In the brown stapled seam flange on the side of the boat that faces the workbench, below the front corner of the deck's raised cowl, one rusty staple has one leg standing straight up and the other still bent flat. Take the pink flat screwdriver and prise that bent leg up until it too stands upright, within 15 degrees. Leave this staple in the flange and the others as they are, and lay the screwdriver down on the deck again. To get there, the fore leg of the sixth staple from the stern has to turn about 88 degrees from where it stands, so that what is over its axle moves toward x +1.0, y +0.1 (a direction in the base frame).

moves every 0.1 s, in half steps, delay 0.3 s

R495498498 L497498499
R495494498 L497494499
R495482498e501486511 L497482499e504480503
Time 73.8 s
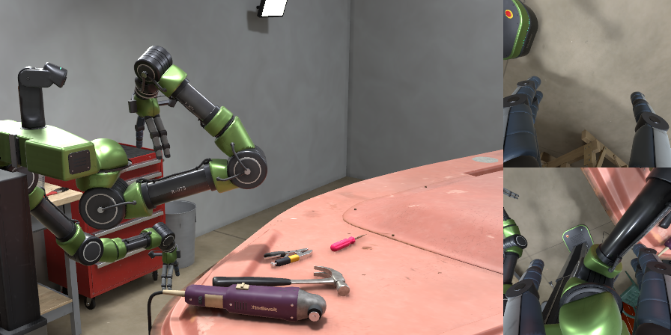C515 R432594665505600503555500416126t500425646i512574647m488574647e495602648 L419768841503600502518497598126t500575645i512426647m488426647e356700759

R496466500e501470511 L497464499e502462504
R496448500e501452511 L497446499e502448504
R495436498e499442512 L497434499e501446502
R495436498e498444510 L497438499e501446502
R496442497e501448511 L497444499e502446504
R497448499e501452511 L497448499e502446504
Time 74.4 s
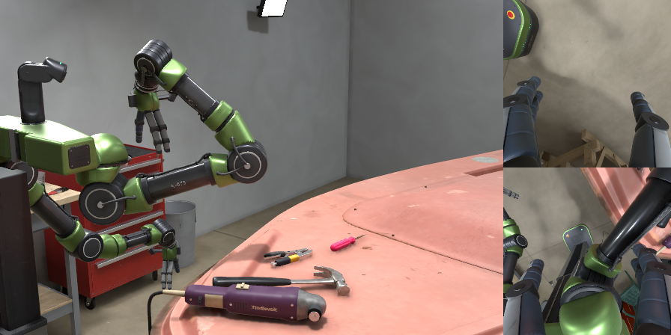C515 R432589665505600503555500416126t500425646i512574647m488574647e495597648 L419763841503600502518497598126t500575645i512426647m488426647e356696759

R497452499e501454511 L497450499e502446504
R496450500e501454511 L497448499e502446504
R495450498e501452511 L497450499e502446504
R495454498e502456510 L496454500e502446504
R495468498e502470510 L496468500e504452505
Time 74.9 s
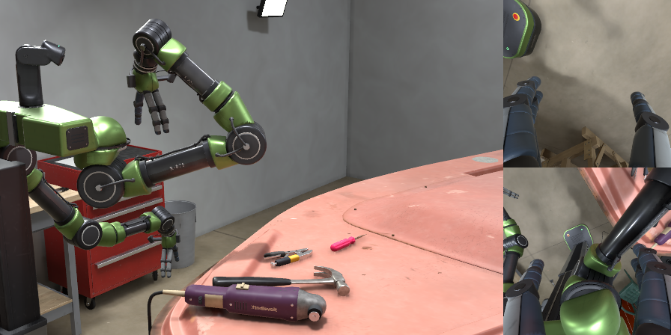C515 R432576665505600503555500416126t500425646i512574647m488574647e494585648 L419751841503600502518497598126t500575645i512426647m488426647e356685759

hold
hold
hold
hold
hold
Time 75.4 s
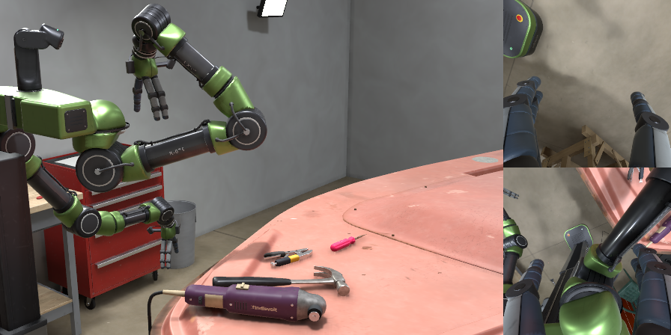C515 R432568665505600503555500416126t500425646i512574647m488574647e495577648 L419743841503600502518497598126t500575645i512426647m488426647e356675759

hold
R504494500503502501500t500508500i500492500m500492500
R519492502508502503500t500512500i500488500m500488500
R547484507516506506500t500511500i500489500m500489500
R576480506526508508500t500510499i500490499m500490499
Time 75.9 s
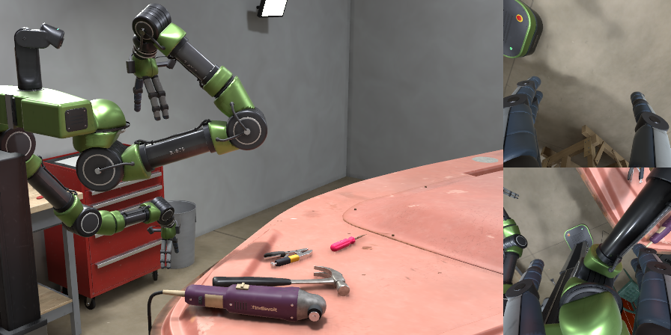C515 R432568665505600503555500416126t500425646i512574647m488574647e495577648 L419743841503600502518497598126t500575645i512426647m488426647e356675759

R603474503536512510500t500511500i500489500m500489500
R621474494542516509500t500511500i500489500m500489500
R630476485543518506500t500512500i500488500m500488500
R632478480543518502500t500511500i500489500m500489500
R630482476544518499500t500511500i500489500m500489500
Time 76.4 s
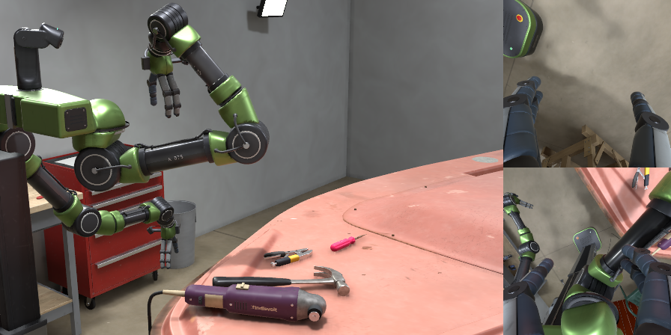C515 R441566667501599513552511415101t500440646i512558647m488558647e496586637 L419743841503600502518497598126t500575645i512426647m488426647e356675759

R629484473545520497500t500511500i500488500m500488500
R629488468543520493500t500512500i500488500m500488500
R628490462542522491500t500504499i500497499m500497499
R629492459541522489500t500514497i500490498m500490498
R628494458541522489500t500503500i500497500m500497500
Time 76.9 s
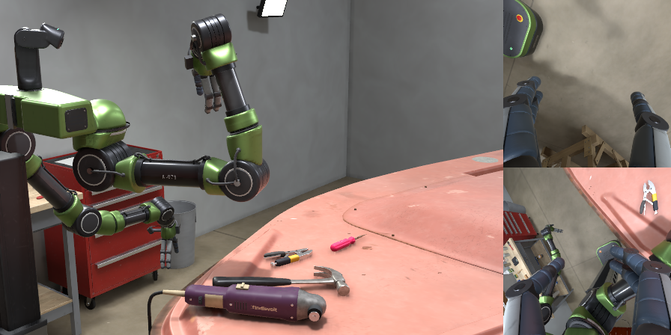C515 R472561663501588547539542418063t500459646i512539647m488539647e493603617 L419743841503600502518497598126t500575645i512426647m488426647e356675759

R628494458541522488500t500511498i500491499m500491499
R627494460540524486500t500497501i500501501m500501501
R627496465539526484500
R628496467539526484500
R628496471539526484500
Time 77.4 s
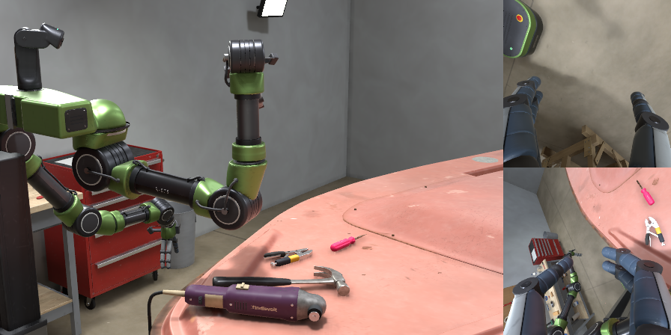C515 R501559655515570570531564429040t500472645i512529646m488529646e487616608 L419743841503600502518497598126t500575645i512426647m488426647e356675759

R629496475537526485500
R631496483536528483500
R630496490536528483500
R630494499537530485500
R630494508537530485500
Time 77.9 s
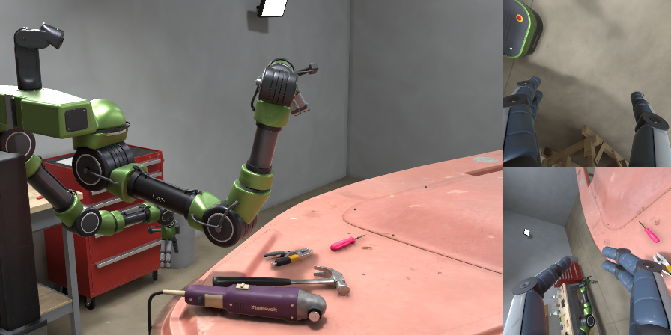C515 R530558648536545582527579445045t500469645i512530647m488530647e485625607 L419743841503600502518497598126t500575645i512426647m488426647e356675759

R630492519536532487500
R628492528536532487500
R626492538535534490500
R621492547536534492500
R616490554535534495500
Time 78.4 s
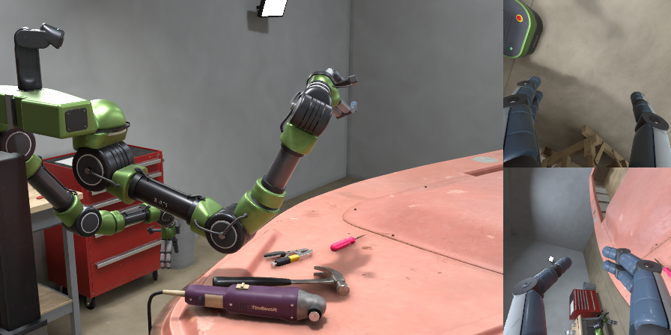C515 R557557646554521581526588459045t500469645i512530647m488530647e486631614 L419743841503600502518497598126t500575645i512426647m488426647e356675759

R610492561534536497500
R601496565533536500500
R593498567535538504500
R582502567534536506500
R573506565531536510500
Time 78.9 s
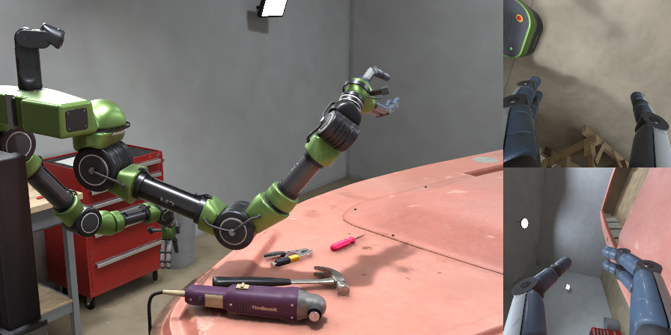C515 R588556655575497566523595478045t500469645i512530647m488530647e489634628 L419743841503600502518497598126t500575645i512426647m488426647e356675759

R561514560530536512500
R551518551530538517500
R542526542529538520500
R533532533525536521500
R525538526524536524500
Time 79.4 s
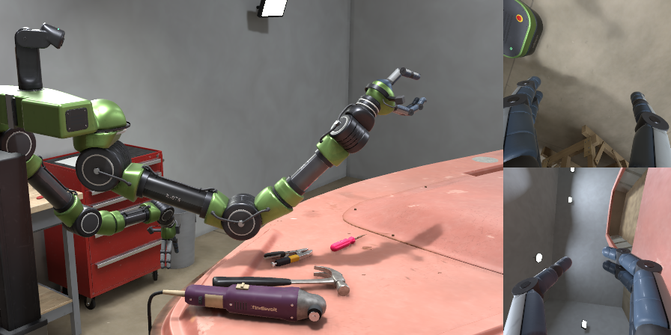C515 R607558667590489542514599495045t500469645i512530647m488530647e491634644 L419743841503600502518497598126t500575645i512426647m488426647e356675759

R518544516523534525500
R511550508522534527500
R503554501520534528500
R496560497519534531500
R492566493517532532500
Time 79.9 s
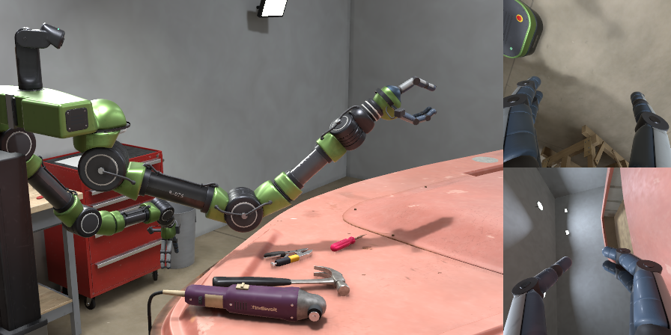C515 R617566673599498515500599512045t500469645i512530647m488530647e491634658 L419743841503600502518497598126t500575645i512426647m488426647e356675759

R489570490516532534500
R483574488516530534500
R478576486515530537500
R472580487515528537500
R465580487514528540500
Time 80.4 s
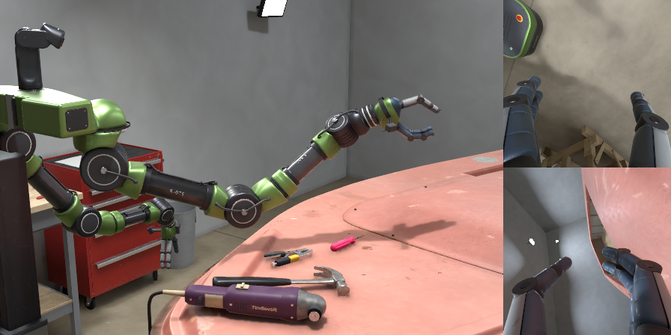C515 R618581672598520493483594528045t500469645i512530647m488530647e489634665 L419743841503600502518497598126t500575645i512426647m488426647e356675759

R461580487514526540500
R455580488514524540500
R449580491514524540500
R445580491515524542500
R441578492513522542500
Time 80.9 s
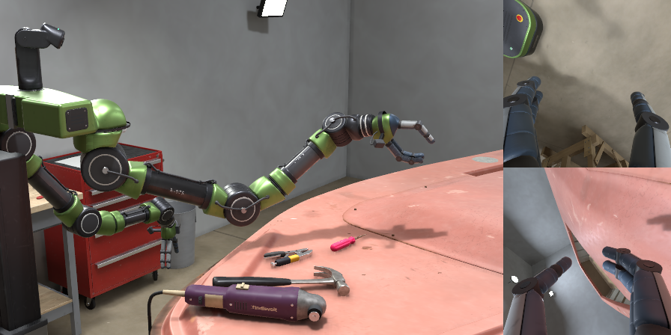C515 R612599669585547478466583544045t500468645i512530647m488530647e488634670 L419743841503600502518497598126t500575645i512426647m488426647e356675759

R436576495513520542500
R433574498513520542500
R428570501514520544500
R423568501514518544500
R419564502516518543500
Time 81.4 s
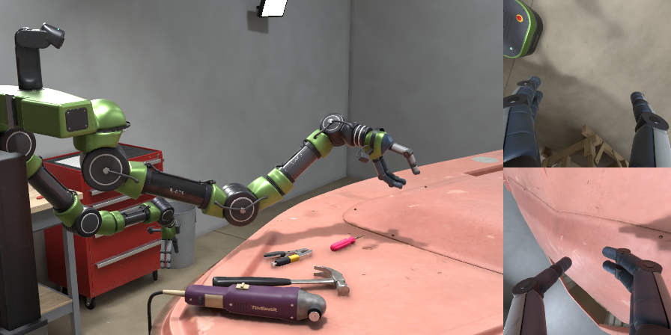C515 R601617667563572472452565558045t500468645i512530647m488530647e487636672 L419743841503600502518497598126t500575645i512426647m488426647e356675759

R418562503516516543500
R417560506517516545500
R415558507515514546500
R413554508515514546500
R414550509516514543500
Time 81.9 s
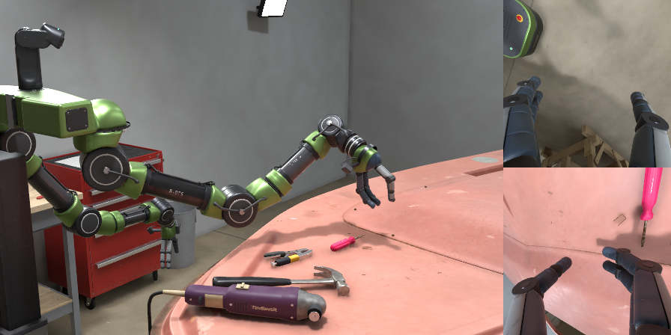C515 R585633668534590474444542572045t500468645i512530647m488530647e486637673 L419743841503600502518497598126t500575645i512426647m488426647e356675759

R422544508515512537500
R435540506512510530500
R453534504508506523500
R469526504504504514500
R483514501
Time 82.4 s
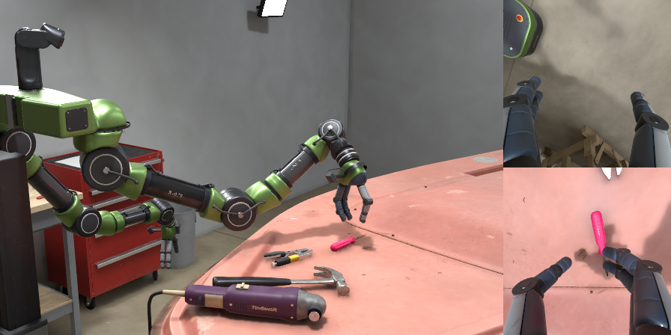C515 R567645670502599484443514581045t500468645i512530647m488530647e486639672 L419743841503600502518497598126t500575645i512426647m488426647e356675759

R491506500501502502500
hold
R496498500
hold
hold
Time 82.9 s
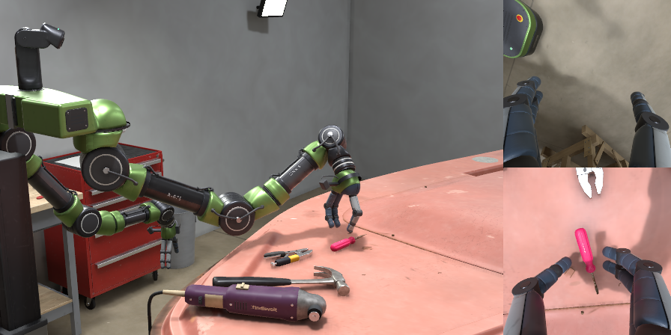C515 R560651671491599488444506583045t500468645i512530647m488530647e484642671 L419743841503600502518497598126t500575645i512426647m488426647e356675759

hold
R495496498
R493494499
hold
R493496499
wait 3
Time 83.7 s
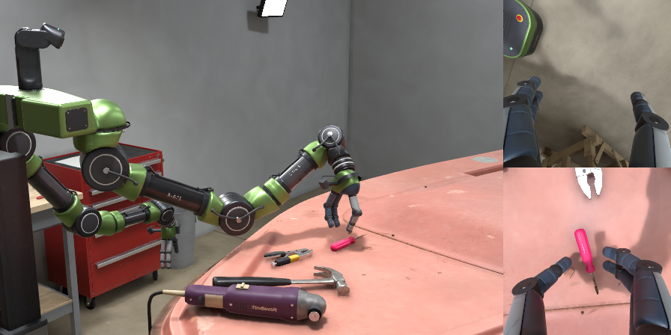C515 R560651671491599488445505583045t500468645i512530647m488530647e484642671 L419743841503600502518497598126t500575645i512426647m488426647e356675759

R497500493503498501500
R496506486504498500500
R495518485506496499500
R494530487506496499500
R496538491506496499500
R496540495
R496536500
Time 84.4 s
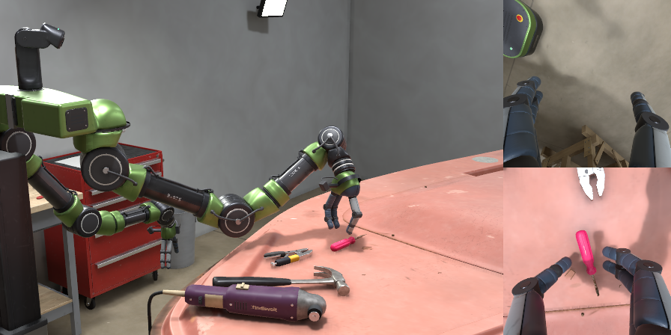C515 R560652669491599490444504582045t500468645i512530647m488530647e484643670 L419743841503600502518497598126t500575645i512426647m488426647e356675759

R496528502
R496520502
R496512500
hold
R495500498
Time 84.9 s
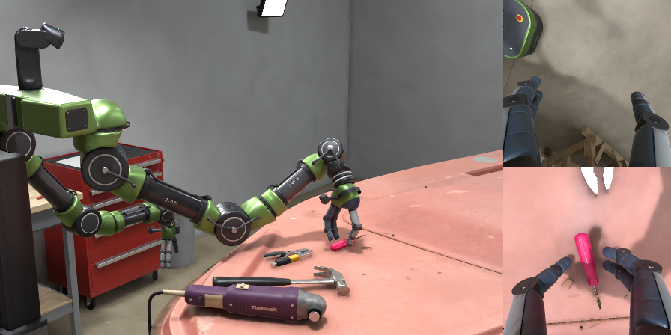C515 R560660669491599492442501582045t500468645i512530647m488530647e482648668 L419743841503600502518497598126t500575645i512426647m488426647e356675759

hold
hold
hold
R496502500
R496506500 L497498499
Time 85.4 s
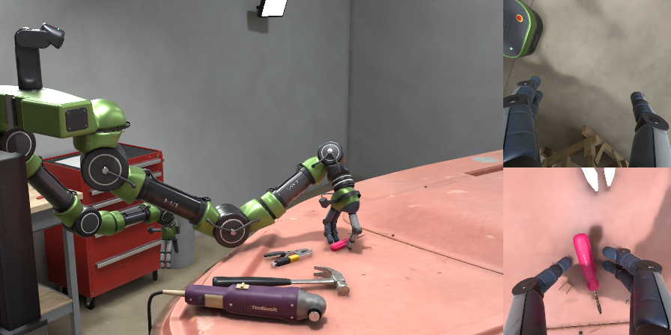C515 R560662668491599492442501582045t500468645i512530647m488530647e481649668 L419743841503600502518497598126t500575645i512426647m488426647e356675759

R496508500
hold
R497504499m500501500
hold
Rm500502501
R497502499t500504500i500496500m500497501
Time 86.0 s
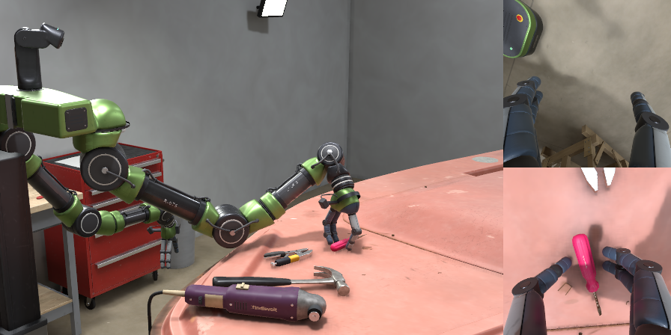C515 R560663669492599493442501582044t500468645i512530647m488530646e481650668 L419743841503600502518497598126t500575645i512426647m488426647e356675759

Ri500495500
Rt500505500i500495500m500496500
Rt500505500i500495500m500495500
Rt500504500i500495500
Rt500504500i500495500m500496500
Rt500504500i500495500m500496500
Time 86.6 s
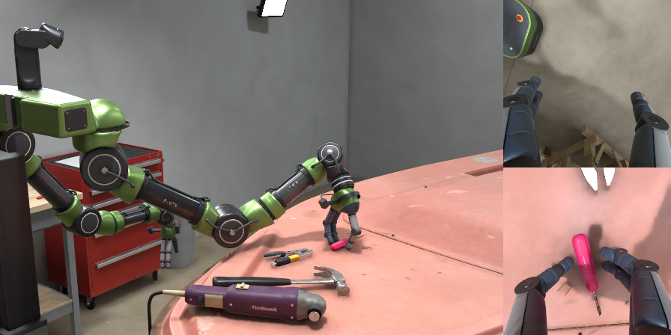C515 R560663669491599493442501581038t500472645i512526647m488529646e481649668 L419743841503600502518497598126t500575645i512426647m488426647e356675759

Rt500504500i500495500m500496500
Rt500504500i500495500
Rt500504500i500495500m500496500
Rt500504500i500495500
Rt500499500i500500499m500496501
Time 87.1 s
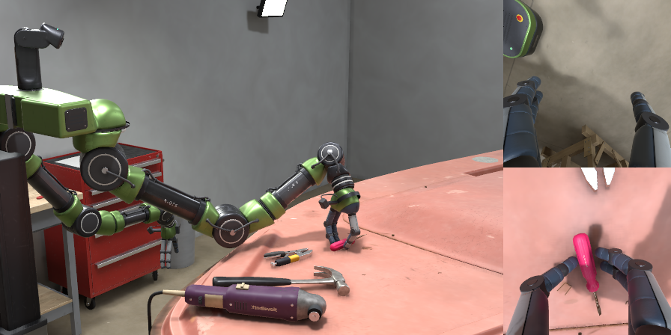C515 R560663669492599493442501581027t500479645i512519647m488526646e481649668 L419743841503600502518497598126t500575645i512426647m488426647e356675759

Rm500496501
hold
Rm500495500
Ri500501500m500495500
Rm500495500
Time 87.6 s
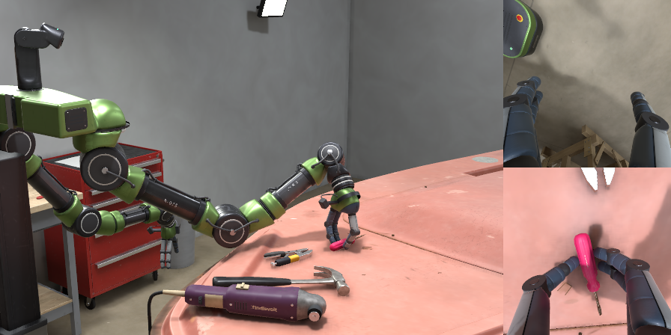C515 R560663669492599493442501582023t500480646i512518647m488522647e481649668 L419743841503600502518497598126t500575645i512426647m488426647e356675759

Rm500499500
Rt500505498i500497499m500497499
Rt500510497i500493498m500493498
Rt500513495i500491497m500490497
Rt500511496
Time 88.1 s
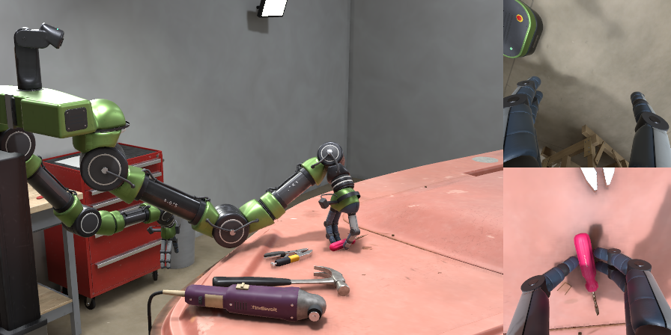C515 R560663669492599493442501581023t500479645i512518646m488519647e481649668 L419743841503600502518497598126t500575645i512426647m488426647e356675759

Ri500491497m500490497
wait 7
R496496500
R496488506
R495480522500502500500
R495474542501504497500
R492474568503506496500
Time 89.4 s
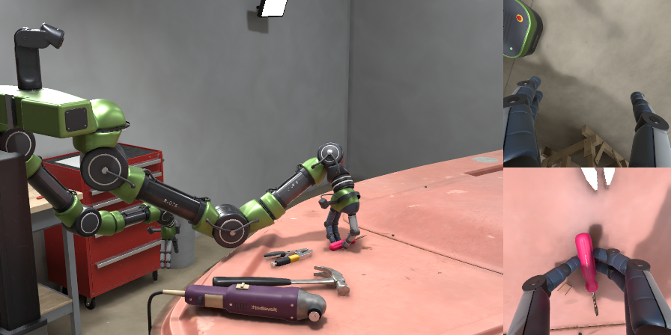C515 R560663669491599492442501582018t500482644i512516646m488518646e481649668 L419743841503600502518497598126t500575645i512426647m488426647e356675759

R490478587502506495500
R487482599502506495500
R487488603503506496500
R486492606503506496500
R486494606503506496500
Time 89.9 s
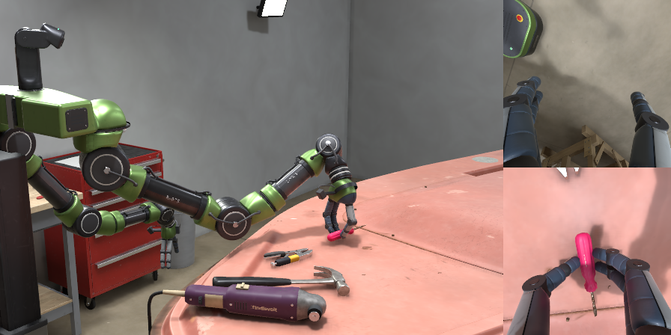C515 R559659681493600494445502583017t500482644i512516646m488517646e482646673 L419743841503600502518497598126t500575645i512426647m488426647e356675759

R481494606503504496500
R479494605503504496500
R477496606503504496500
R477496606503506496500
R476498604503506496500
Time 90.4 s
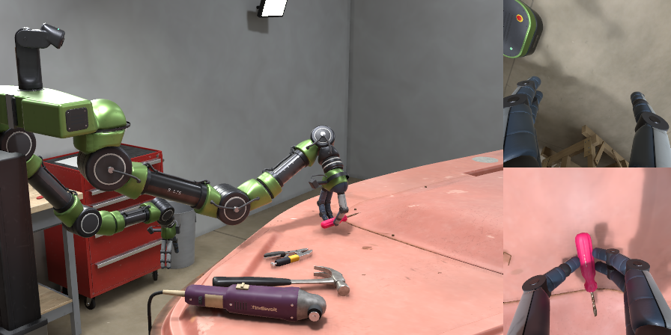C515 R557657704495600495448502586017t500482644i512516646m488517646e481639685 L419743841503600502518497598126t500575645i512426647m488426647e356675759

R474498605503506496500
R473500603503504496500
R472502599503504496500
R474504590505504496500
R475508578504506494500
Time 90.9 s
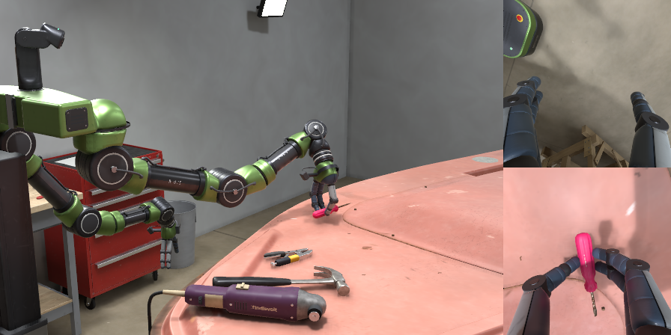C515 R553658727497600497452502588017t500482644i512516646m488517646e478630696 L419743841503600502518497598126t500575645i512426647m488426647e356676759

R480512560
R482516546
R488516526
R491514513
hold
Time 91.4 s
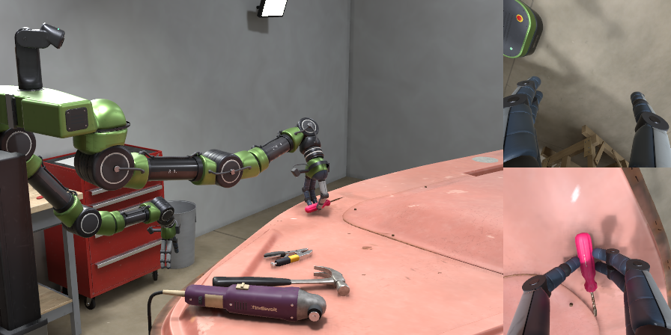C515 R550659744500600498455502589017t500482644i512516646m488517646e475618706 L419743841503600502518497598126t500575645i512426647m488426647e356676759

hold
R493500494
hold
hold
Rt500507498i500493498m500493498
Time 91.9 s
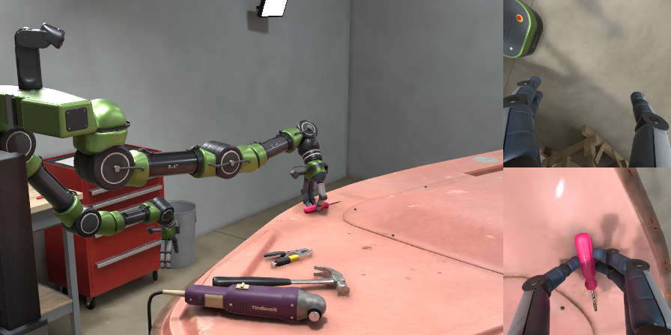C515 R549662748500600498455502589017t500482644i512516645m488518646e475612708 L419743841503600502518497598126t500575645i512426647m488426647e356676759

Rt500502499i500498499m500498499
Rt500499500i500501500m500501500
Rt500498500i500502500m500502500
R493498494500500500500t500497500i500503500m500503500
Rt500496500i500504500m500504500
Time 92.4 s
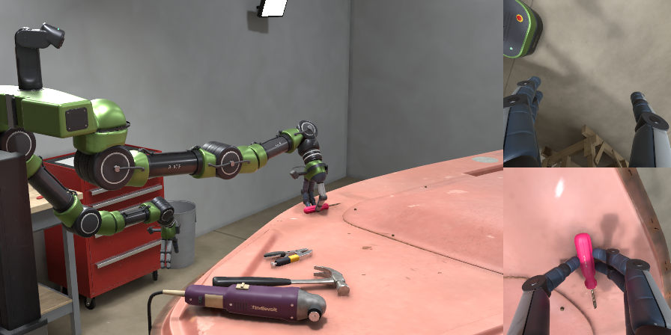C515 R549662748500600498455502589018t500481644i512516645m488518646e475613708 L419743841503600502518497598126t500575645i512426647m488426647e356676759

Rt500491500i500510500m500509500
Rt500492501i500509501
Ri500507501
Ri500504501
R491496495
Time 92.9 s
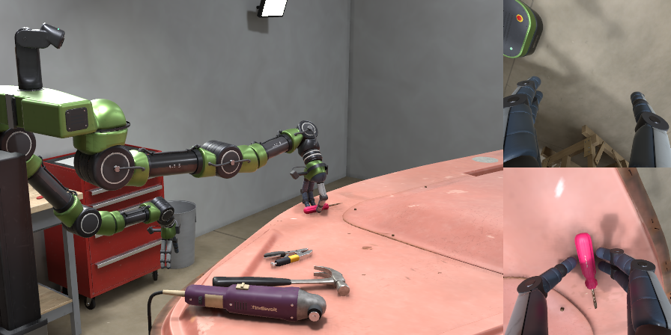C515 R549662748500600498455502589033t500474645i512523646m488525646e475612708 L419743841503600502518497598126t500575645i512426647m488426647e356676759

R493484499502502499500t500499500
R496472502505506496500
R501460511511516490500
R504460518517524485500
R507462525522530481500
R510468526524534480500
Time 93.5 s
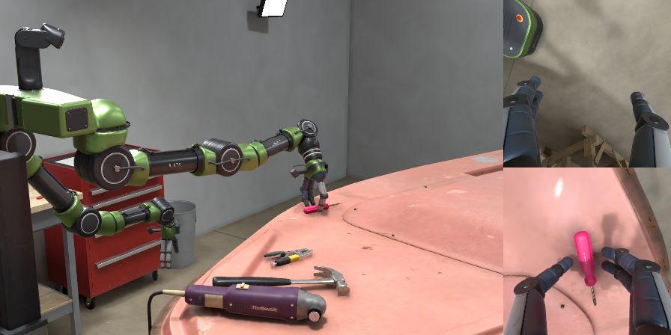C515 R550660749501600499456501590041t500470645i512529647m488529646e475610708 L419743841503600502518497598126t500575645i512426647m488426647e356676759

R510474526524536480500
R512476525525536482500
R511478524525536482500
R512480521525536482500
R509482520525538484500
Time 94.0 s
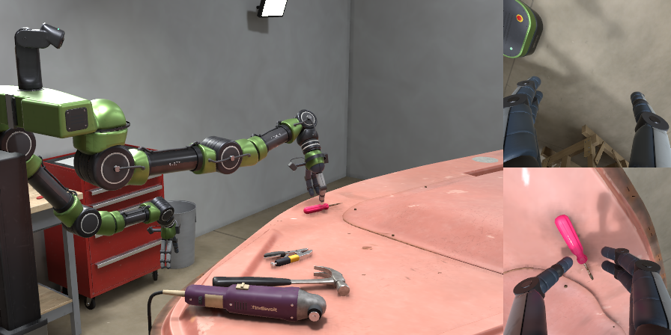C515 R553653755515598512476492597041t500470645i512529647m488529646e475609709 L419743841503600502518497598126t500575645i512426647m488426647e356676759

R510482517524538484500
R509482515525538486500
R509482514523540487500
R508484512523540487500
R506486513523540487500
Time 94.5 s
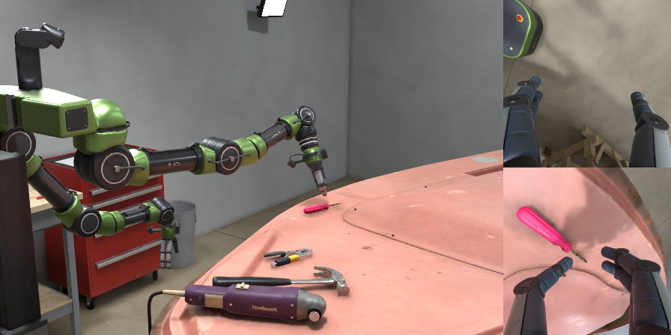C515 R557650761532592522501476597042t500470645i512529647m488529646e474610709 L419743841503600502518497598126t500575645i512426647m488426647e356676759

R504488509522540490500
R503488507523540492500
R501488506522542494500
R500490504522542494500
R497492504520542495500
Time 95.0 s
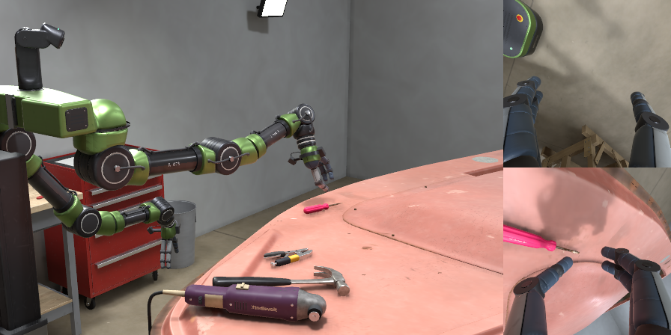C515 R561647764548584525525460588042t500470645i512529647m488529646e474610709 L419743841503600502518497598126t500575645i512426647m488426647e356676759

R494496501521542497500
R491498500520542500500
R489500496520544500500
R489500494519544502500
R486502493517544503500
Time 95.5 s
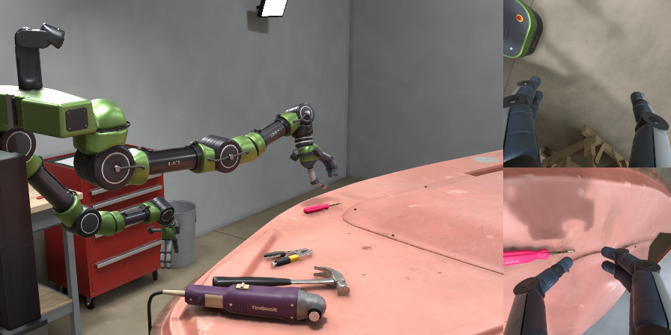C515 R562645766559578521548446569042t500470645i512529647m488529646e474608710 L419743841503600502518497598126t500575645i512426647m488426647e356676759

R485504492516542506500
R484506490517542508500
R484506485517544508500
R483506483517544508500
R484508481515544508500
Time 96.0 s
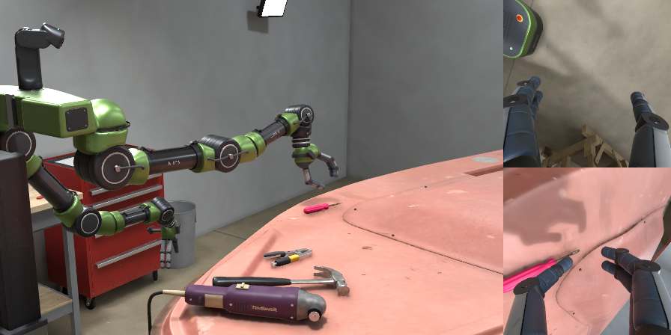C515 R561645766563577511567439542042t500470645i512529647m488529646e474608710 L419743841503600502518497598126t500575645i512426647m488426647e356676759

R484508481516544510500
R486506480514544511500
R485506478514544511500
R484504476514544511500
R485506474514544511500
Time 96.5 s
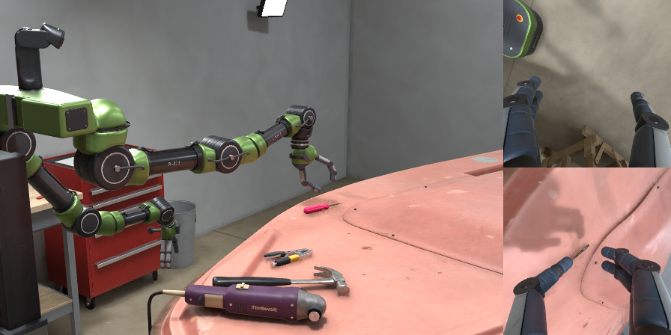C515 R559647763561580501579440514042t500470645i512529647m488529646e474609709 L419743841503600502518497598126t500575645i512426647m488426647e356676759

R486504475512544512500
R485504474512544512500
R485502474512544512500
R483502473513542514500t500503500i500497500m500497500
R484502475511542515500t500505499i500496499
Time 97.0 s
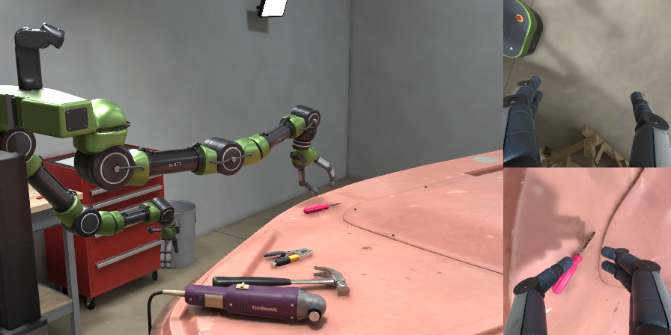C515 R557649759551585489582448478042t500470645i512529647m488529646e476609707 L419743841503600502518497598126t500575645i512426647m488426647e356676759

R482502475512542516500t500502500i500498500
R482502475512544516500t500505499i500496499m500496499
R482500475510544517500t500499500i500500501m500500501
R480500476510542517500i500501500m500501500
R480500476510540517500t500498501
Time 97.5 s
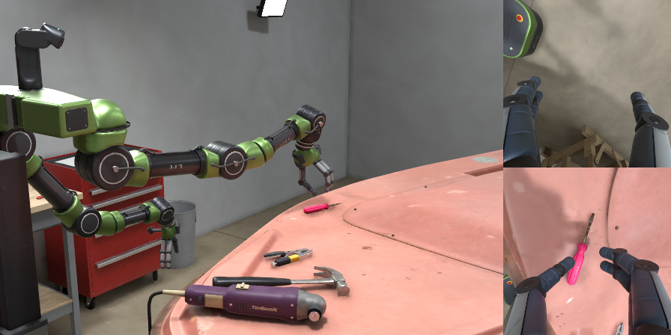C515 R554650754538591483575459448035t500473645i512526646m488526646e478612704 L419743841503600502518497598126t500575645i512426647m488426647e356676759

R478504477510538517500
R480504481508534516500
R484506485506526513500
R489508490504516509500
R490506493503508505500
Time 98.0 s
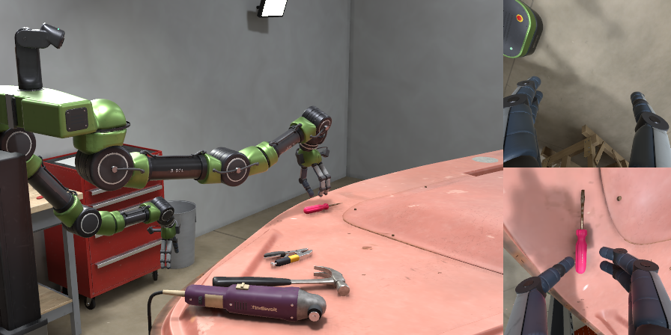C515 R551651749520596481559473424036t500473645i512526646m488526646e480616699 L419743841503600502518497598126t500575645i512426647m488426647e356676759

hold
hold
hold
hold
hold
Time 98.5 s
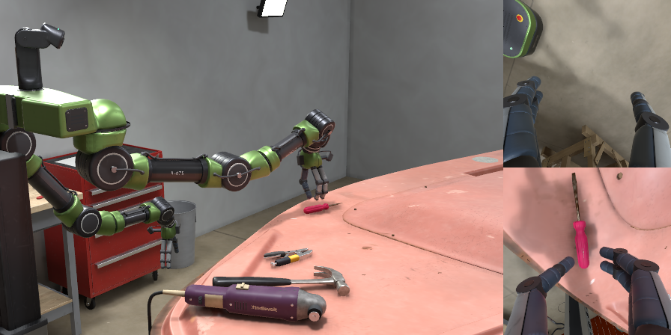C515 R549653748511598482551479417036t500473646i512526646m488526646e481619698 L419743841503600502518497598126t500575645i512426647m488426647e356676759

hold
R496498495
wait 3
R493506499
R494518501500502500500
R494532501
R494542501
R495542498
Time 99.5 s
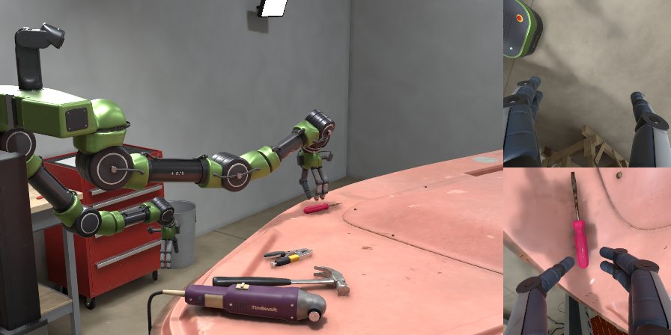C515 R549653747511598482551479417036t500473646i512526646m488526646e481619697 L419743841503600502518497598126t500575645i512426647m488426647e356676759

R495536498
R495526498
R495518498
hold
hold
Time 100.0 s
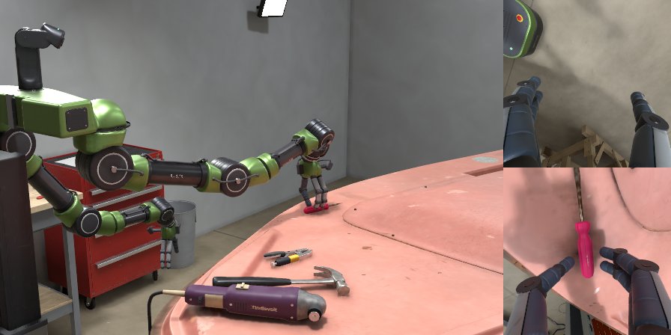C515 R548661748511598482550479416036t500473646i512526646m488526646e480623697 L419743841503600502518497598126t500575645i512426647m488426647e356676759

hold
Rt500497501
Rt500496501
Rt500502501i500496500m500497500
Rt500503501m500496500
Ri500496500m500496500
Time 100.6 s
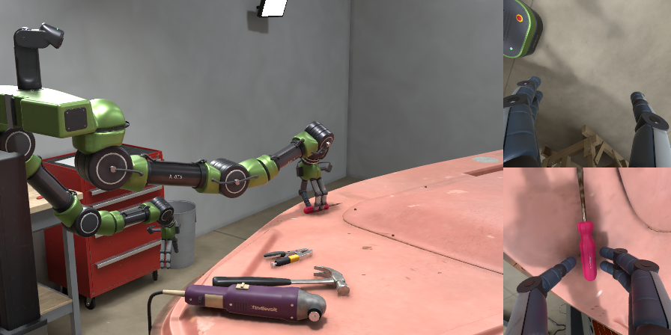C515 R548662748511598483550480416034t500475645i512526646m488526646e480623697 L419743841503600502518497598126t500575645i512426647m488426647e356675759

Rt500504500i500496500m500496500
Rt500504500i500496500m500496500
Ri500496500m500496500
Rt500503501i500496500m500496500
Rt500503501i500496500m500496500
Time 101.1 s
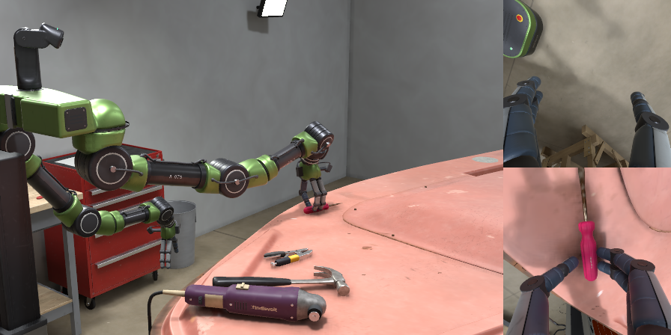C515 R548662749511598483551480416025t500480645i512521646m488522646e480623697 L419743841503600502518497598126t500575645i512426647m488426647e356675759

Rt500499501i500499500m500501500
Rt500502499i500498499m500498499
Rt500503498i500496498m500496498
Rm500496499
Rt500504499m500496499
hold
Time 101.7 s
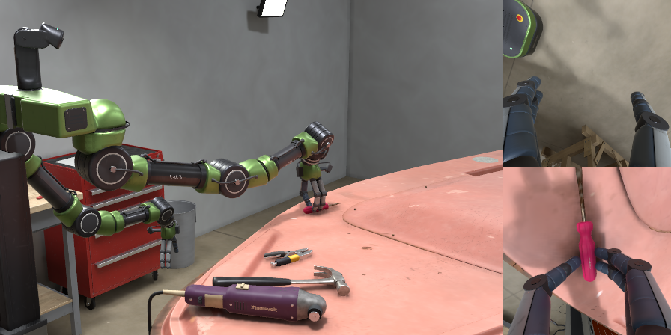C515 R548662748511598482550479416019t500483645i512519647m488519646e480624697 L419743841503600502518497598126t500575645i512426647m488426647e356675759

hold
R497504495509500505500
R498502492519500511500
R500502491530500517500
R500502491534500521500
R500504491540500523500
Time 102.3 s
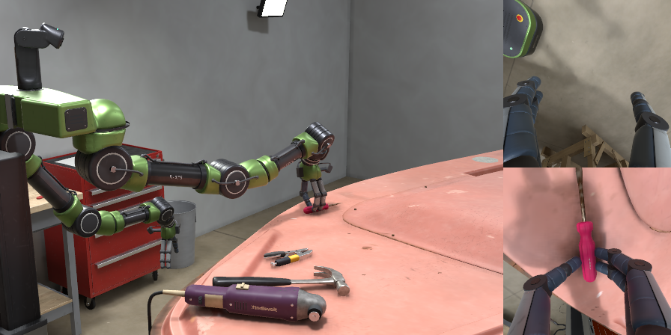C515 R548663748510598485551482416018t500483644i512518646m488518646e480624697 L419743841503600502518497598126t500575645i512426647m488426647e356675759

R500506491538500524500
R497508495525500515500
R496510500504500505500
R493512503488500493500
R491510504479500488500
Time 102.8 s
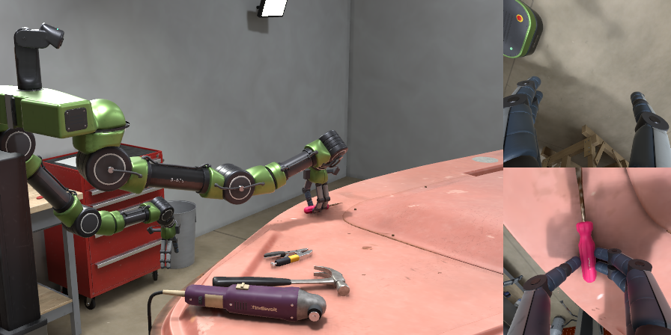C515 R549662747495599510551511415018t500483645i512518646m488518646e484625689 L419743841503600502518497598126t500575645i512426647m488426647e356675759

R491506504484500490500
hold
hold
hold
Rt500506498i500495500m500496500
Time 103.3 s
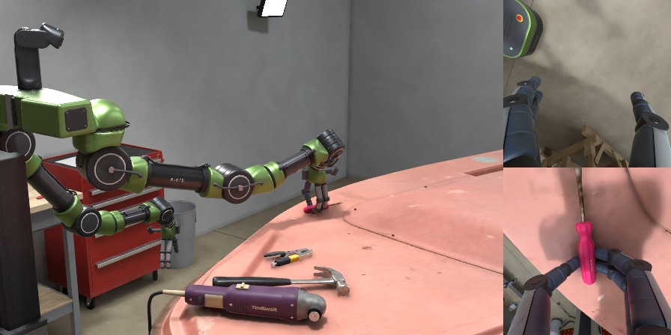C515 R549663748499600502552502414017t500484644i512518645m488518645e483626690 L419743841503600502518497598126t500575645i512426647m488426647e356675759

Rt500515494i500489497m500489497
Rt500523488i500482493m500482493
Rt500525487i500480492m500480492
Ri500479492
R495504498500500500500t500523488
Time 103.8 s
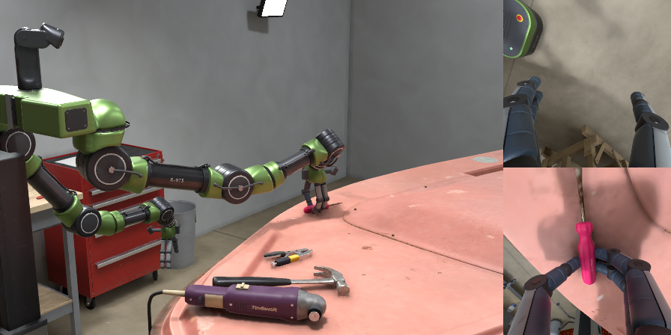C515 R549663748500600502552502414015t500485644i512517646m488517646e483626691 L419743841503600502518497598126t500575645i512426647m488426647e356675759

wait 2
R496496500
R492486502500502500500
R477474508501504497500
R457466516501508493500
R424472522500512491500
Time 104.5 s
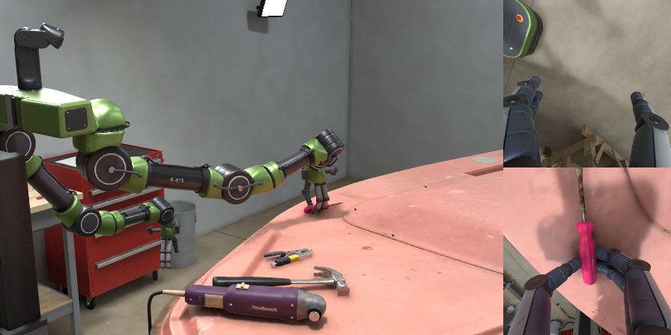C515 R549663748500600502551501414014t500486643i512517646m488517646e483626691 L419743841503600502518497598126t500575645i512426647m488426647e356675759

R397484526499516489500
R385490536495518494500
R383488548492516497500
R389482561486516509500
R393486563483518517500
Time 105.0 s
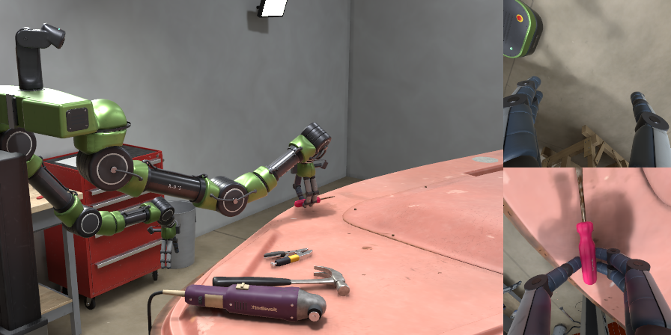C515 R539659751505600502546499411014t500486643i512517646m488517646e477638693 L419743841503600502518497598126t500575645i512426647m488426647e356676759

R391498551483522521500
R387514533488526521500
R391530512491526519500
R400540498497524517500
R421544491498518514500
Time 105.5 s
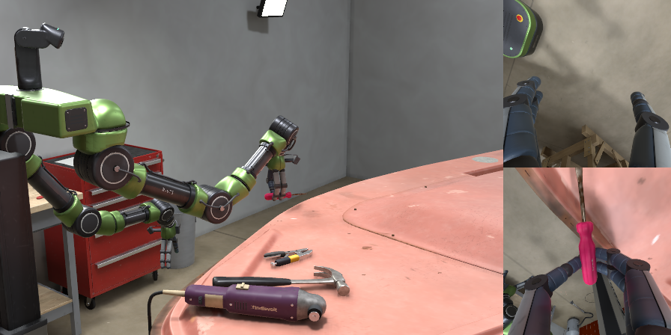C515 R516657763499600492534493406014t500486643i512517646m488517646e466644702 L419743841503600502518497598126t500575645i512426647m488426647e356675759

R442546490501514511500
R466538494
R483530497
R493516499t500522489i500478490m500479491
hold
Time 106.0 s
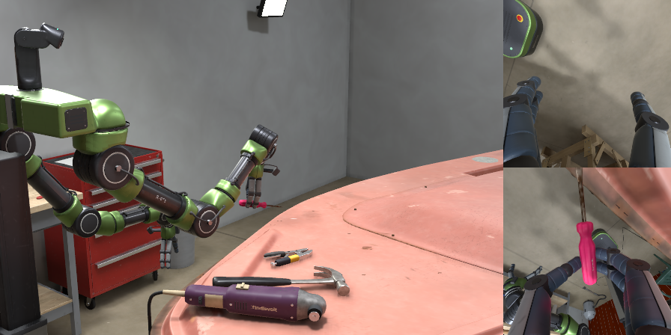C515 R496665764486598490519493402014t500486643i512517646m488517646e457656701 L419743841503600502518497598126t500575645i512426647m488426647e356676759

hold
hold
hold
hold
R499498498
R501498497
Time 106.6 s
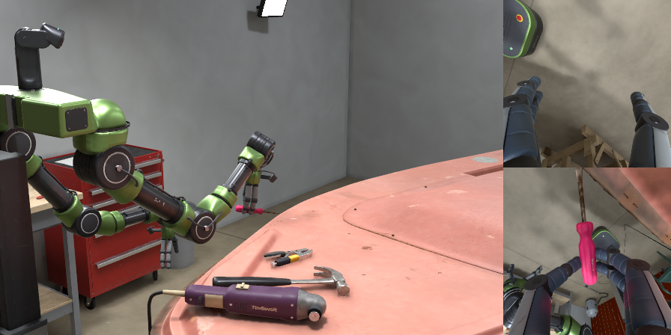C515 R494669764484598490518493402014t500486643i512517646m488517646e455659700 L419743841503600502518497598126t500575645i512426647m488426647e356676759

hold
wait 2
R499500498
R501504502
R502508504
R503510505
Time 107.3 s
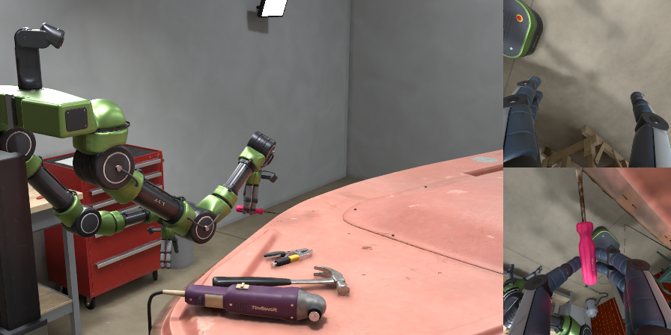C515 R494669764484598490518493402014t500486643i512517646m488517646e455659700 L419743841503600502518497598126t500575645i512426647m488426647e356675759

R503512505
R503512505
R504512503
R503512501
R502510499
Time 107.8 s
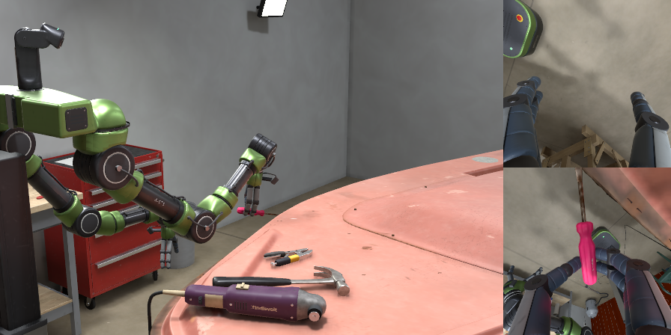C515 R495671765484598490518493402014t500486643i512517646m488517646e455659700 L419743841503600502518497598126t500575645i512426647m488426647e356675759

hold
R497502499
R497500499
hold
hold
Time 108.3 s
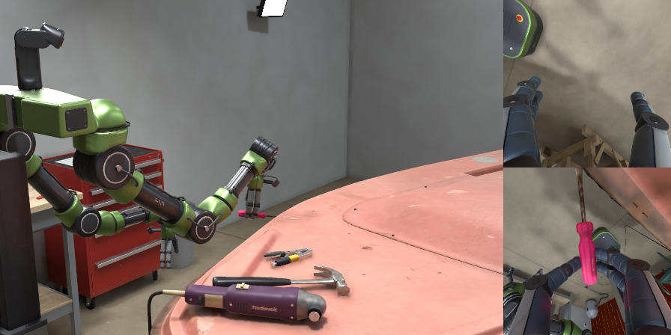C515 R496674766484598490518493402014t500486643i512517646m488517646e455659700 L419743841503600502518497598126t500575645i512426647m488426647e356676759

R499498498
hold
R502498499
R504498498
R504498498
R504498498
R504500500
R506500499
R506498499
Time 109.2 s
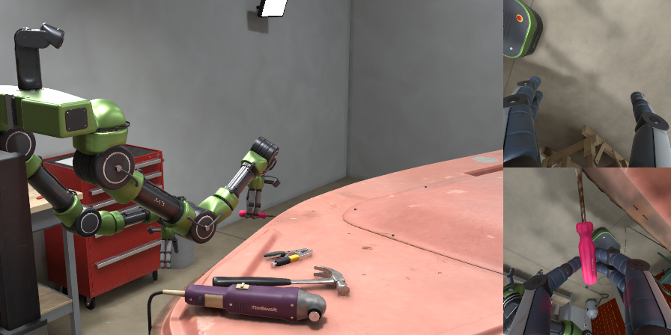C515 R497674766484598490518493402014t500486643i512517646m488517646e455659700 L419743841503600502518497598126t500575645i512426647m488426647e356675759

R509498500498500501500t500521490
R511496499499500503500
R511494499498500505500
R510494498501500506500
R511494499501500506500
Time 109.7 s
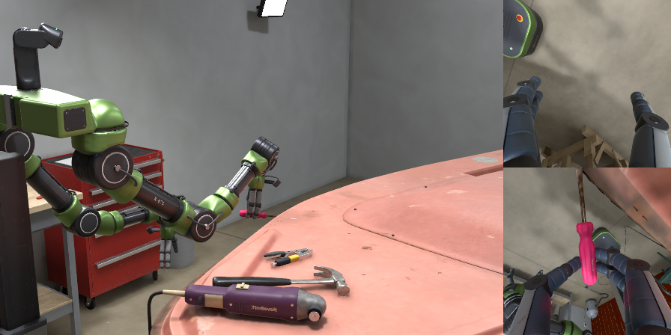C515 R497674766484598490518493402014t500486643i512517646m488517646e456658700 L418743841503600502518497598126t500575645i512426647m488426647e356675759

R510496498500500504500
R510496498499500503500
hold
hold
hold
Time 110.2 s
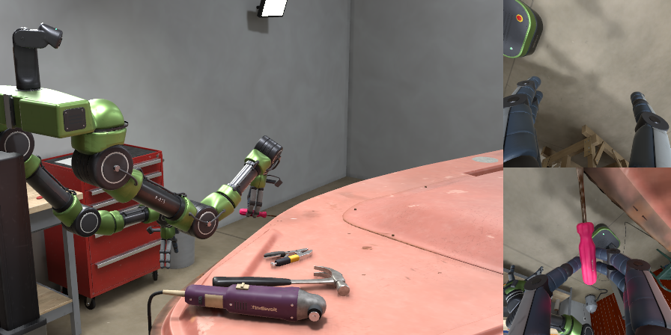C515 R498673766480597489518493402014t500486643i512517646m488517646e457656701 L418743841503600502518497598126t500575645i512426647m488426647e356675759

R510500498
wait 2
R510500498501500502500
hold
R510498498502502504500
R512496497502502504500
R512496497502502504500
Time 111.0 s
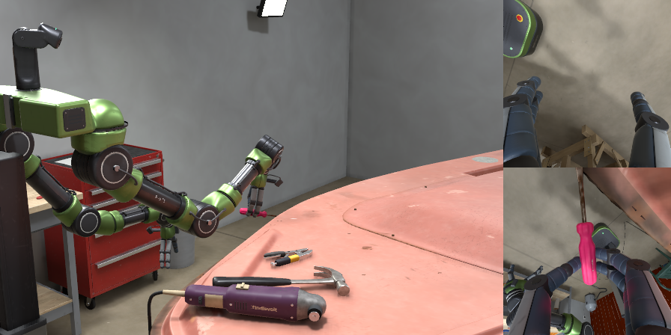C515 R498672766479597489518493402014t500486643i512517646m488517646e458655701 L418743841503600502518497598126t500575645i512426647m488426647e356675759

R512496497502500504500
R508496498502500504500
hold
R504496498501500502500
hold
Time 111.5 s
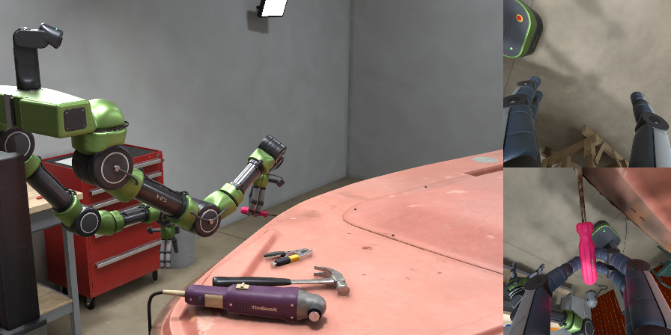C515 R499672766476597490517494402014t500486643i512517646m488517646e459654701 L419743841503600502518497598126t500575645i512426647m488426647e356675759

R501498497
hold
hold
hold
hold
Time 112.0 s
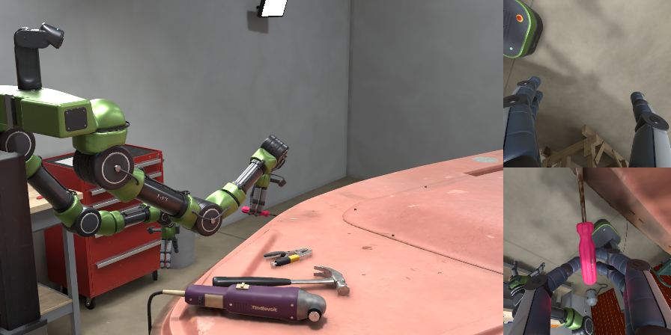C515 R499671766475596490518495402014t500486643i512517646m488517646e460654701 L419743841503600502518497598126t500575645i512426647m488426647e356675759

R497500495501496497500
R498504490502492495500
R495508485502486490500
R494512478502480486500
R493514477504478485500
R494514474504476485500
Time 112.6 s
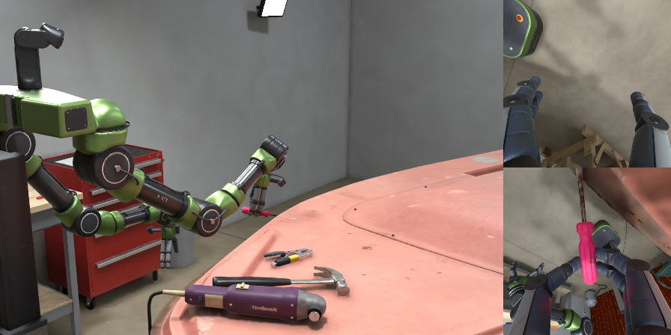C515 R499671766476597490519495402014t500486643i512517646m488517646e459654700 L419743841503600502518497598126t500575645i512426647m488426647e356675759

R495514476504478485500
R498514477503478483500
R498516481505482482500
R499518485509486481500
R501518488507490481500
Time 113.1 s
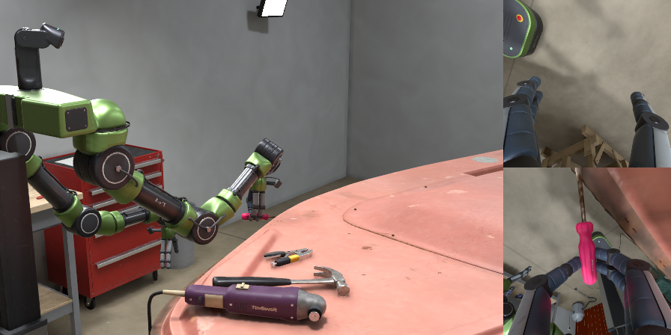C515 R499675761488599490533494406014t500486643i512517646m488517646e456660698 L419743841503600502518497598126t500575645i512426647m488426647e356676759

R503514492505492482500
R504510494501494484500
R505512496500494487500
R506512495501494488500
R507512497501494488500
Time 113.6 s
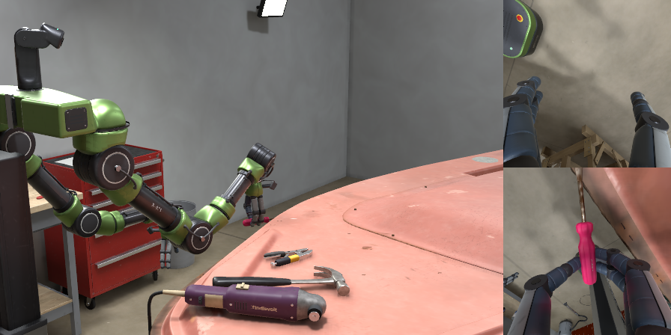C515 R500678759503600494542493410014t500485643i512517646m488517646e452666694 L419743841503600502518497598126t500575645i512426647m488426647e356675759

R509508496503496488500
R510508498503496488500
R510508498501496488500
R511506499502496490500
R511506499502496490500
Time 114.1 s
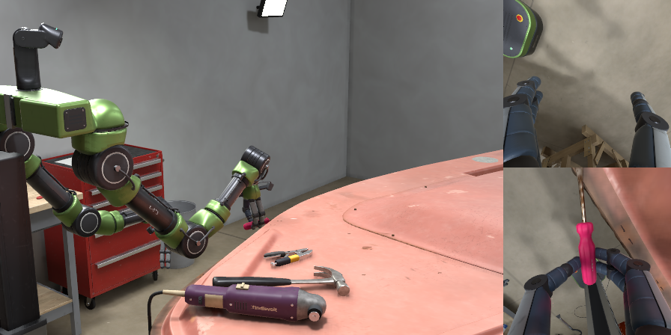C515 R500680758511599494545490411014t500485643i512517646m488517646e449668693 L418743841503600502518497598126t500575645i512426647m488426647e356675759

R513506500502496490500
R514506502501496488500
R512504503501498488500
R513502505501500488500
R511500506502502490500
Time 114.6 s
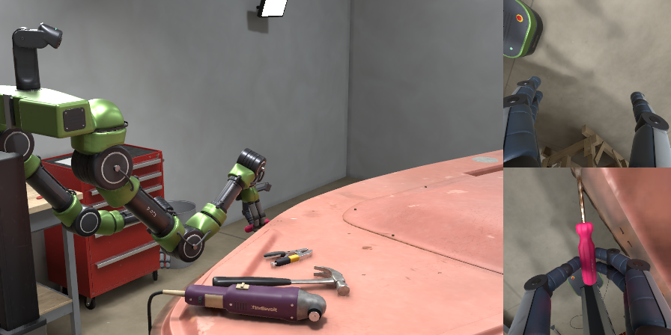C515 R501682757519598496547487413014t500485643i512517646m488517646e447671692 L418743841503600502518497598126t500575645i512426647m488426647e356675759

R512500507500502491500
R512500507500502491500
hold
R511496506499500494500
hold
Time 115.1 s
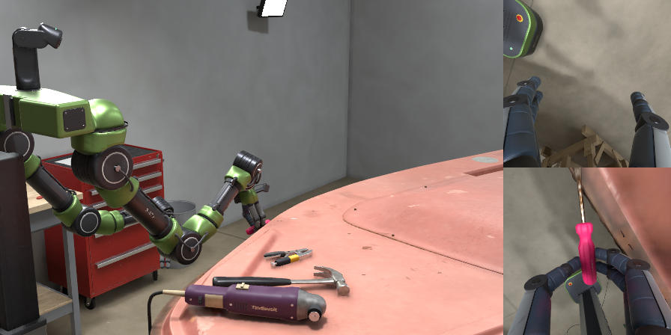C515 R502683757527596496547483413014t500485643i512517646m488517646e445672691 L418743841503600502518497598126t500575645i512426647m488426647e356675759

Rt500521491i500478490m500478490
Rt500523488i500480492m500480492
R511494504502502499500
hold
hold
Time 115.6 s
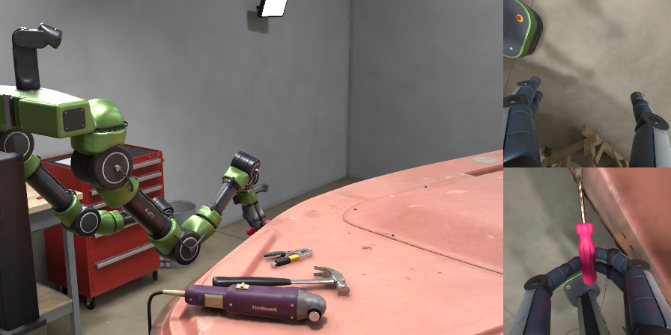C515 R502684758530595495546481414014t500485644i512517646m488517646e444672692 L418743841503600502518497598126t500575645i512426647m488426647e356675759

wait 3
R504494500
R499492498
R492484493
R489474490
R496450495501506502500
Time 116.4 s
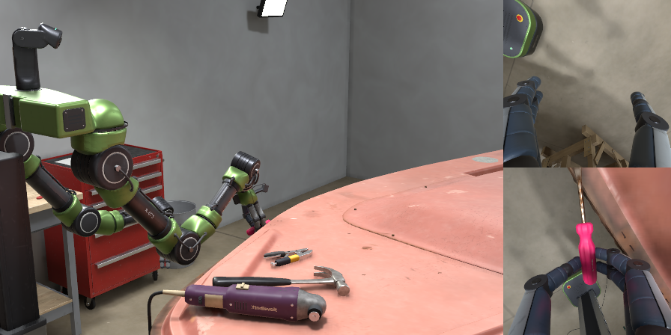C515 R502684758529595495546481413014t500486643i512517646m488517646e444673692 L418743841503600502518497598126t500575645i512426647m488426647e356675759

R508430503499510503500
R534418517496518506500
R557424528493524510500
R580436538492526515500
R590444542489522519500
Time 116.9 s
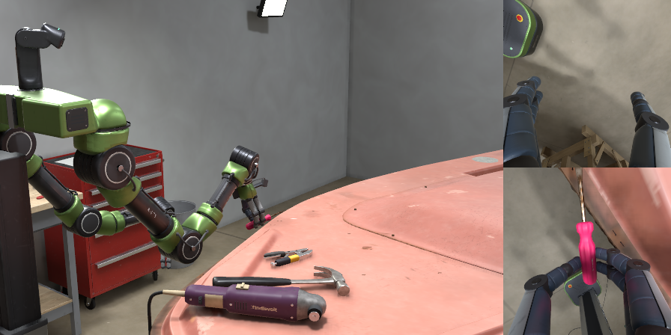C515 R502677758529596494544482412014t500486643i512517646m488517646e445671693 L419743841503600502518497598126t500575645i512426647m488426647e356675759

R595448533483510521500
R594448518482498522500
R591450491485488520500
R589456467490482516500
R581470451495480509500
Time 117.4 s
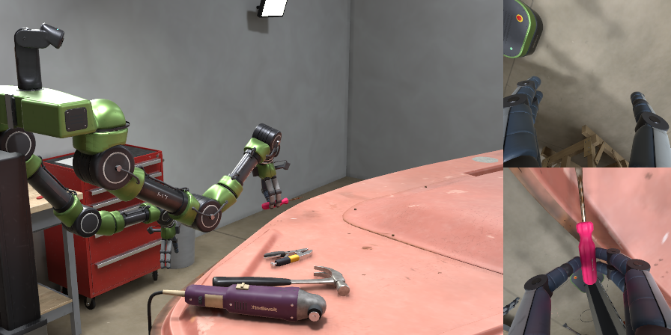C515 R518664765516597483532479408014t500486643i512517646m488517646e461649704 L419743841503600502518497598126t500575645i512426647m488426647e356675759

R571486445500480500500
R559504448503484496500
R549518457504486494500
R533526471
R519530480503494496500
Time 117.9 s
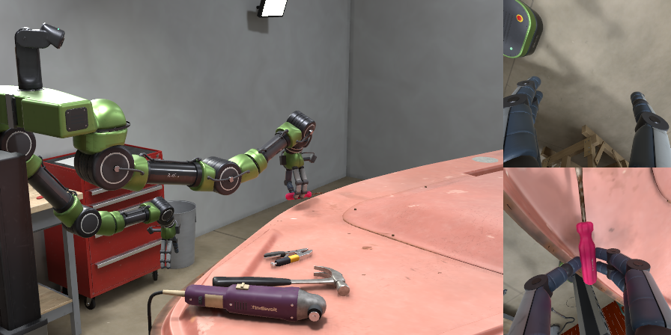C515 R536656759508597476545475414014t500486643i512517646m488517646e475623705 L419743841503600502518497598126t500575645i512426647m488426647e356676759

R506524489
R499516494
R496506495
hold
R495500498
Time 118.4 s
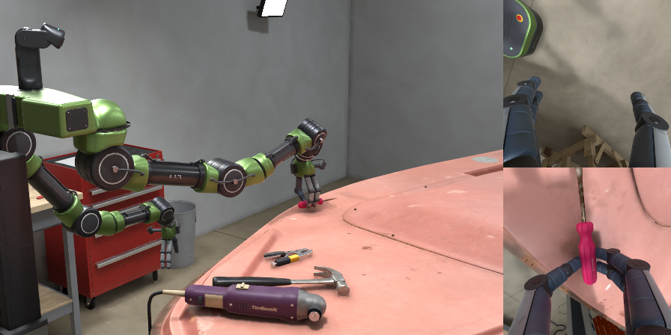C515 R544661753512597479550476417014t500486643i512517646m488517646e477624700 L419743841503600502518497598126t500575645i512426647m488426647e356676759

hold
hold
hold
hold
hold
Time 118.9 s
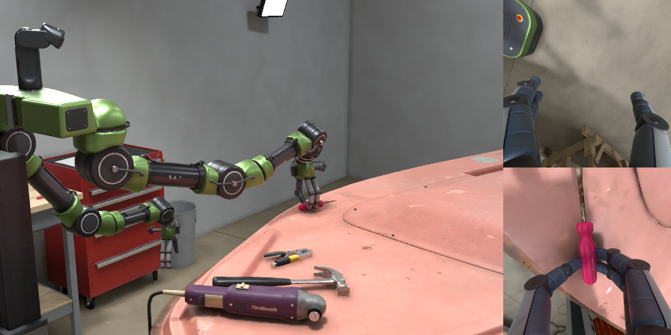C515 R544663753513597479550476417014t500486643i512517646m488517646e477625700 L419743841503600502518497598126t500575645i512426647m488426647e356676759

R492496497
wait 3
Rt500518491i500483493m500484493
Rt500507497i500493498m500494498
Rt500499500i500501500m500501500
Rt500498500i500502500m500502500
Rt500497500i500503500m500503500
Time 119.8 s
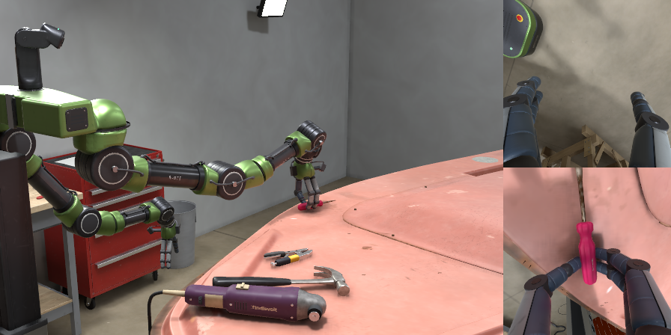C515 R544663753513597479550476417014t500486643i512517646m488517646e477626700 L419743841503600502518497598126t500575645i512426647m488426647e356676759

Rt500497500i500504500m500504500
Rt500489501i500509500m500509500
Rt500486501
Rt500486502
Rt500488502
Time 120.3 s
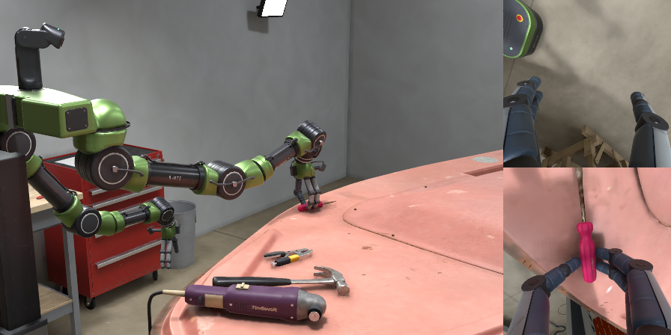C515 R544663753513597479550476417021t500482643i512521646m488521646e477626700 L419743841503600502518497598126t500575645i512426647m488426647e356676759

Rt500490502
R495496498501500497500
R495486498502500495500t500492501
R489470494509500487500t500494501
R481454489515500480500t500498501
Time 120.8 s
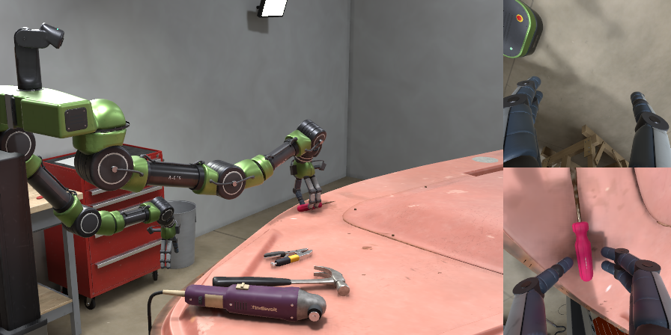C515 R544662753513597480550476417040t500471645i512528646m488528646e477625700 L419743841503600502518497598126t500575645i512426647m488426647e356675759

R470442479522500472500t500505500
R461438469522500467500t500506499
R454442464523500469500t500506499
R453450465520500473500
R460464470515500480500
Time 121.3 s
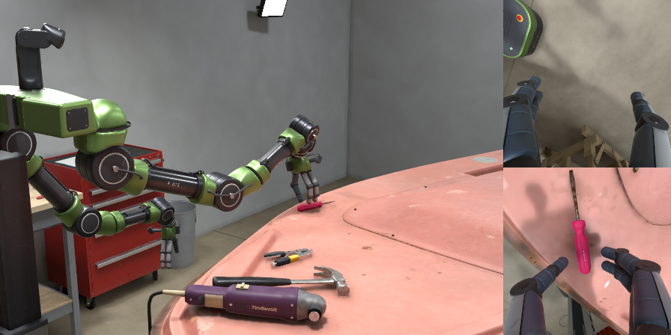C515 R542656752523597487547478415047t500464646i512528646m488529646e474636698 L419743841503600502518498598126t500575645i512426647m488426647e356676759

R470476479509500487500
R483486488
hold
hold
hold
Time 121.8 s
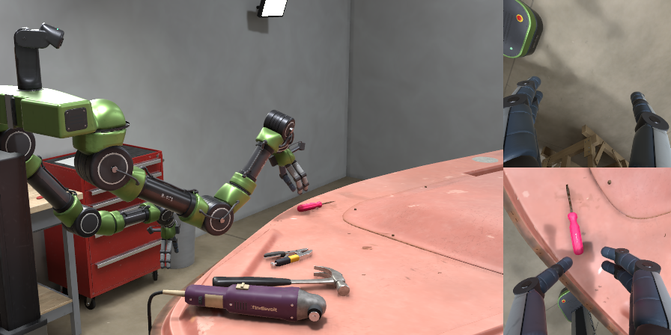C515 R534646746541591501543481412042t500470645i512528646m488529646e468651693 L419743841503600502518497598126t500575645i512426647m488426647e356675759

hold
hold
R497498499
hold
hold
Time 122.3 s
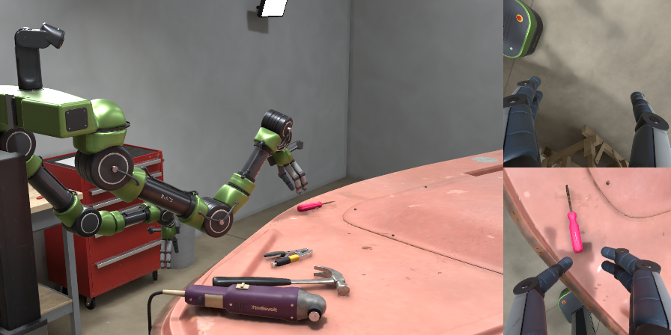C515 R534645745542591501543481412042t500470645i512528646m488529646e468652693 L419743841503600502518497598126t500575645i512426647m488426647e356675759

hold
hold
hold
hold
hold
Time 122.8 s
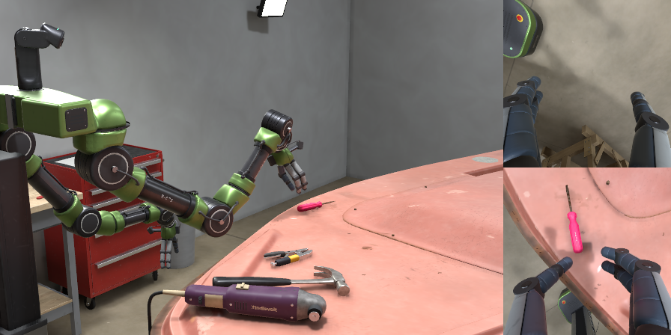C515 R534645745542591501543481412042t500470645i512528646m488529646e468651693 L419743841503600502518497598126t500575645i512426647m488426647e356675759

done
